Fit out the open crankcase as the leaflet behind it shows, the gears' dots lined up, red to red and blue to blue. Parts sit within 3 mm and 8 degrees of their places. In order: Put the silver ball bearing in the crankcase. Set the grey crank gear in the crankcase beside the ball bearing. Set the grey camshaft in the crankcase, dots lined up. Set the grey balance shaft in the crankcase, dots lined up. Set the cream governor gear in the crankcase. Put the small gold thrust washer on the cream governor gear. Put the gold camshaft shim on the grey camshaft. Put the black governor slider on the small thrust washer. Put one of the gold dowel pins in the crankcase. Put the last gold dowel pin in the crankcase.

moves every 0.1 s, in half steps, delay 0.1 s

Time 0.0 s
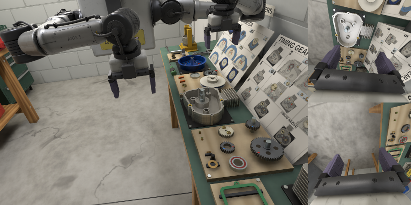C534 R479576373500600500600500505094e401538397 L557572438500600500600500505094e608556496

hold
R490504503500498500500
R476510508500492500500
R452518516500486500500
R431524522500478500500
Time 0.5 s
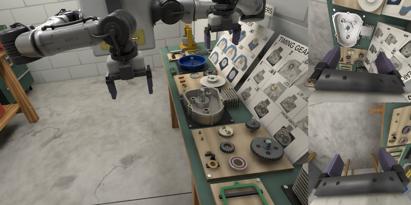C534 R476576374500600500600500507094e399539397 L558572438500600500600500505094e608556496

R415530527500474500500
R406534532500470500500
R403536534500470500500e396518519
R403536534501470502500
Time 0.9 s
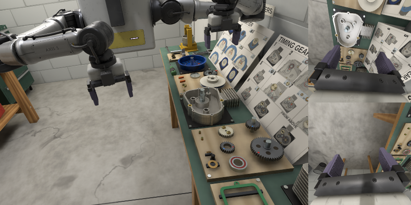C534 R458583380500600499596500528094e381543398 L558572438500600500600500505094e608556496

R401534532501470502500
R403534531501470502500
R407534530500470500500
R413532531500472500500
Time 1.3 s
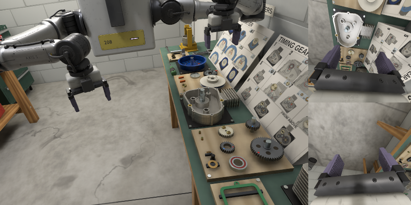C534 R438590387500600500588500548094e360547405 L557572438500600500600500505094e608556496

R428526525500478500500
R451518518501484502500
R472510509501490502500
hold
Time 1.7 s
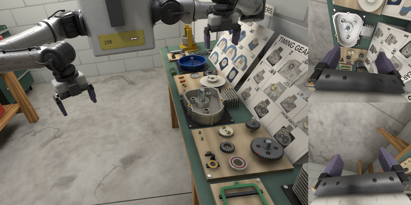C534 R424595392500600500580500560094e346551412 L557572439500600500600500505094e608556496

hold
hold
hold
R500500500
B501500503
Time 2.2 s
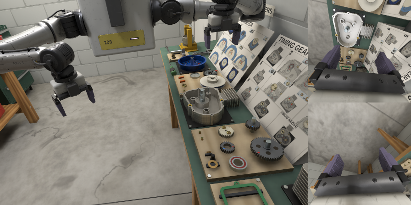C534 R424595392500600500579500561094e345551413 L558572438500600500600500505094e608556496

B502500510
B504500521
B506500532
B509500542
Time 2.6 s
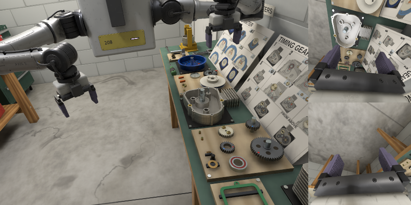C534 R428595389500600500577500564094e347551409 L560572442500600500600500509094e608556499

B511499551
B513499560
B514499567
B515498573
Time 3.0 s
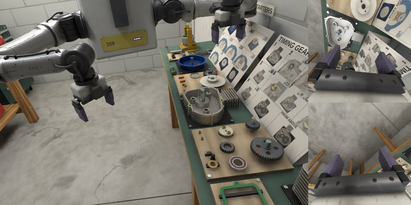C534 R446595382500600500566500575094e362551391 L568572454500600500597500525094e607556516

B516496578
B517495581
B518494583
B518493584
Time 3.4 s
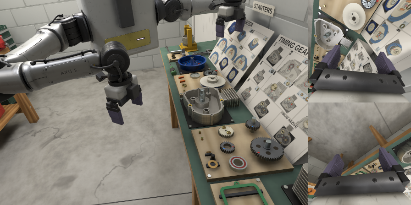C534 R473595376500600500547500588094e388551366 L576572473500600500589500546094e600556543

B517492584
B515492580
B514491577
B512491572
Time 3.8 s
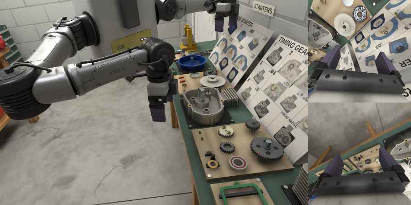C534 R500595375500600500525500597094e421551346 L578572494500600500576500565094e584556568

B511491565
B509492558
B507493549
B505494540
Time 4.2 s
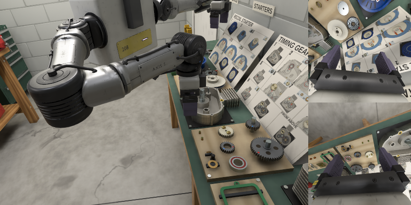C534 R520595380500600500507500600094e448551336 L574572511500600500562500578094e566556585

B504496530
B503497520
hold
hold
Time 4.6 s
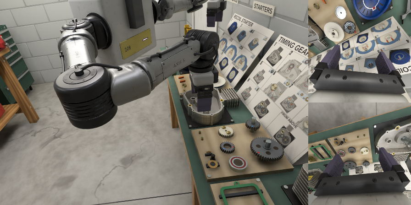C534 R527595383500600500500500600094e462551333 L571572517500600500556500583094e556556592

hold
hold
hold
hold
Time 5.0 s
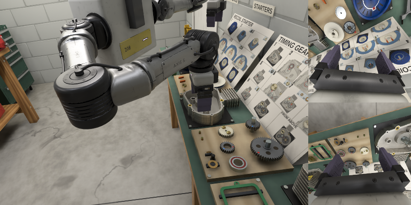C534 R527595383500600500499500600094e462551333 L571572518500600500556500583094e556556592

R511514484500490500474
R523528467500478500500
R530540454500468500500
R533546447500464500500
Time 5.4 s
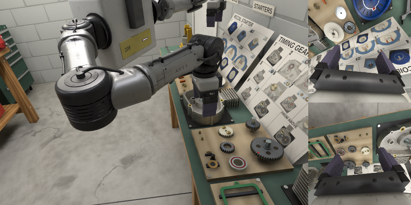C534 R530599378500600500489500599094e462552333 L571572518500600500556500583094e556556592

R536550445500462500500
R536550445500462500500
R537550447499462498500
R537548447499464498500
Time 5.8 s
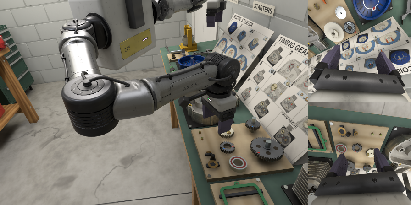C534 R537609367499600500463499593068e463557334 L571572518500600500556500583094e556556592

R536550445500464500500
R534550446500462500500
R534552449499462498500e521516511
R532554453499464498500e524512512
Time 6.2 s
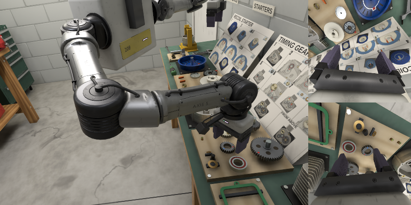C534 R545620356499600500440499580068e466561336 L571572518500600500556500583094e556556592

R525546463499470498500e521514511
R516534478500478500500
R507518490
R503508498500496500500
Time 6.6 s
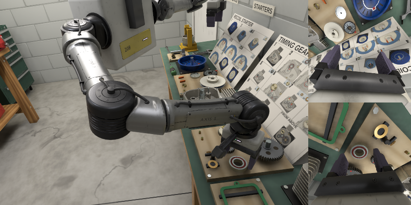C534 R549628349500600500426500568068e470564338 L571572518500600500556500583094e556556592

hold
hold
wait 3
R502512499
R502526499
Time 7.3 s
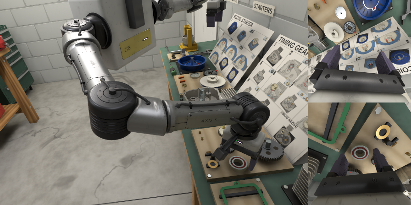C534 R549629349500600500425500566068e471564338 L571572518500600500556500583094e556556592

R501532502
R500528500
R500518500
R500506500499500498500
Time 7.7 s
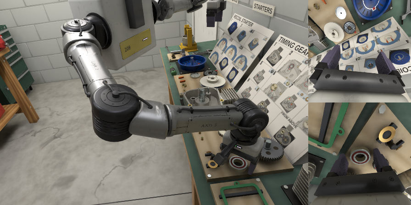C534 R550634349500600500425499566068e471567339 L571572518500600500556500583094e556556592

hold
R500500500500500500460
R500500500500500500460
R500500500500500500460
hold
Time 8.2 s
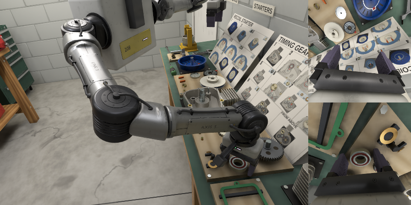C534 R550635349500600500425500566068e471568339 L571572518500600500556500583094e556556592

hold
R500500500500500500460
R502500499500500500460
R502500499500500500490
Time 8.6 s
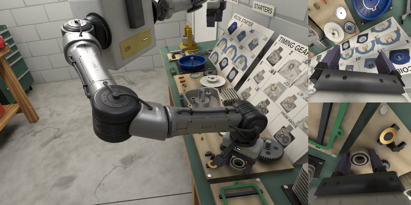C534 R550635349500600500425500566052e471568339 L571572518500600500556500583094e556556592

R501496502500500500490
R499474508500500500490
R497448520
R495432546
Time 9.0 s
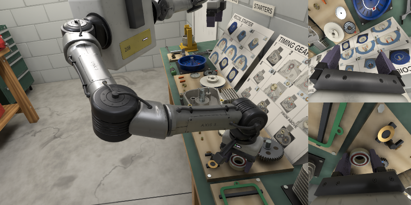C534 R550632350500600500425500566051e471567339 L571572518500600500556500583094e556556592

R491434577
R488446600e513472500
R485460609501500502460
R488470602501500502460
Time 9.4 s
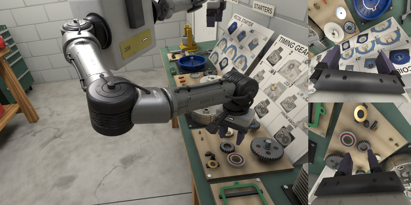C534 R548619366500600500425501566037e471561338 L571572518500600500556500583094e556556592

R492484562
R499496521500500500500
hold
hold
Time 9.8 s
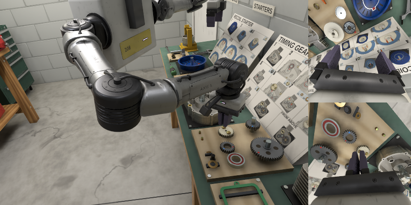C534 R546616377500600499425500566001e475560339 L571572518500600500556500583094e556556592

R500500500
R500500497500500500540
R501506479500494500540
R503514455500488500540
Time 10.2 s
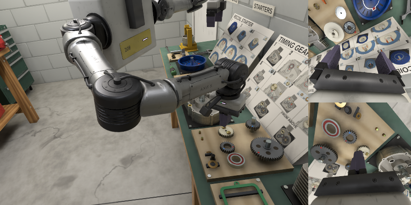C534 R546617377500600500425500566000e475560339 L571572518500600500556500583094e556556592

R505524428500482500540
R508530411500478500540
R508536408500476500540
R507538417500478500540
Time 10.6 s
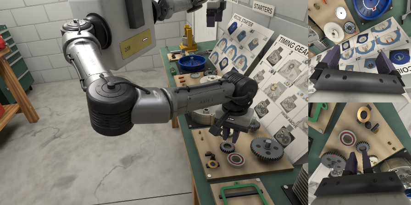C534 R548622361500600500417500555021e471561338 L571572518500600500556500583094e556556592

R504534439500482500535
R502530463500486500500
R501518484
hold
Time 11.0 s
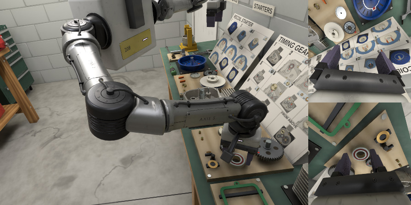C534 R548629350500600500411499545057e470564338 L571572517500600500556500583094e556556592

hold
hold
R500500500
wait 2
R501514502
R501526504
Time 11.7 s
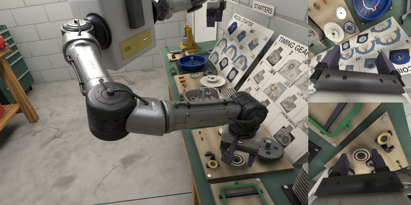C534 R548629350500600500411500545061e470565338 L571572518500600500556500583094e556556592

R501532504
R500528500
R499518498
hold
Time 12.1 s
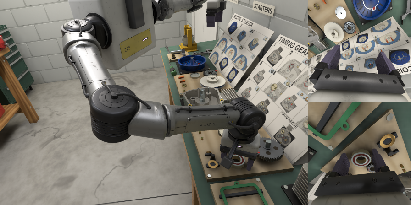C534 R549634350500600500411500545061e470568339 L571572518500600500556500583094e556556592

hold
R500500500500500500460
R500500500500500500460e502492499
R500500500500500500460
hold
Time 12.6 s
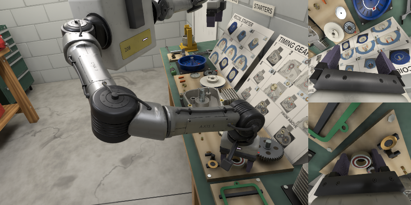C534 R548635350500600500411500545060e471567339 L571572518500600500556500583094e556556592

R500500500500500500460
R500500500500500500490
R501496502500500500490
R500474507500498500490
R499448518500496500500
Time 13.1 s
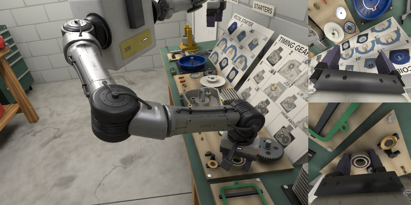C534 R548635350500600500411500545051e471567339 L571572518500600500556500583094e556556592

R496432544500494500500
R492430572500492500500
R489440594500490500500
R489450604500490500500
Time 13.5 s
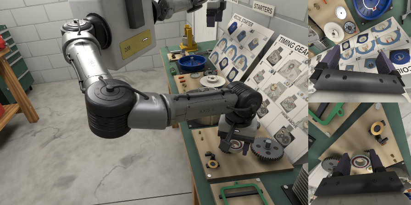C534 R548623359500600500409500541051e470562337 L571572517500600500556500583094e556556592

R488460610501490502500e528482511
R486466611501490502500e534484515
R488472612500490500500e540490520
R488478612502490499500e544496524
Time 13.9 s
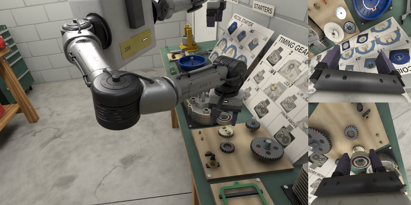C534 R545615378500600499407500535051e475558339 L571572518500600500556500583094e556556592

R488482612503492500500
R486486614501492502500
R487490615500490500500
R487494615500490500500
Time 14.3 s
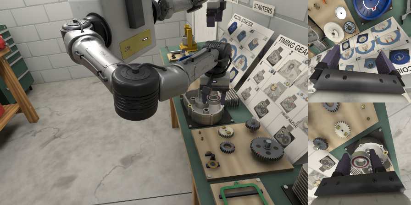C534 R542610404500600500404500529051e486558346 L571572517500600500556500583094e556556592

R488502607500490500500
R488510597500492500500
R492518572503494500500
R494522545503496500500
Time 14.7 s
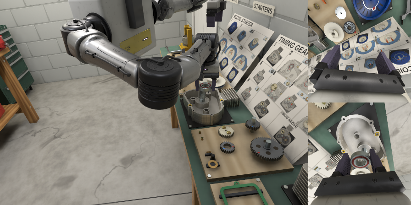C534 R540611426500600499402500522051e498560357 L571572518500600500556500583094e556556592

R496516518
hold
hold
hold
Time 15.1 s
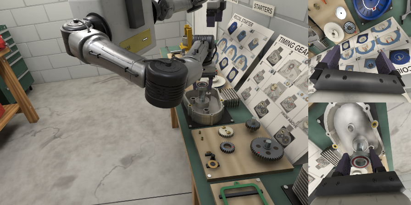C534 R539614432500600500402500520051e501563360 L571572518500600500556500583094e556556592

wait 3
R501512502
R501526502
R500536500
R500536500
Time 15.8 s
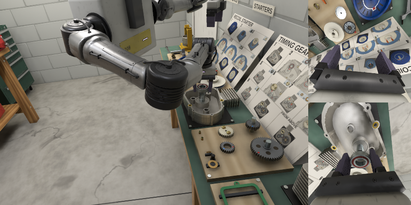C534 R539617433500600500402500520051e501565360 L571572518500600500556500583094e556556592

R500528500e500508503
R500518500500500500510
R502506499500500500507
hold
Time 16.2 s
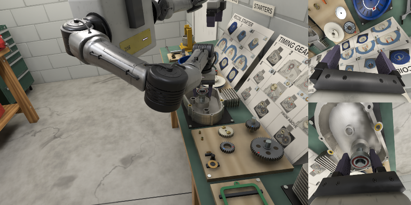C534 R539622433500600500402500520051e500567361 L571572518500600500556500583094e556556592

hold
hold
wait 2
R501492504
R503482510
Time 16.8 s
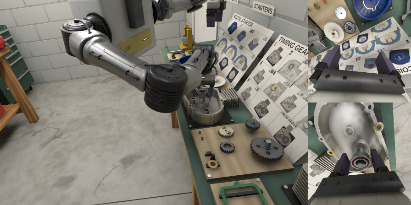C534 R539623432500600500402500520058e500567361 L571572518500600500556500583094e556556592

R503478513
R504480512
R502486506
hold
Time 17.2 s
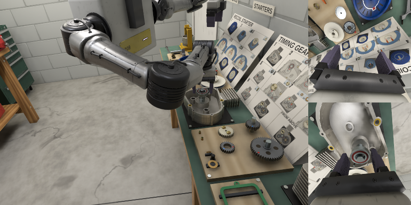C534 R540619435500600500402500520058e502565362 L571572518500600500556500583094e556556592

hold
R500500500500500500472
hold
hold
hold
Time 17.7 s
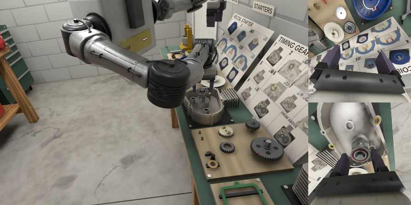C534 R540618435500600500402500520058e502565362 L571572518500600500556500583094e556556592

hold
hold
hold
hold
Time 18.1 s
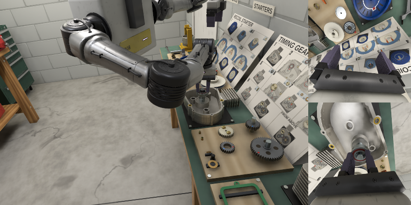C534 R540618435500600500402500520030e502565362 L571572518500600500556500583094e556556592

R500502500
R500512500
R500520500
R498526501
R498534501
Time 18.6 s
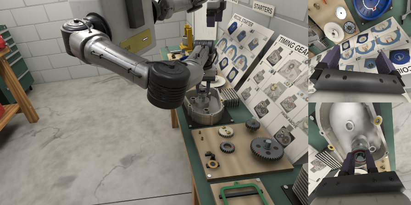C534 R540619435500600500402500520030e502566363 L571572517500600500556500583094e556556592

R498544501
R498546501
R498546501
R498544501
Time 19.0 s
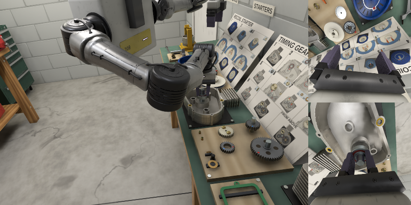C534 R540623435500600500402500520030e502568363 L571572517500600500556500583094e556556592

R498540501
R498538501
R498536501
R498534501
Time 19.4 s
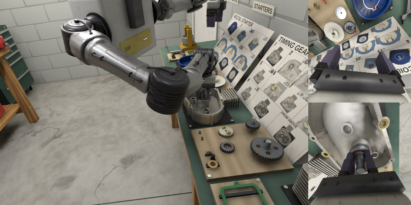C534 R540628435500600500402500520030e501571364 L571572517500600500556500583094e556556592

hold
R498532501
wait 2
R498506501
R498478501
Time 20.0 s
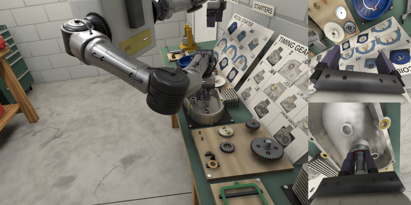C534 R540628435500600500402500520030e502571364 L571572517500600500556500583094e556556592

R498438501
R501406492500500500530
R504404469500498500500
R506420445
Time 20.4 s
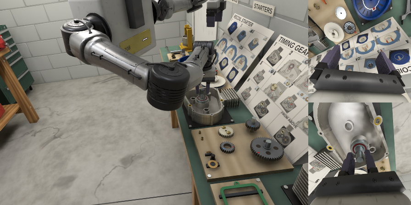C534 R540618434500600500402500520030e502565362 L571572518500600500556500583094e556556592

R508448418500498500500e460454448
R512474403
R513494395500498500500
R513506395500498500500
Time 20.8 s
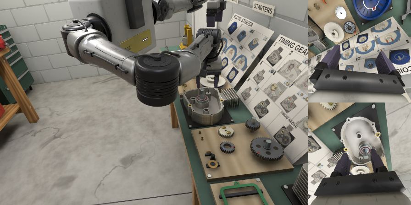C534 R542606419500600500402500519059e495556352 L571572517500600500556500583094e556556592

R511518396
R511526396499498498500
R510534397
R511540399498498501500
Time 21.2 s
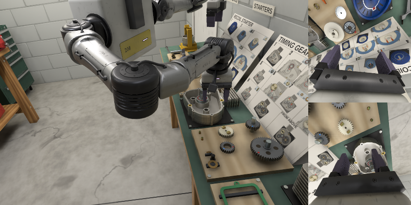C534 R544608398500600500402500518060e483557343 L571572518500600500556500583094e556556592

R510546404498496501500
R511550409
R509556420e476516491
R507558434
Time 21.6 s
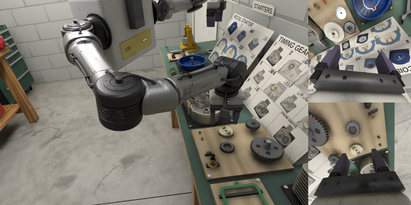C534 R546617377500600500401500515060e475560339 L571572518500600500556500583094e556556592

R506552455499498498500
R502542476
R501522492
hold
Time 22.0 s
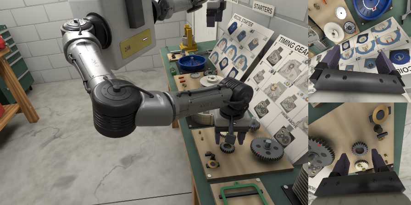C534 R547628367500600500401500514060e472564339 L571572518500600500556500583094e556556592

R501500502500500500500
hold
hold
hold
hold
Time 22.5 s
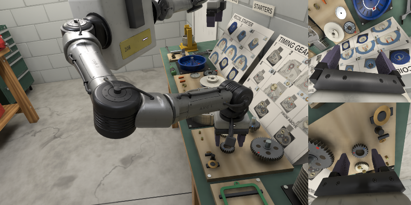C534 R547629367500600500401500514060e473565339 L571572518500600500556500583094e556556592

R500514500
R500528500
R498534501500502500500
R500528500
R500518500
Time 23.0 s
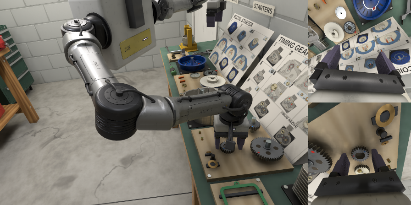C534 R547633367500600500401500515060e473567340 L571572518500600500556500583094e556556592

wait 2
R500500500500500500460
R500500500500500500460
R500500500500500500460
hold
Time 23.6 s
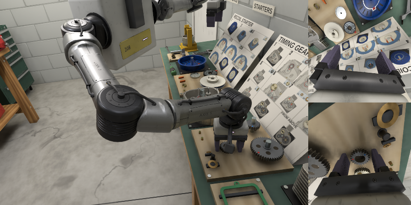C534 R547636367500600500401500515060e473568340 L571572518500600500556500583094e556556592

R500500500500500500460
R500500500500500500460
R500496500500500500490
R498476501500508500490
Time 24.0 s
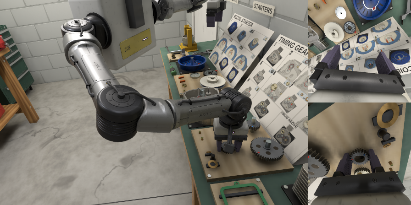C534 R547636367500600500401500515047e473568340 L571572518500600500556500583094e556556592

R499450506500516500490
R499430516500526500500
R499424531500534500500e505462494
R496430548500538500500
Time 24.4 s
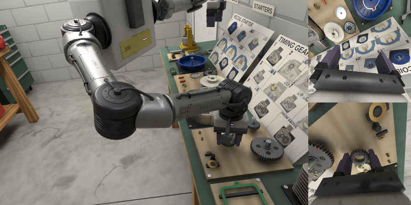C534 R547627369500600500403500526046e472565339 L571572517500600500556500583094e556556592

R493440563501538502500
R490452573501536502500
R492462579500538500500
R492472582500538500500
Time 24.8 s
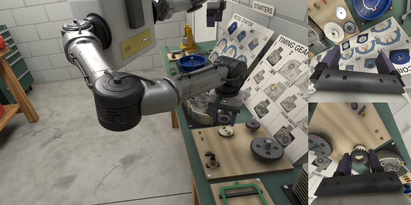C534 R546614381500600500414500550046e476559340 L571572518500600500556500583094e556556592

R490478586501538502500
R491486587501538502500
R489492588500538500500
R489496588502538499500e543508533
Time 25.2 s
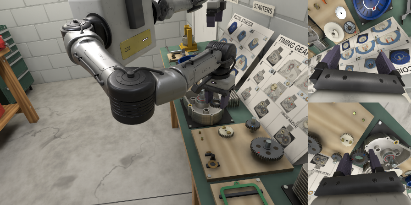C534 R544609398500600500431500572046e483559344 L571572518500600500556500583094e556556592

R491500587502538499500e545506536
R491504587500538500500
R491508587500538500500
R490512586501536502500
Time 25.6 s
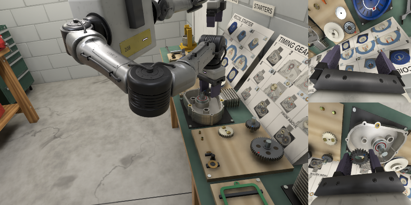C534 R542609416500600500453500588046e492561352 L571572517500600500556500583094e556556592

R492516579501534502500
R493520560500528500500
R496518541500522500500
R496512521
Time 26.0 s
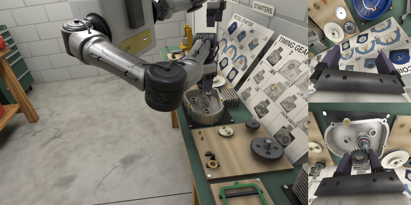C534 R540612432500600500475500597046e501566361 L571572518500600500556500583094e556556592

R499504506502504499500
hold
hold
hold
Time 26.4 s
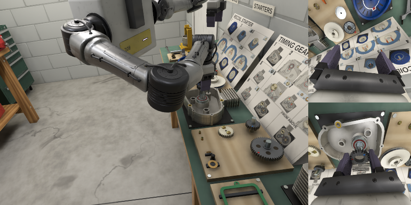C534 R540614435500600500480500598046e502568363 L571572518500600500556500583094e556556592

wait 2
R500514500
R500530500
R498540501
R498538501
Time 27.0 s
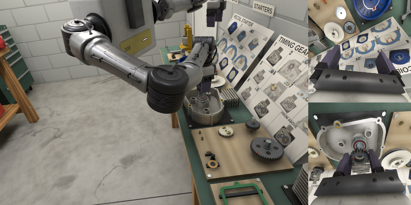C534 R540616435500600500480500598046e501570363 L571572517500600500556500583094e556556592

R500532500
R502526499
R500528500
R500528500
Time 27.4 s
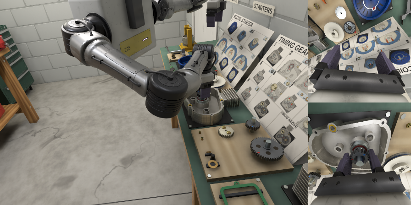C534 R540624435500600500480500598046e500574363 L571572518500600500556500583094e556556592

R500518500
hold
hold
hold
hold
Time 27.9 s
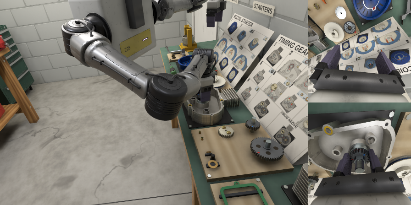C534 R540628435500600500480500598046e500576364 L571572518500600500556500583094e556556592

R500502500500500500510
R500502500500500500508
hold
hold
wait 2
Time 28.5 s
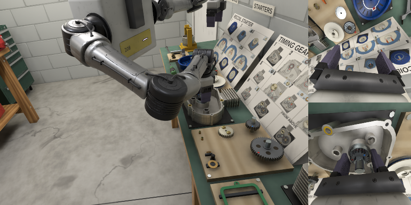C534 R540628435500600500480500598055e500576364 L571572518500600500556500583094e556556592

R500486500
R500462500
R502434496e510458493
R506410491500498500500e510442487
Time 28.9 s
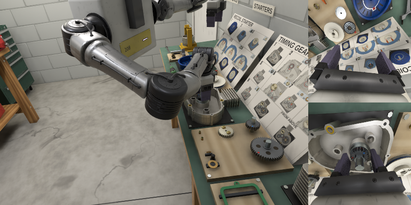C534 R540625435500600500480500598054e500574363 L571572518500600500556500583094e556556592

R512402476500498500476
R518408458500496500500
R526426435
R535448418500496500500
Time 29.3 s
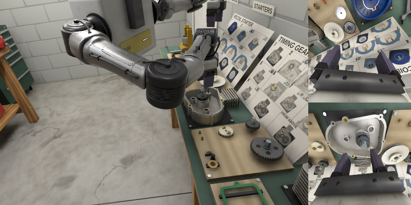C534 R542606430500600500478500598049e501562360 L571572518500600500556500583094e556556592

R540470407500496500500
R543488402498496501500
R543500402498496501500
R543508402500496500500
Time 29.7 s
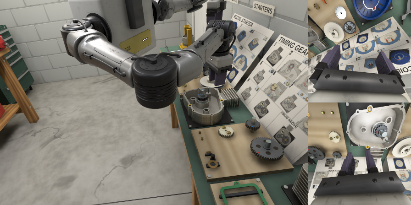C534 R550598412500600500476500597030e494557352 L571572517500600500556500583094e556556592

R542518403
R542524403499496498500e481498485
R543528404
R543530404499496498500
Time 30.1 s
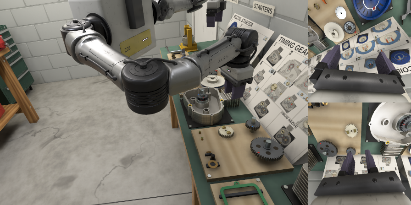C534 R557601394500600501474499596030e489557348 L571572517500600500556500583094e556556592

R540536407500496500500
R539540410
R539542415498496501500
R538544421
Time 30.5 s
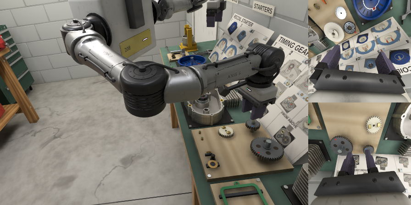C534 R566607374500600501471499596030e489559348 L571572518500600500556500583094e556556592

R529540435499498498500
R520534457499498498500
R510524477
R506512491
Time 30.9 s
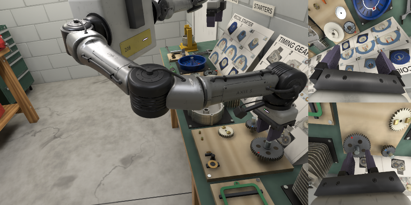C534 R573616358500600500468500595030e492562351 L571572517500600500556500583094e556556592

hold
R501500502
hold
hold
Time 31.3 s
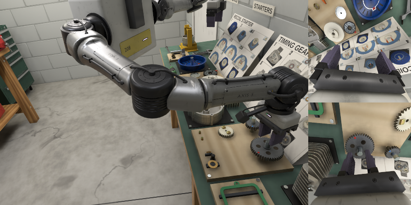C534 R573618357500600500468500595030e492563352 L571572518500600500556500583094e556556592

hold
hold
R500516500
R500532500
R498540501
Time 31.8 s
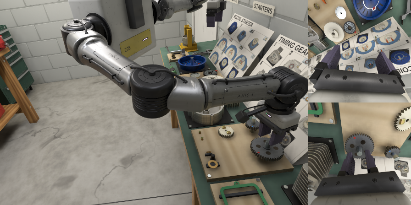C534 R574619357500600500468500595030e493564352 L571572517500600500556500583094e556556592

R500536500e499512506
R500522500e500504503
hold
hold
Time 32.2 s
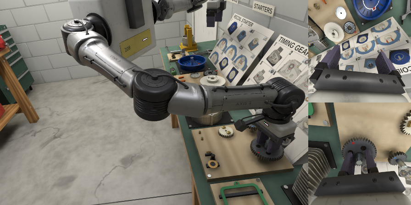C534 R573626357500600500468500595030e493566353 L571572518500600500556500583094e556556592

R499500498500500500470
hold
hold
hold
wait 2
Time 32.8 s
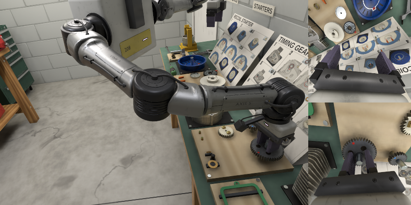C534 R573626357500600500468500595023e493566353 L571572518500600500556500583094e556556592

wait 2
R500498500
R500490500
R500480500
R501468502500504500500
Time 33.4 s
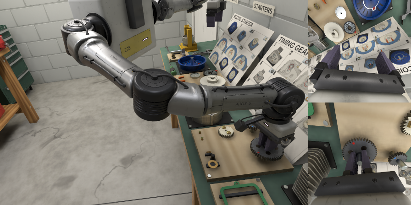C534 R573626357500600500468500595015e493566353 L571572518500600500556500583094e556556592

R501462502500508500500
R500454503500520500500
R498446507500532500500
R494438515502540499500
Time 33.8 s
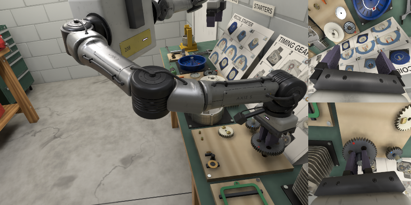C534 R573619358500600500475500597015e492563352 L571572518500600500556500583094e556556592

R489442521502540499500
R485450529500540500500e490478487
R481458535500540500500e487480487
R479464541500540500500e489484488
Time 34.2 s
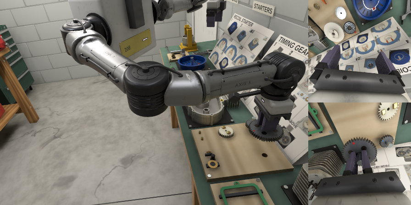C534 R571608362500600500503500600015e490559349 L571572518500600500556500583094e556556592

R477472543500540500500e490488490
R475478547500540500500
R475482549501540502500
R475486549501540502500
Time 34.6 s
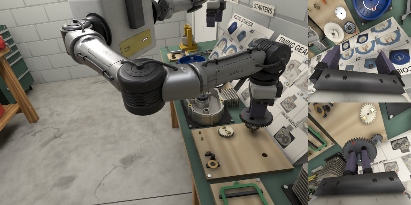C534 R566603371500600500532500595015e488557347 L571572518500600500556500583094e556556592

R475490549500540500500
R475492549500540500500
R473494551500542500500
R474498548500540500500
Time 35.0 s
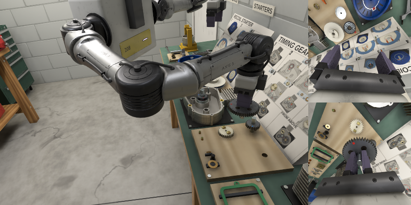C534 R560601382500600500557500582015e487558346 L571572518500600500556500583094e556556592

R474500548502540499500
R475502549502540499500
R473504551500540500500
R473506551500540500500e508506507
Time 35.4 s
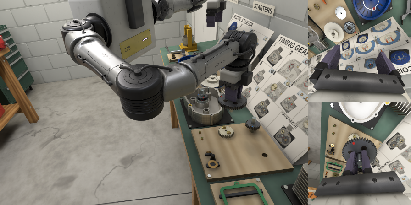C534 R555602392500600500578500562015e487560347 L571572518500600500556500583094e556556592

R475506549501540502500e509508508
R475508549501540502500e510510510
R475508549500540500500
R474512548500540500500
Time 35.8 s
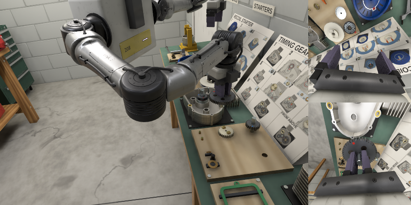C534 R549604402500600500593500537015e488562348 L571572518500600500556500583094e556556592

R475512547500540500500
R475516547500540500500
R477516545500540500500
R481518537500536500500
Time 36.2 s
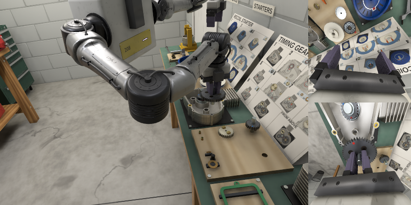C534 R544607412500600500600500509015e490567351 L571572518500600500556500583094e556556592

R486518528500528500500
R494510515502516499500
hold
hold
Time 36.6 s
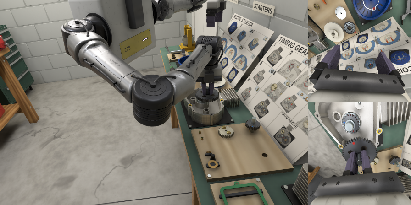C534 R541611418500600500599500490015e492571354 L571572518500600500556500583094e556556592

hold
R500496500
hold
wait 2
R500512500
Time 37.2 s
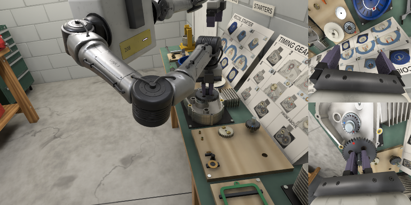C534 R541611418500600500599500489015e491571353 L571572518500600500556500583094e556556592

R500528500
R500536500
R500532500500498500500
R500526500
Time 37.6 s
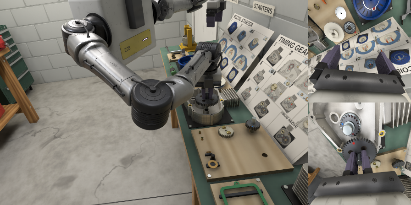C534 R541617419500600500599500489015e491574354 L571572518500600500556500583094e556556592

R500520500
R500522500
R500522500e498506501
R500514500
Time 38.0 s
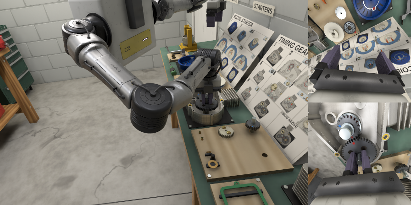C534 R541622419500600501599500490015e490577354 L571572518500600500556500583094e556556592

hold
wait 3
R500502500500500500510
R500502500500500500507
hold
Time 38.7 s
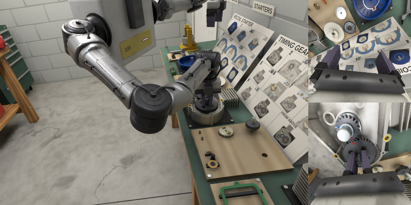C534 R541624418500600501599500490015e489578354 L571572517500600500556500583094e556556592

hold
R500486500
R500462500
R503442498
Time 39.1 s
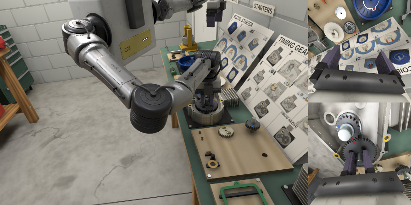C534 R541622419500600501599500490022e489577354 L571572518500600500556500583094e556556592

R507434492
R523442477498496501508
R548462454498492501500
R567484433500490500500e502472493
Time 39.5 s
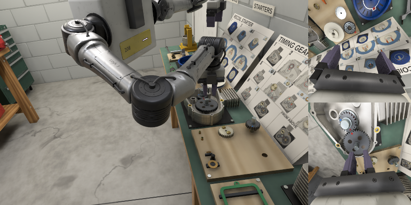C534 R544610415500600500600500491022e491571353 L571572518500600500556500583094e556556592

R576500425500490500500e502480496
R577510423500490500500e511484504
R577516426500490500500
R575522427499490498500
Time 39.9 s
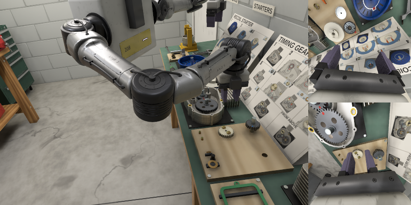C534 R559611400499600501600501498030e492566353 L571572518500600500556500583094e556556592

R571526431499490498500
R556530445499492498500
R538528461499494498500
R520522480499496498500
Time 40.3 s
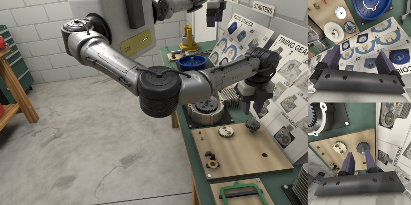C534 R572616387500600500600500505030e496567356 L571572518500600500556500583094e556556592

hold
R502504499
hold
hold
hold
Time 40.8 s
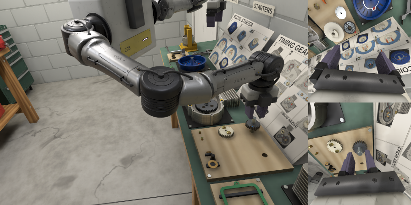C534 R574618385500600500600500506030e497568358 L571572518500600500556500583094e556556592

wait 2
R503516500
R503532500
R501542502
R498536501
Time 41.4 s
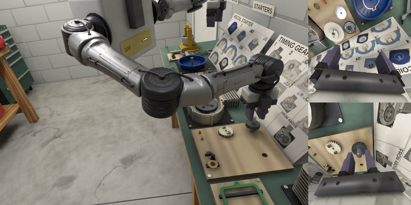C534 R574621385500600500600500506030e497569358 L571572517500600500556500583094e556556592

R500522500
hold
hold
R500498500500500500470
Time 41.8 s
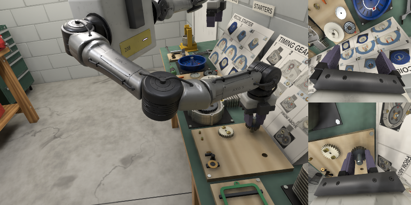C534 R574626385500600500600500506030e497572359 L571572518500600500556500583094e556556592

hold
hold
R500500500
hold
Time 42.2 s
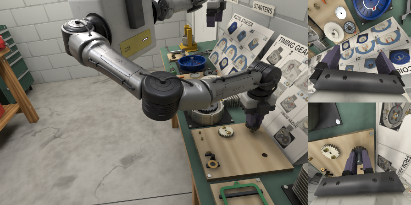C534 R574626385500600500600500506015e497572359 L571572518500600500556500583094e556556592

hold
R500498500
R500490500e503488498
R500480500500498500500
R502468499500496500500
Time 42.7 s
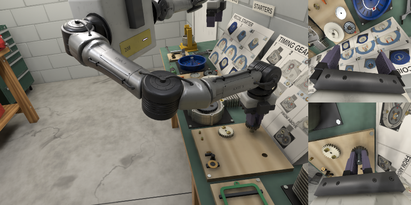C534 R574625386500600500600500506015e497571359 L571572518500600500556500583094e556556592

R498460501500492500500
R493444510500480500500
R484430522500468500500
R474426535500462500500
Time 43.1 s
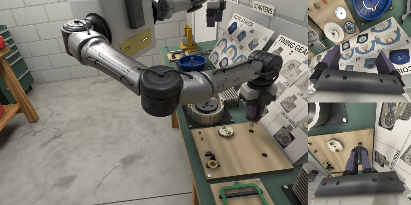C534 R573616387500600500599500516015e497567357 L571572518500600500556500583094e556556592

R464432545500460500500
R457444556501460502500e497470490
R452452562501460502500e496476491
R450460566500460500500e498480494
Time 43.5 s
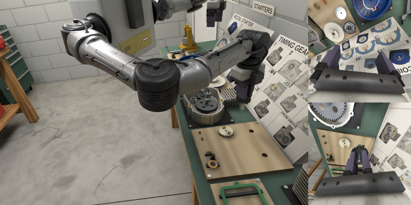C534 R566602397500600500590500543015e496561354 L571572518500600500556500583094e556556592

R447468568500460500500
R447476568498460501500
R446480571501458502500
R446486574501458502500
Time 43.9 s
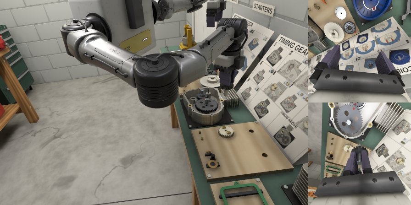C534 R556597409500600499576500564015e496558354 L571572518500600500556500583094e556556592

R445492572500460500500
R443500574500460500500
R445508572500460500500
R448520570501460502500e522508526
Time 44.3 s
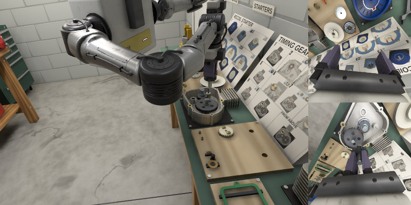C534 R543595426500600500551500586015e499558357 L571572518500600500556500583094e556556592

R450530566501460502500
R455544557500460500500
R464556548500460500500
R477556530500468500500
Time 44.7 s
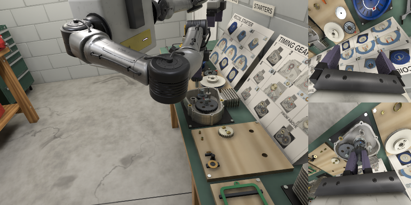C534 R533603439500600500525500597015e503561362 L571572518500600500556500583094e556556592

R488546514500476500500
R497526502500488500500
R500508500
hold
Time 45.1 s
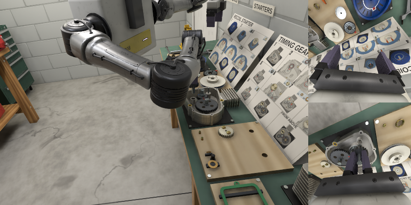C534 R531611442500600500510500599015e504567365 L571572518500600500556500583094e556556592

R500498500500500500500
R500498500
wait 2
R500514500
R500530500
R498538501
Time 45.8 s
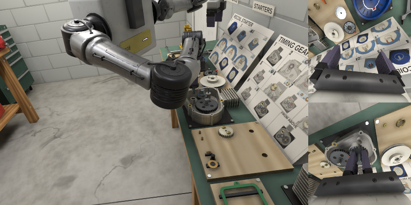C534 R531613442500600500510500599015e504567365 L571572518500600500556500583094e556556592

R500534500
R500530500
R500526500
R500524500
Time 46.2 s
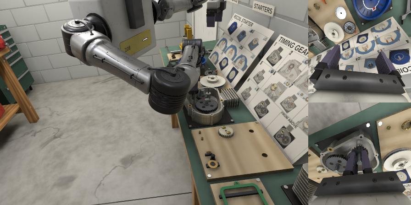C534 R531620442500600500510500599015e503572365 L571572518500600500556500583094e556556592

R500524500
hold
R500504500
hold
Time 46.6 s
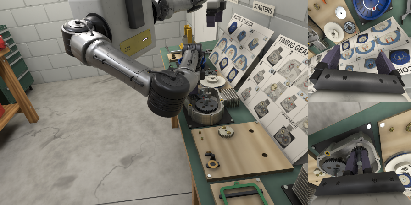C534 R531624442500600500510500599015e502575366 L571572518500600500556500583094e556556592

hold
hold
R500502500500500500510
R500502500500500500508
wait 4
R500484500
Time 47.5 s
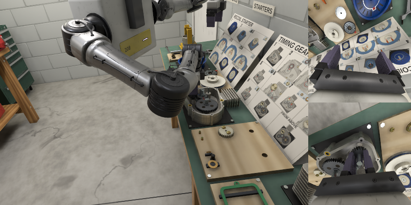C534 R531624442500600500510500599023e502575366 L571572518500600500556500583094e556556592

R500458500
R504436495500498500500
R506428485500496500500
R514442462500490500530
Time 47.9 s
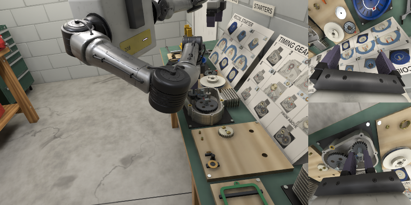C534 R531617442500600500510500600023e503571365 L571572518500600500556500583094e556556592

R525470428500486500500
R534498403500482500500e454474442
R537516394500482500500
R540526394500482500500
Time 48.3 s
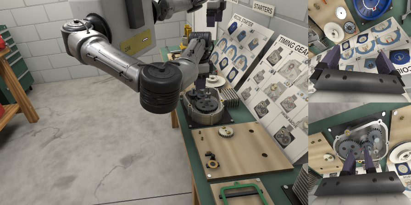C534 R537610426500600500499500600030e497564356 L571572517500600500556500583094e556556592

R538534398500482500500
R538540398498480501500
R538544401499480498500
R536546405499482498500
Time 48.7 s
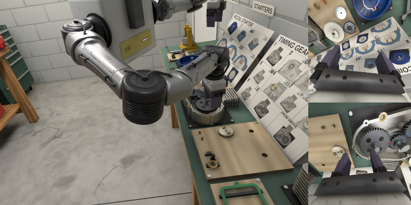C534 R544617405499600500485500599053e487564348 L571572518500600500556500583094e556556592

R533546412500482500500
R527544429500486500500
R520538450499490498500
R509524473499494498500
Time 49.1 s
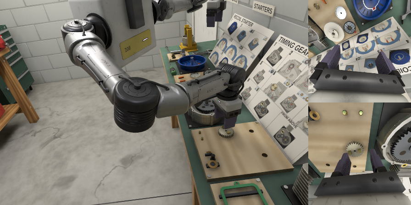C534 R551627388500600500474500597053e482567345 L571572517500600500556500583094e556556592

R504512489
R502502499500498500500
hold
hold
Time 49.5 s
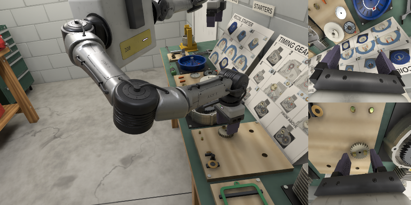C534 R551629385500600500472500596053e482568345 L571572518500600500556500583094e556556592

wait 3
R500510500e500498500
R498518501
R498522501
R498518501
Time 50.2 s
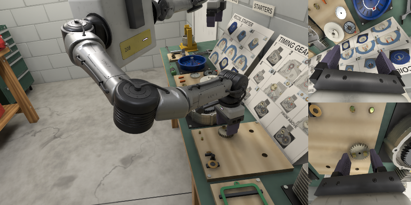C534 R551630386500600500472500596053e482568345 L571572518500600500556500583094e556556592

R500510500
hold
hold
R500500500500500500460
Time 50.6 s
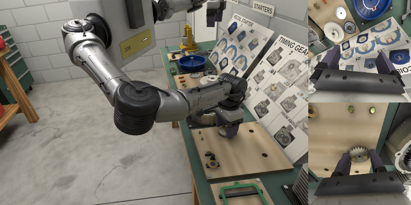C534 R551633386500600500472500596053e482570346 L571572518500600500556500583094e556556592

R500500500500500500460
R500500500500500500460
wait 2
R500500500500500500460
R500500500500500500490
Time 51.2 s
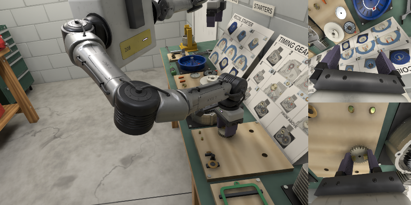C534 R551633386500600500472500596040e482570346 L571572518500600500556500583094e556556592

R500500500500500500490
R500496500500500500490
R498474511500502500500
R499450526500504500500
R498434554500508500500
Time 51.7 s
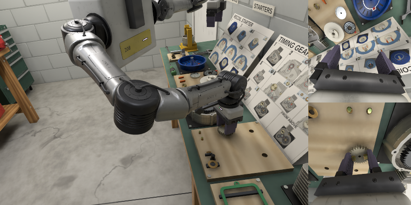C534 R551630387500600500473500596039e482569346 L571572518500600500556500583094e556556592

R496434581500510500500
R494438598500510500500e546474528
R494444605500510500500
R496450606501510502500
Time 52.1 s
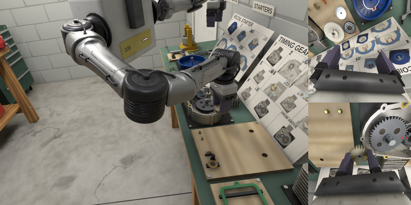C534 R550616404500600500479500598039e488564349 L571572518500600500556500583094e556556592

R495458609501510502500
R493468613500512500500
R493478613500512500500
R494500608500510500500
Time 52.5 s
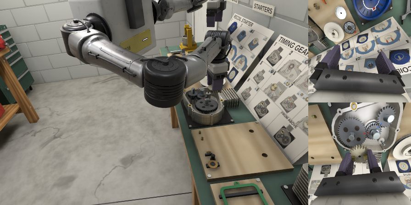C534 R549608427500600499487501599039e500561359 L571572518500600500556500583094e556556592

R496520594500508500500e544516564
R496536561500506500500e526520543
R499538528503506500500e509522521
R499526506
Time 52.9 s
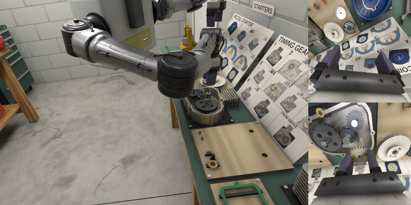C534 R548613443500600499493501600039e509564371 L571572518500600500556500583094e556556592

R500510500
hold
hold
hold
hold
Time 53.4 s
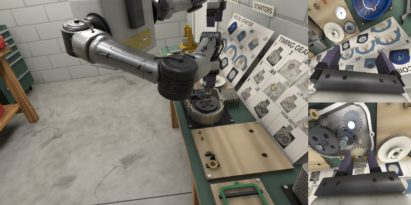C534 R548615444500600500494500600039e509566372 L571572518500600500556500583094e556556592

hold
R500508500
R499516498
R499522498
R500520500
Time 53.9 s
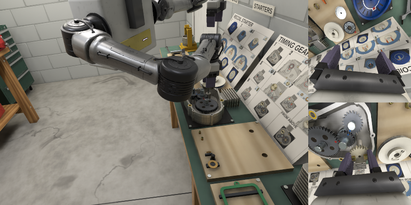C534 R548617443500600500494500600039e509567372 L571572518500600500556500583094e556556592

R500524500
R498528501
R500528500
R500524500
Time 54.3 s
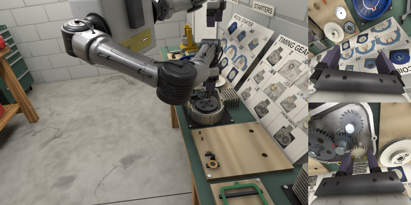C534 R548623444500600500494500600039e508570372 L571572518500600500556500583094e556556592

R500514500
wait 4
R500502500500500500510
R500502500500500500507
hold
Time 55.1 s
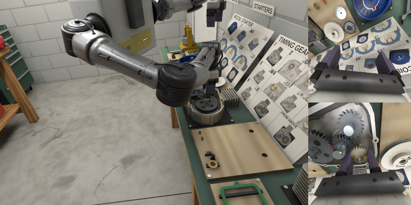C534 R548625443500600500494500600039e508572373 L571572518500600500556500583094e556556592

hold
hold
hold
R500486500
R500462500
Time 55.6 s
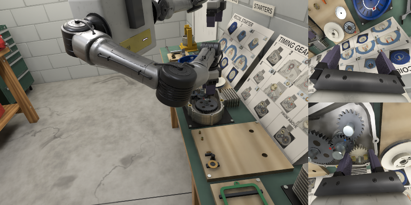C534 R548625443500600500494500600046e508572373 L571572518500600500556500583094e556556592

R497440490
R494430472
R489442446500500500474
R484464419e459468436
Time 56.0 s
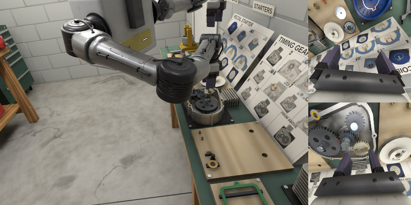C534 R548615441500600500494500600046e508567370 L571572518500600500556500583094e556556592

R480486402
R478500396
R478510396
R478516396
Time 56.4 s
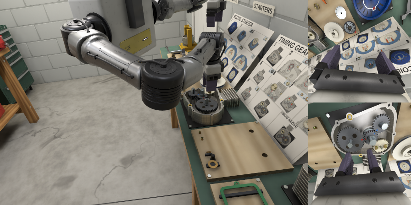C534 R544610422500600501494499600034e497562356 L571572517500600500556500583094e556556592

R478520396
R478524399
R479528400
R478530399e430498461
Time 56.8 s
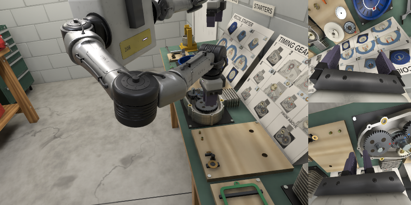C534 R539614401500600501494499600020e481563344 L571572517500600500556500583094e556556592

R478532399e433496465
R479534400
R481536406
R483536412
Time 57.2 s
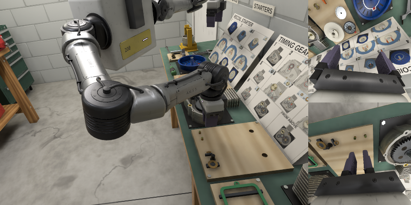C534 R535620383500600501494499600020e467563336 L571572517500600500556500583094e556556592

R485534428497500500500
R490528450
R495520474
R498510491
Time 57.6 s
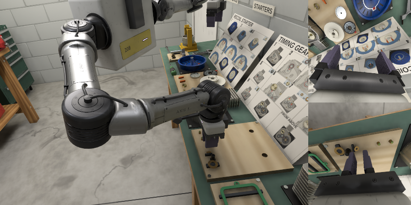C534 R532627366500600500494500600020e458565334 L571572517500600500556500583094e556556592

hold
R500500500
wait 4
R500512500
R501524502500498500500
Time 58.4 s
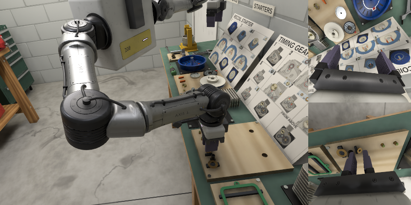C534 R531629364500600499494501600020e458565334 L571572518500600500556500583094e556556592

R501528502
R500522500
R499514498
hold
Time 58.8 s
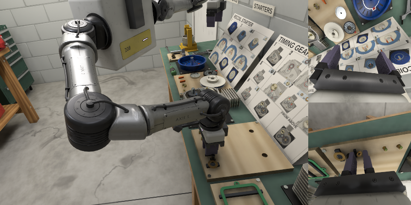C534 R532634364500600499493501600020e458568334 L571572518500600500556500583094e556556592

hold
R501500502500500500480
hold
hold
hold
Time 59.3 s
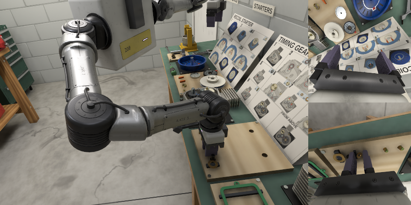C534 R532634364500600499493501600018e458568334 L571572518500600500556500583094e556556592

hold
hold
R500496500503500500500
R500484503511500502500
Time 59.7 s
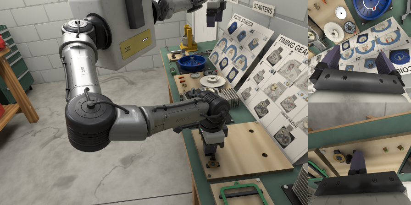C534 R532634364500600500493500600000e458568334 L571572518500600500556500583094e556556592

R499472508518500501500
R499482516526500501500e489494496
R499502521530500503500
R499518518528500504500
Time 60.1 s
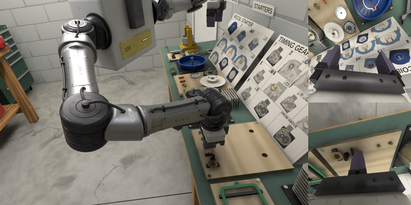C534 R532631366499599514493486599000e457567334 L571572517500600500556500583094e556556592

R500522513524500502521
R499516506
R498506501504500499500
hold
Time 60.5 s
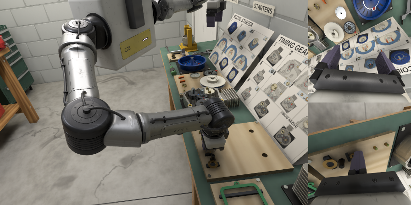C534 R531634369498596527493473596001e456571334 L571572518500600500556500583094e556556592

hold
hold
R500500500500498500500
R500492500498492501500
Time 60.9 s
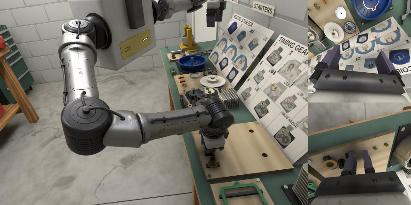C534 R531634369498596527493473596021e456571334 L571572518500600500556500583094e556556592

R499484498496484501504
R499480498493474498500
R499484498490468497500
R502486499490464497500
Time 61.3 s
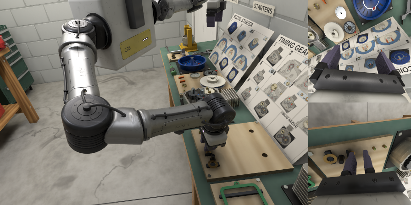C534 R531631369495597524480476595024e457569334 L571572518500600500556500583094e556556592

R500486500490464497500
R500484500490464497500
R500484500492464496500
R500486500492464496500
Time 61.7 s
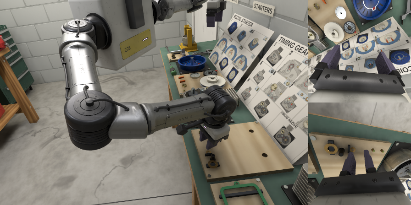C534 R531628368492599515455483588025e459567334 L571572518500600500556500583094e556556592

R501488502492466496500
R501488504492466493500e507486500
R502492506492466493500e507484500
R502500506492466493500
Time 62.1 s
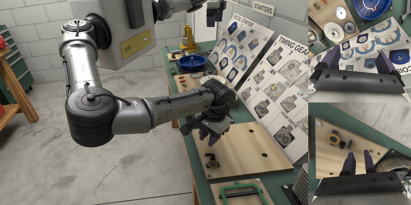C534 R531626369493599508434490575025e460564334 L571572518500600500556500583094e556556592

R503508508495466494500
R504512505495466494500
R502514503494466492500
R501512502495470494500
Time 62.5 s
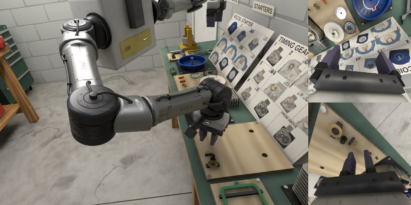C534 R532627370497600502418496557025e461564334 L571572518500600500556500583094e556556592

R500510500496478495500
R502504499498488497500
hold
R500500500
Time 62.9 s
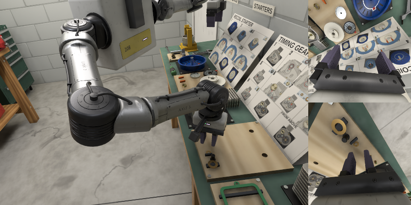C534 R532629370500600500411500545025e461564334 L571572518500600500556500583094e556556592

hold
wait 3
R498504497500488500500
R495508494500476500500
R496512491500470500500
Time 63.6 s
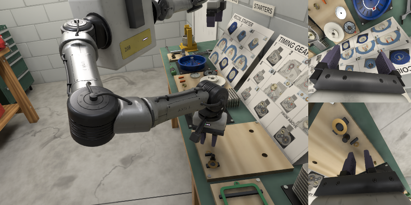C534 R532629370500600500409500542025e461564334 L571572518500600500556500583094e556556592

R496512491500468500500
R497514492500466500500
R496516495500464500500
R498518497500464500500
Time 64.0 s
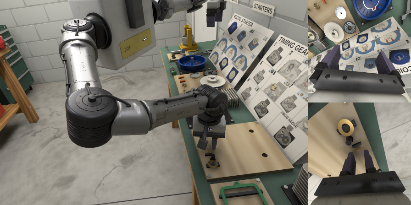C534 R531632368500600500402500517025e460565334 L571572518500600500556500583094e556556592

R498518497500466500500
R499518498500474500500
R500516500500484500500e503500500
R500512500500492500500e503498500
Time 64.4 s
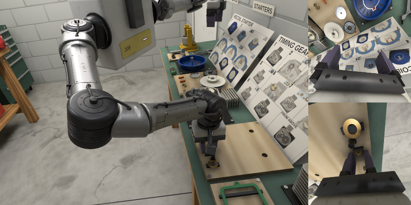C534 R530635368500600500400500497025e460566334 L571572518500600500556500583094e556556592

R500504500
R500504500500500500475
hold
hold
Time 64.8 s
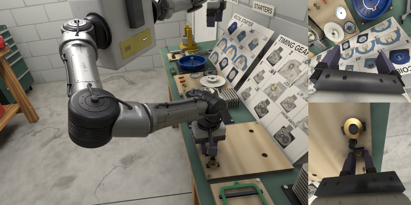C534 R531636368500600500400500494025e460565334 L571572518500600500556500583094e556556592

hold
hold
hold
R500494500
R498474501
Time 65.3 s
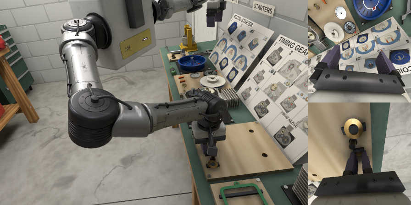C534 R531636368500600500400500494015e460565334 L571572517500600500556500583094e556556592

R503450513
R508432534
R515430559
R518438579
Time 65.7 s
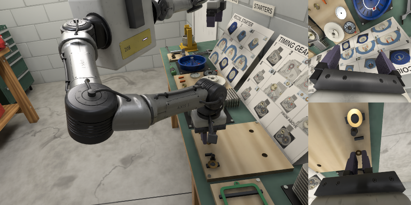C534 R531628371500600500400500494015e461562334 L571572517500600500556500583094e556556592

R520452593e561482521
R521462597e569482528
R522468599e571492534
R522474601e574498541
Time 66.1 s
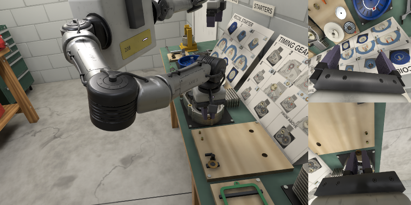C534 R536616391500600500400500494015e472558338 L571572518500600500556500583094e556556592

R523480603e575500546
R522484604e574502551
R523488603e575504559
R524494605e574504564
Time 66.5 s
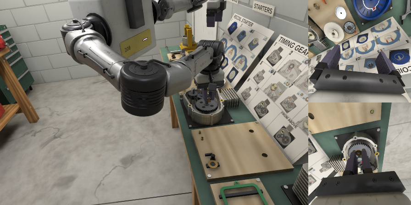C534 R540612412500600500400500494015e488558347 L571572518500600500556500583094e556556592

R524500605
R523504606
R521512600
R519522591
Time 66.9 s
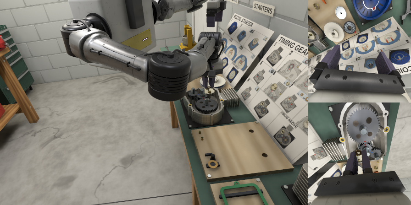C534 R545612434500600500400500494015e503559362 L571572518500600500556500583094e556556592

R515530569
R509534541
R503526518
hold
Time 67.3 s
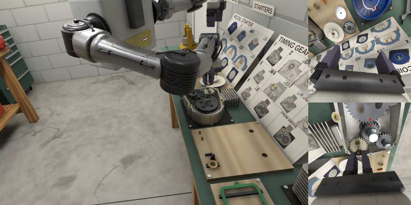C534 R548618447500600500400500494015e511564374 L571572518500600500556500583094e556556592

R501502502
R500500500
hold
hold
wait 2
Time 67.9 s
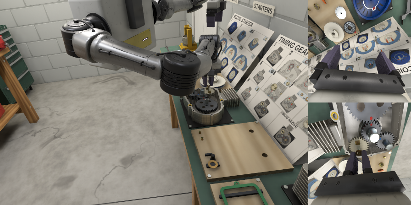C534 R548619447500600500400500494015e511565374 L571572518500600500556500583094e556556592

R500508500
R499516498
R499520498
R500520497
R500522500
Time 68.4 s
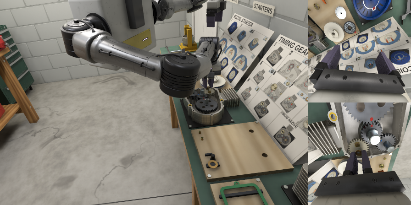C534 R548621447500600500400500494015e511566374 L571572518500600500556500583094e556556592

R499526498
R499516498
hold
hold
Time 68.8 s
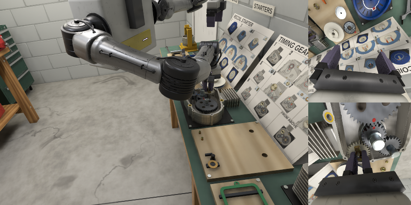C534 R548625447500600500400500494015e510568375 L571572518500600500556500583094e556556592

hold
hold
R499502498500500500510
R499502498500500500506
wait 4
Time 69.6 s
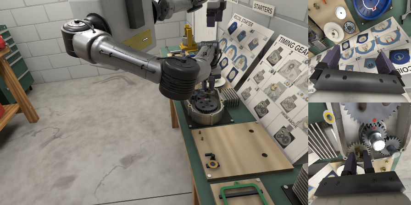C534 R548625447500600500400500494020e510568375 L571572518500600500556500583094e556556592

R499488498500502500500
R498462497500508500500
R497436482500518500514e497460480
R493424458500528500500
R488432428500534500500
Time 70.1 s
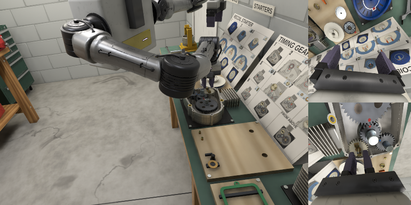C534 R548619445500600500400500500021e510565373 L571572518500600500556500583094e556556592

R480454407500538500500
R478474396500538500500
R478490391500538500500
R478502391500538500500
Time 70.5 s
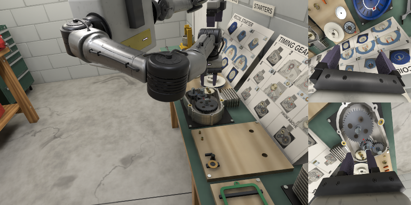C534 R545608431500600500403500522035e501559359 L571572517500600500556500583094e556556592

R478510391501538502500
R479516393501538502500e424500443
R479520393498538501500e422500447
R477524394498536501500e426500456
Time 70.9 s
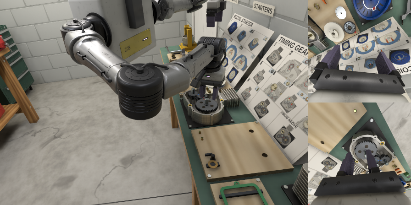C534 R540609405500600501414500551035e484559345 L571572518500600500556500583094e556556592

R477526394500538500500e425504461
R480530395500538500500
R480532395500538500500
R480534397500536500500
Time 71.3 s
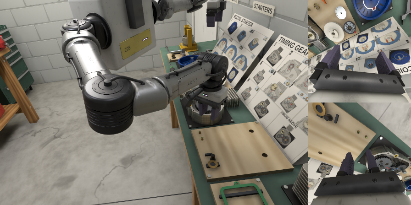C534 R535615383500600500431500572035e469560336 L571572518500600500556500583094e556556592

R480536397500538500500
R480538402497538500500
R482540408497534500500
R485536424500528500500
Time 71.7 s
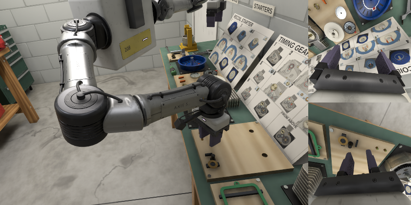C534 R531622362500600500453500588035e456562332 L571572517500600500556500583094e556556592

R489532446500522500500
R494520472500514500500
R499510488
hold
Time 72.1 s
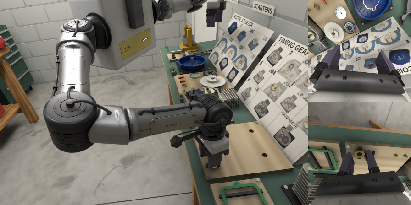C534 R528629350500600500468500595035e451565332 L571572517500600500556500583094e556556592

hold
hold
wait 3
R498512501
R497524502
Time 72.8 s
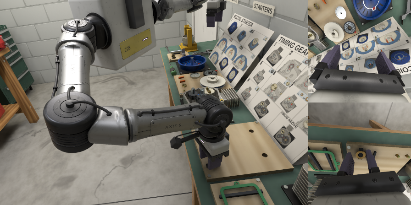C534 R528629350500600500468500595035e450565332 L571572518500600500556500583094e556556592

R497530502e504506502
R500526500
hold
hold
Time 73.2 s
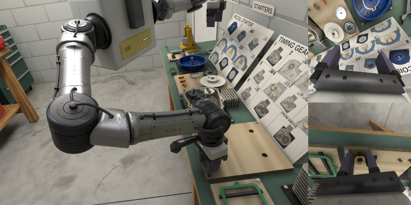C534 R528634350500600500468500595035e451566332 L571572518500600500556500583094e556556592

R500500500
R500500500500500500465
hold
hold
hold
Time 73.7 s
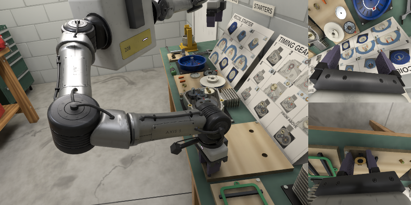C534 R528635350500600500468500595033e451567332 L571572518500600500556500583094e556556592

hold
hold
R500490500
R500474500
R501458504
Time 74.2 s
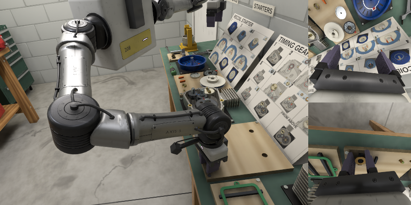C534 R528635350500600500468500595028e451566332 L571572518500600500556500583094e556556592

R501450512
R504452535
R510456566
R515464592
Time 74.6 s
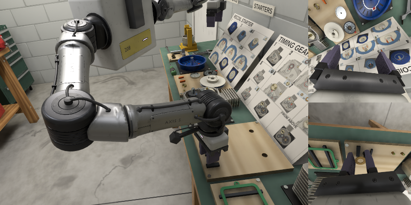C534 R528625353500600500468500595028e451563331 L571572517500600500556500583094e556556592

R516470601
R515478602e555498516
R513482603e560498520
R514486605e564502524
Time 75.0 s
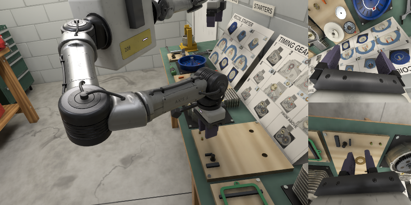C534 R531618373500600500468500595028e460562334 L571572518500600500556500583094e556556592

R516488606e567506529
R516490603
R514494605
R514496600
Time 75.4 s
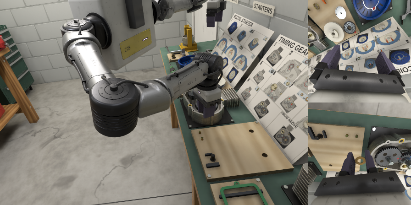C534 R534616394500600500468500595028e474563340 L571572518500600500556500583094e556556592

R513500593
R511504577
R507510555
R504510532
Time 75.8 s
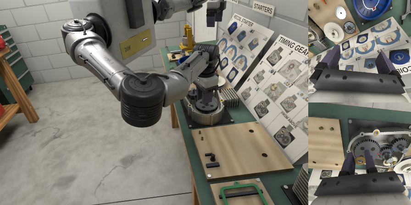C534 R537615412500600500468500595028e487566349 L571572518500600500556500583094e556556592

R501506512
hold
hold
hold
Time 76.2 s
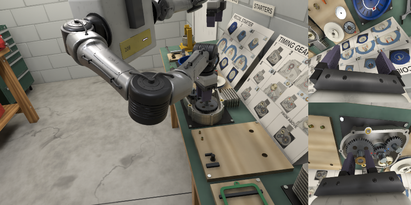C534 R538617418500600500468500595028e490567351 L571572518500600500556500583094e556556592

hold
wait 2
R500510500
R500518500
R500526500
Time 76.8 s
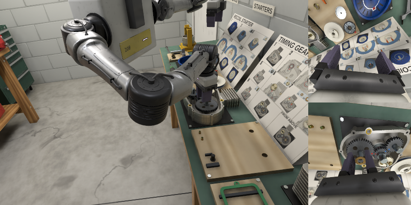C534 R538618417500600500468500595028e490568351 L571572518500600500556500583094e556556592

R500526500
R500528500
R500526500
R500518500
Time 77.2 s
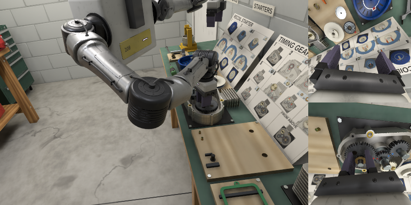C534 R538624417500600500468500595028e489571352 L571572518500600500556500583094e556556592

hold
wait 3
R500502500500500500510
R500502500500500500508
hold
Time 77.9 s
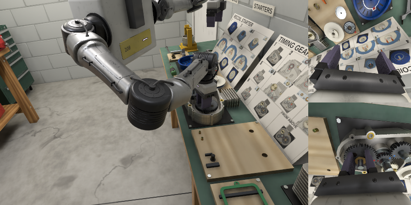C534 R538625417500600500468500595028e489572352 L571572518500600500556500583094e556556592

hold
R500484500e503486498
R500458500e506470495
R501430492500492500488
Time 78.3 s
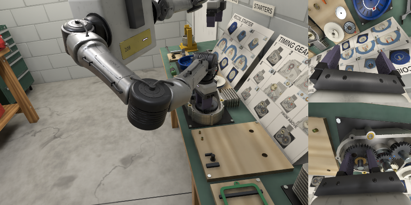C534 R537625417500600500468500595036e489571352 L571572518500600500556500583094e556556592

R499410476500478500500
R497416450500468500500
R494442419500466500500
R494478399500466500500
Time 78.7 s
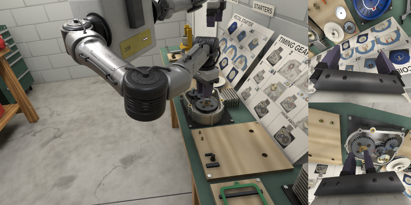C534 R537610414500600500459500591024e487561347 L571572518500600500556500583094e556556592

R493506392500466500500
R493528392498464501500
R493540392498464501500
R494548396500466500500e441508475
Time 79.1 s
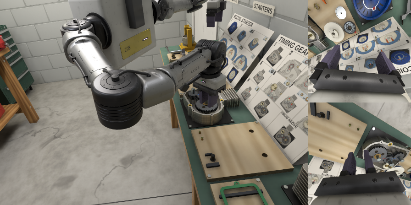C534 R536608391500600500435500576024e473558338 L571572517500600500556500583094e556556592

R494554399499466498500e447508480
R494558406499466498500e456512486
R495560414499468498500
R495556431500472500500
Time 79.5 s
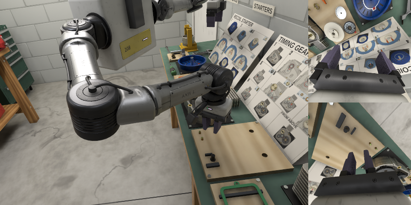C534 R535618370500600500419500558024e462560334 L571572517500600500556500583094e556556592

R496544452500480500500
R499530473500488500500
hold
hold
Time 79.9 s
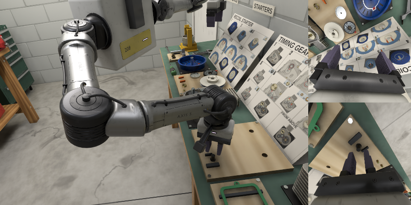C534 R534628359500600501411500545024e458564333 L571572518500600500556500583094e556556592

hold
hold
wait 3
R498512501
R498524501
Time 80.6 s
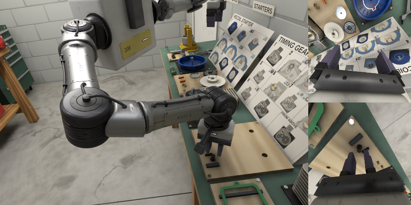C534 R534628359500600500411500545024e458564333 L571572518500600500556500583094e556556592

R498530501
R500526500
R500514500
hold
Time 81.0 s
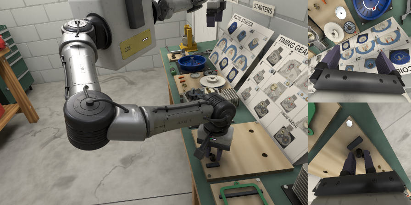C534 R534634359500600500411500545024e458566334 L571572518500600500556500583094e556556592

R500500500
R500500500498498501476
hold
R500500500500500500500
hold
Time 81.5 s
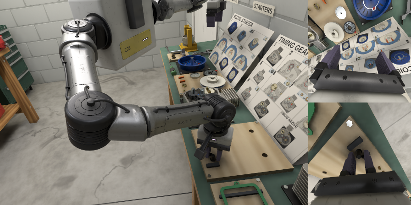C534 R534634359499600500410500544024e459567334 L571572518500600500556500583094e556556592

hold
hold
hold
hold
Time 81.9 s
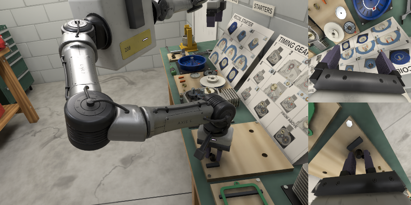C534 R534634359500600500410500544024e459567334 L571572518500600500556500583094e556556592

hold
hold
R500496500
R501482502500498500500
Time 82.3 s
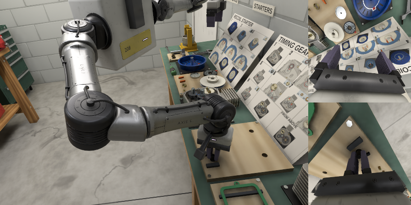C534 R534634359500600500410500544011e459567334 L571572518500600500556500583094e556556592

R502464509500494500500
R505454534499486498500
R511454564500476500500e528474504
R513460590500468500500e544480512
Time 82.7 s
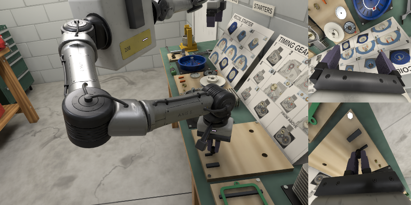C534 R534626363500600500408501538011e459564334 L571572517500600500556500583094e556556592

R516464601500464500500
R516470603500464500500
R516474603501464502500
R516478603501466502500
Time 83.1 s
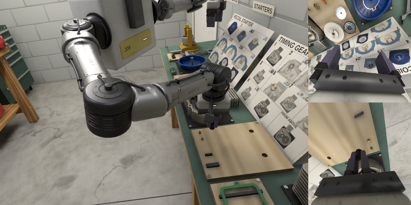C534 R538619384500600499401500514011e470561337 L571572518500600500556500583094e556556592

R516480603500466500500
R516482606500464500500
R516484606502464499500e573494550
R517486605502466499500e572494555
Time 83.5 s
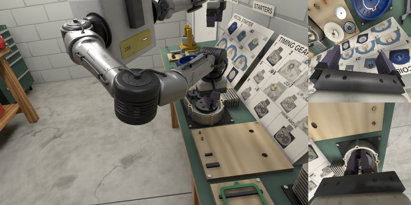C534 R541615406500600500401500488011e484561345 L571572518500600500556500583094e556556592

R517488605500466500500e573492560
R516492606500464500500
R516496606500464500500
R515498599500468500500
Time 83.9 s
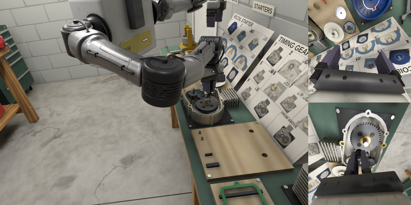C534 R544613428500600500407500464011e499560357 L571572518500600500556500583094e556556592

R515506589500470500500
R510514566502476499500
R506520541502484499500
R502516516
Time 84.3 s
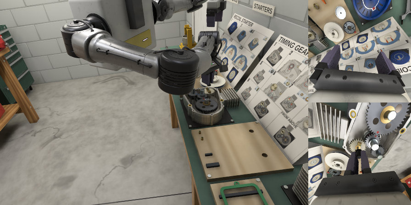C534 R547615444500600500416500446011e510561371 L571572518500600500556500583094e556556592

R501506504500498500500
hold
hold
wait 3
R499508498
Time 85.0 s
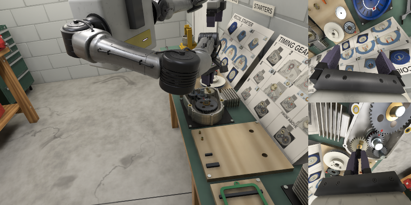C534 R547616445500600500417500445011e511563373 L571572518500600500556500583094e556556592

R499516498
R500520500
R500518500
R500520500
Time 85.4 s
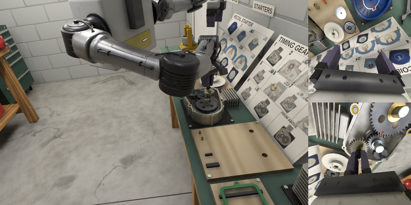C534 R547619445500600500417500445011e510564373 L571572518500600500556500583094e556556592

R500522500
R500516500
hold
hold
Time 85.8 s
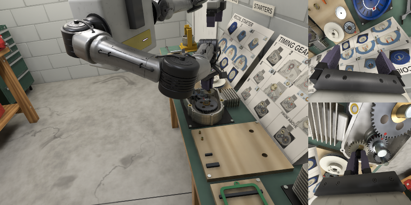C534 R547623445500600500417500445011e510566373 L571572518500600500556500583094e556556592

hold
hold
R500500500500500500510
R500500500500500500508
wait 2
R500486500
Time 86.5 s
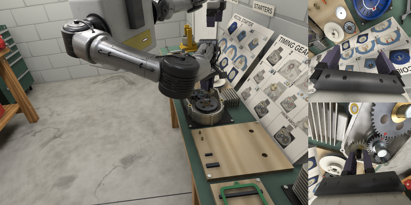C534 R547623445500600500417500445021e510566373 L571572518500600500556500583094e556556592

R500462500
R495446484500494500500
R486450455500486500500
R477466424500482500500
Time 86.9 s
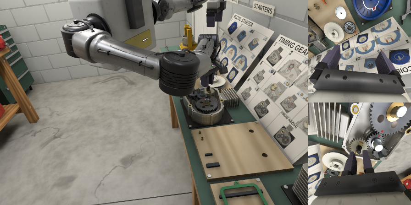C534 R547616445500600500417500444019e510563372 L571572518500600500556500583094e556556592

R469488403500478500500
R466506395500476500500e429484416
R464518394498476501500
R466524393498478501500
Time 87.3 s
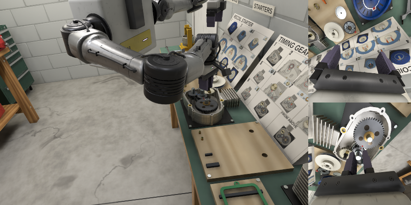C534 R542612429501600500425501433019e499558356 L571572517500600500556500583094e556556592

R467528394500478500500
R464532394501476502500
R466534395500476503500
R469538400498478501500
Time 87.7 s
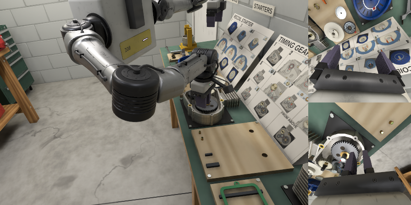C534 R534618404500600500439501421019e481558343 L571572518500600500556500583094e556556592

R471540406499478498500
R475538421500480500500
R482532446500486500500
R491522472500492500500
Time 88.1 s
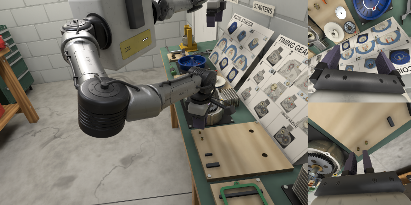C534 R528625387500600500451500413019e466560335 L571572518500600500556500583094e556556592

R497510490
hold
hold
hold
hold
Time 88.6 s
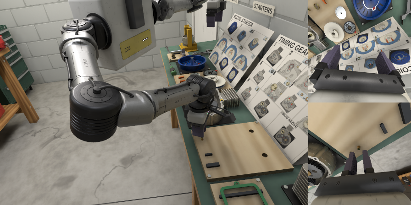C534 R526629381500600500455500410019e463561334 L571572518500600500556500583094e556556592

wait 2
R502516499
R502532499
R498538501e506512505
R498530501e505508504
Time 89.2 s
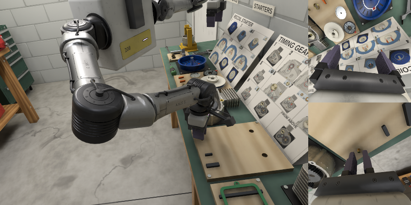C534 R526633381500600500455500410019e463563335 L571572518500600500556500583094e556556592

R500516500
R500506500
hold
R500500500500500500481
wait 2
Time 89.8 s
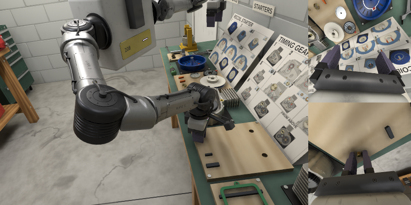C534 R526636381500600500455500411019e464564335 L571572518500600500556500583094e556556592

hold
hold
hold
R500498500
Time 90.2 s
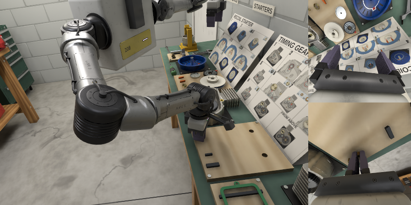C534 R526636381500600500455500411007e464564335 L571572518500600500556500583094e556556592

R500490500
R500480500
R501472502500502500500
R504464505500504500500
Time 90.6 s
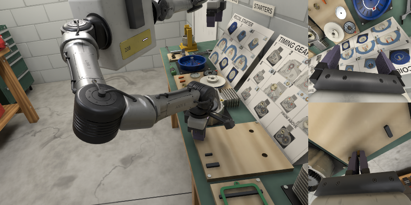C534 R526634381500600500455500411007e464563335 L571572518500600500556500583094e556556592

R517450525500512500500
R531436547500520500500
R548438569500524500500
R557448585500526500500
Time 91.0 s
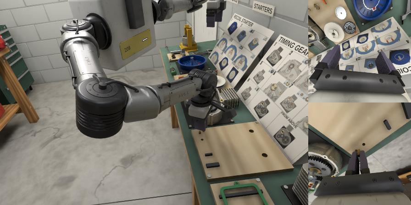C534 R529624386500600500448500414007e468559336 L571572517500600500556500583094e556556592

R562462594500528500500
R561470597500528500500e592494558
R564482597500528500500e590498565
R564492597500526500500e589500573
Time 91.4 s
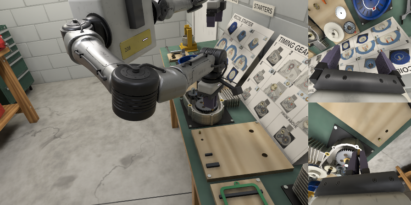C534 R540616402500600500434500424007e486557346 L571572518500600500556500583094e556556592

R560508592500526500500
R553522583502524499500
R537534555502518499500
R519536528500512500500
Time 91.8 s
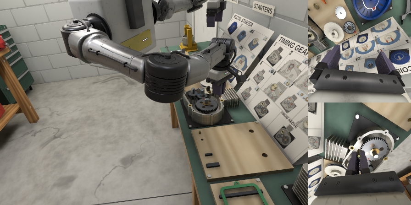C534 R554616423500600500420500440007e502559361 L571572518500600500556500583094e556556592

R506524508
hold
hold
hold
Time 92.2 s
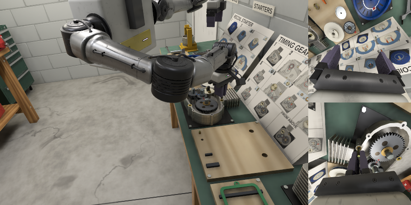C534 R557621427500600500417500444007e505563365 L571572518500600500556500583094e556556592

R500500500500502500500
R500500500
hold
hold
R499506498
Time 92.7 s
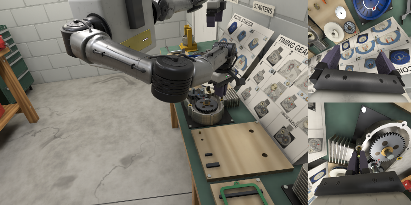C534 R557621427500600500416500445007e505563365 L571572518500600500556500583094e556556592

R500514500
R500518500
R500516500
R500510500
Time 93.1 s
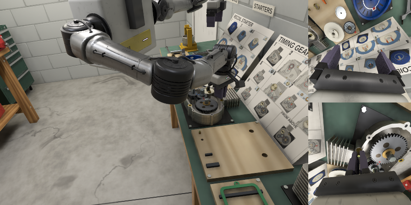C534 R557624427500600500416500445007e505564365 L571572518500600500556500583094e556556592

hold
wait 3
R500512500
R500518500500500500510
R500516500500500500505
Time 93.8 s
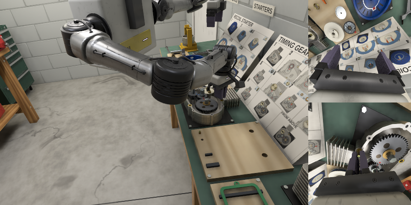C534 R557624427500600500416499445007e505565366 L571572517500600500556500583094e556556592

hold
hold
hold
hold
hold
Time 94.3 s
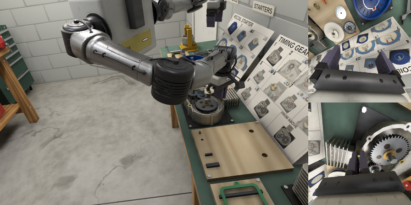C534 R557625427500600499416499445007e505565366 L571572517500600500556500583094e556556592

hold
R500496500
R500484500
R500472497
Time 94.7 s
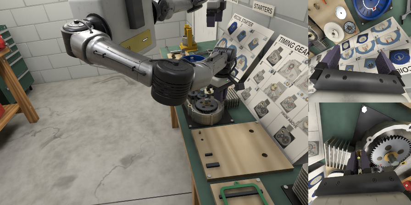C534 R557626427500600500416499445012e505566366 L571572518500600500556500583094e556556592

R506472491
R511480484
R509490488
hold
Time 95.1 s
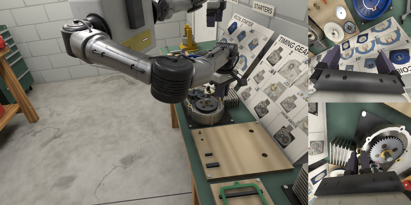C534 R558621425500600500416499445012e505563365 L571572518500600500556500583094e556556592

hold
R500500500500500500488
hold
hold
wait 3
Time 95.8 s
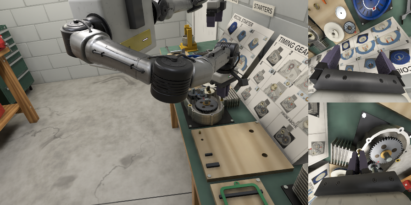C534 R558621425500600500416499445001e505563364 L571572518500600500556500583094e556556592

R500502500
R498510501
R498520501
R498522501
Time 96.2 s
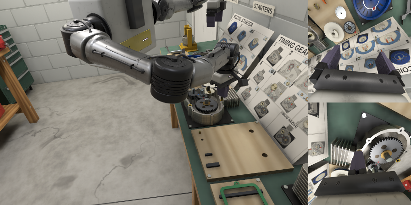C534 R558621425500600500416499445000e505563364 L571572518500600500556500583094e556556592

R500522500
R497528500
R497534500
hold
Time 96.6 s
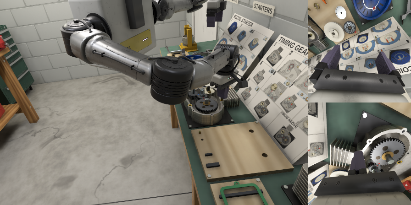C534 R558623425500600500416500445000e505564365 L571572517500600500556500583094e556556592

hold
hold
R496534501
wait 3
R496534501
hold
hold
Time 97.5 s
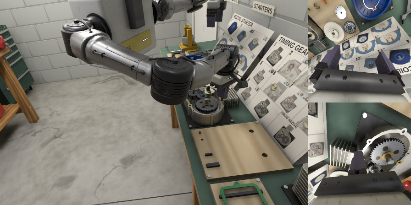C534 R558623425500600500416500445000e505564365 L571572517500600500556500583094e556556592

R496536501
hold
hold
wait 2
R496508501
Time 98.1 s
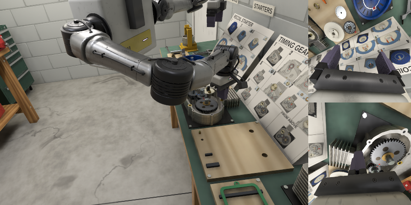C534 R558623425500600500416500445000e504565365 L571572517500600500556500583094e556556592

R494486499e499486496
R487464490e492472483
R477452473500500500519
R458466449
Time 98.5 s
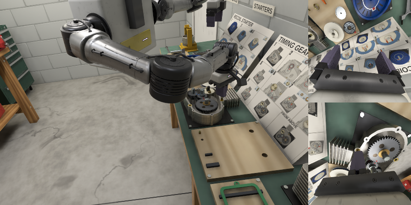C534 R556619424500600500416500445000e504562363 L571572518500600500556500583094e556556592

R439486430
R428504422
R429514421
R431524422
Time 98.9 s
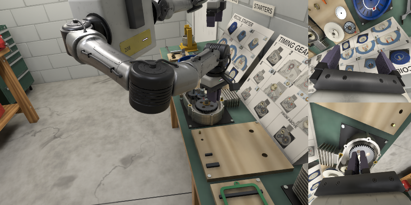C534 R544616410500600500416500445012e492559351 L571572517500600500556500583094e556556592

R433530425e415502444
R438538432
R448542442500498500500
R465542461
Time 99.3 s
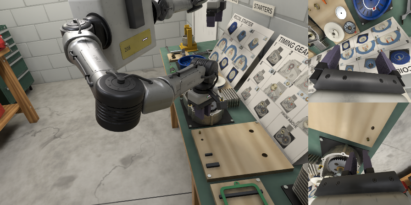C534 R530623395500600500416500445019e475560340 L571572517500600500556500583094e556556592

R481536479500500500500
R494522492
hold
hold
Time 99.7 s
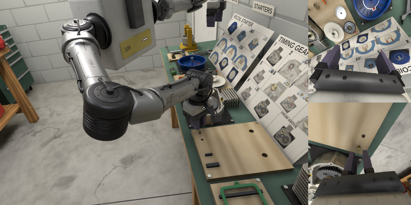C534 R527629391500600500417500445019e468563337 L571572518500600500556500583094e556556592

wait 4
R500516500
R499532498
R500538500
R500530500
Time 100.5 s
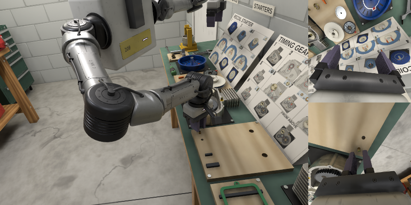C534 R527632390500600500417500445019e468565337 L571572518500600500556500583094e556556592

R500518500
hold
hold
R500500500500500500481
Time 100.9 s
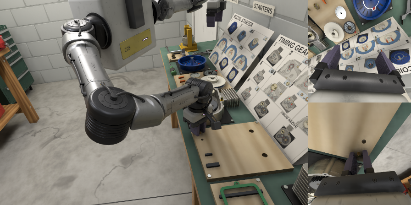C534 R527636390500600500417500445019e468567338 L571572518500600500556500583094e556556592

hold
hold
hold
hold
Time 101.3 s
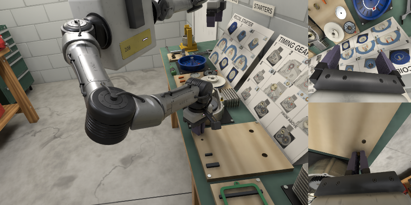C534 R527636390500600500417500445008e468567338 L571572518500600500556500583094e556556592

hold
R500498500
R500488500
R500478500
R500472500
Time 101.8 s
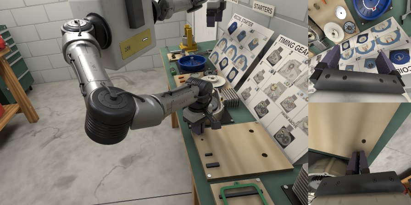C534 R527635390500600500417500445007e468567338 L571572518500600500556500583094e556556592

R501466504500496500500
R498450527500490500500
R493436553500484500500
R489442581500480500500e549472518
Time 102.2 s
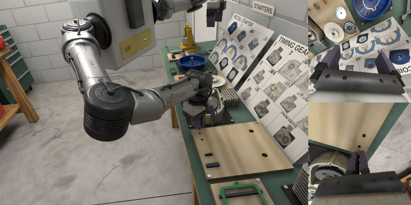C534 R526628392500600500418500442007e469563337 L571572517500600500556500583094e556556592

R486460601500478500500
R484482608500478500500
R485496602501480502500
R488510577501486502500
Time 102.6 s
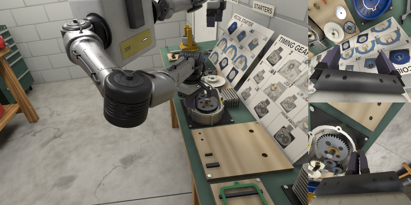C534 R524619411500600499428500431007e481560343 L571572518500600500556500583094e556556592

R494518548500490500500
R497514522
hold
hold
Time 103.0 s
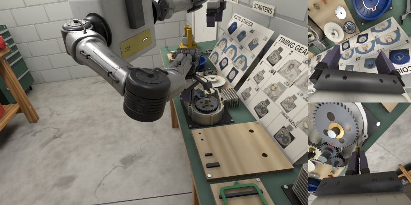C534 R522621423500600500434500425007e489563349 L571572518500600500556500583094e556556592

hold
hold
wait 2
R500508500
R499516498
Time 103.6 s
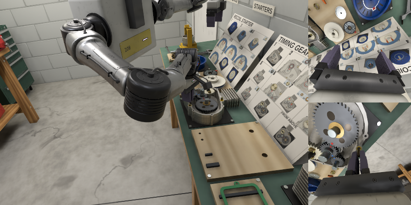C534 R522621423500600500434500425007e489563349 L571572518500600500556500583094e556556592

R500518500
R500516500
R500510500
hold
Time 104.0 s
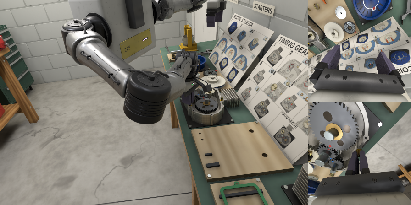C534 R522624423500600500434500425007e489565350 L571572518500600500556500583094e556556592

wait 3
R500512500
R500516500500500500510
R500516500500500500505
hold
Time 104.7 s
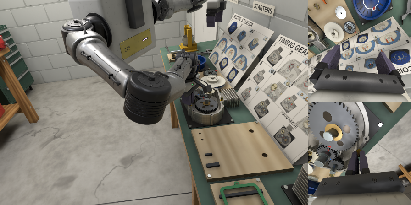C534 R522625423500600500434500425007e489566350 L571572517500600500556500583094e556556592

hold
hold
hold
R500496500
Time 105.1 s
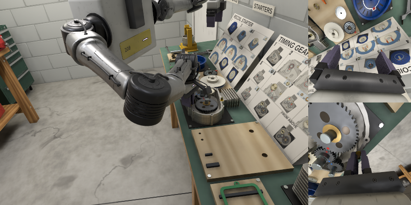C534 R522626423500600499434500425012e489567350 L571572518500600500556500583094e556556592

R500484500
R500472497
R507472492
R515480486
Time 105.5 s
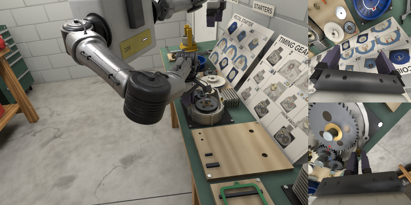C534 R522624423500600500434500425012e489565349 L571572518500600500556500583094e556556592

R513490490
hold
hold
R500500500500500500488
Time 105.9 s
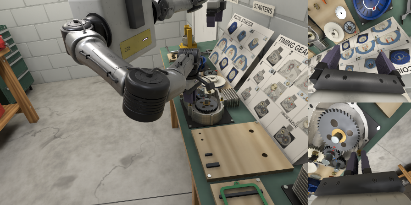C534 R524621421500600500434500425012e489563349 L571572518500600500556500583094e556556592

hold
hold
hold
hold
hold
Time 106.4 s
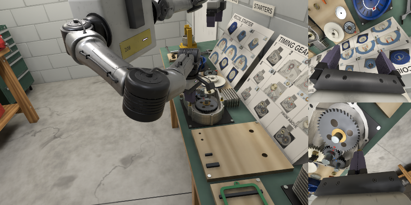C534 R524621421500600500434500425000e489563349 L571572518500600500556500583094e556556592

R500502500
R500510500
R498518501
R498522501
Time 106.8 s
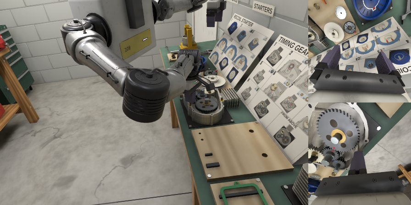C534 R524621421500600500434500425000e488563349 L571572518500600500556500583094e556556592

R498524501
R497530500
R496532501
hold
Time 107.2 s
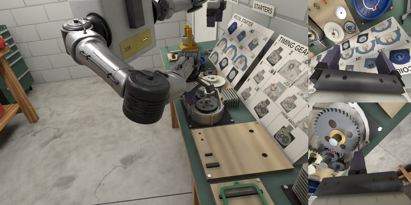C534 R525623421501600500434500425000e488565349 L571572517500600500556500583094e556556592

hold
R496528501
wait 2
R497504500
R500476500500500503540
R513438497500500500540
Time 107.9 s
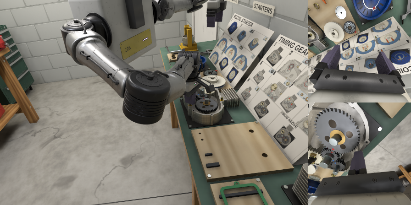C534 R524623421501600500434500425000e488565349 L571572517500600500556500583094e556556592

R531408494500500500540
R551402491500500500540
R561414491500500500540
R568428491500500500540e523446513
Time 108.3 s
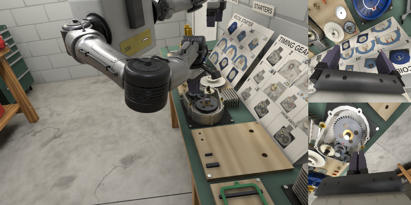C534 R530608420500600500434500425007e491555349 L571572517500600500556500583094e556556592

R568444491500500500540
R557468492500500500540
R538490494500500500540
R519502495500500500540
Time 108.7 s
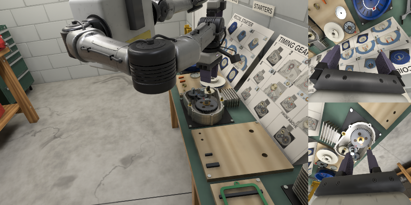C534 R543596418500600500434500425043e495547352 L571572517500600500556500583094e556556592

R506502498500500500540
R500502500499500498533
hold
hold
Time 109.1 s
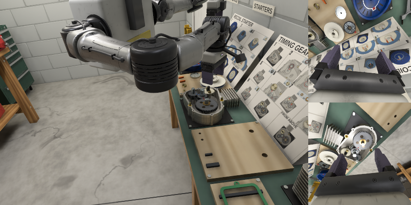C534 R546596418500600500434500425079e496547353 L571572518500600500556500583094e556556592

R500500500
hold
hold
hold
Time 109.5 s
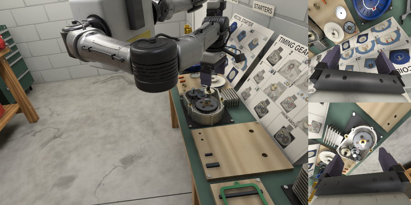C534 R546596418500600499434500425094e496547353 L571572518500600500556500583094e556556592

hold
hold
hold
hold
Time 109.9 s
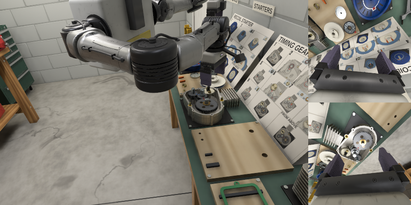C534 R546596418500600499434500425094e496547353 L571572518500600500556500583094e556556592

hold
hold
hold
hold
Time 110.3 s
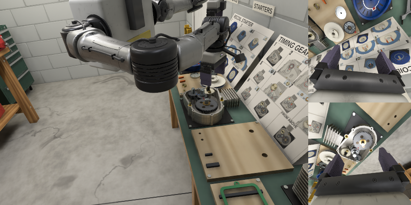C534 R546596418500600499434500425094e496547353 L571572518500600500556500583094e556556592

done
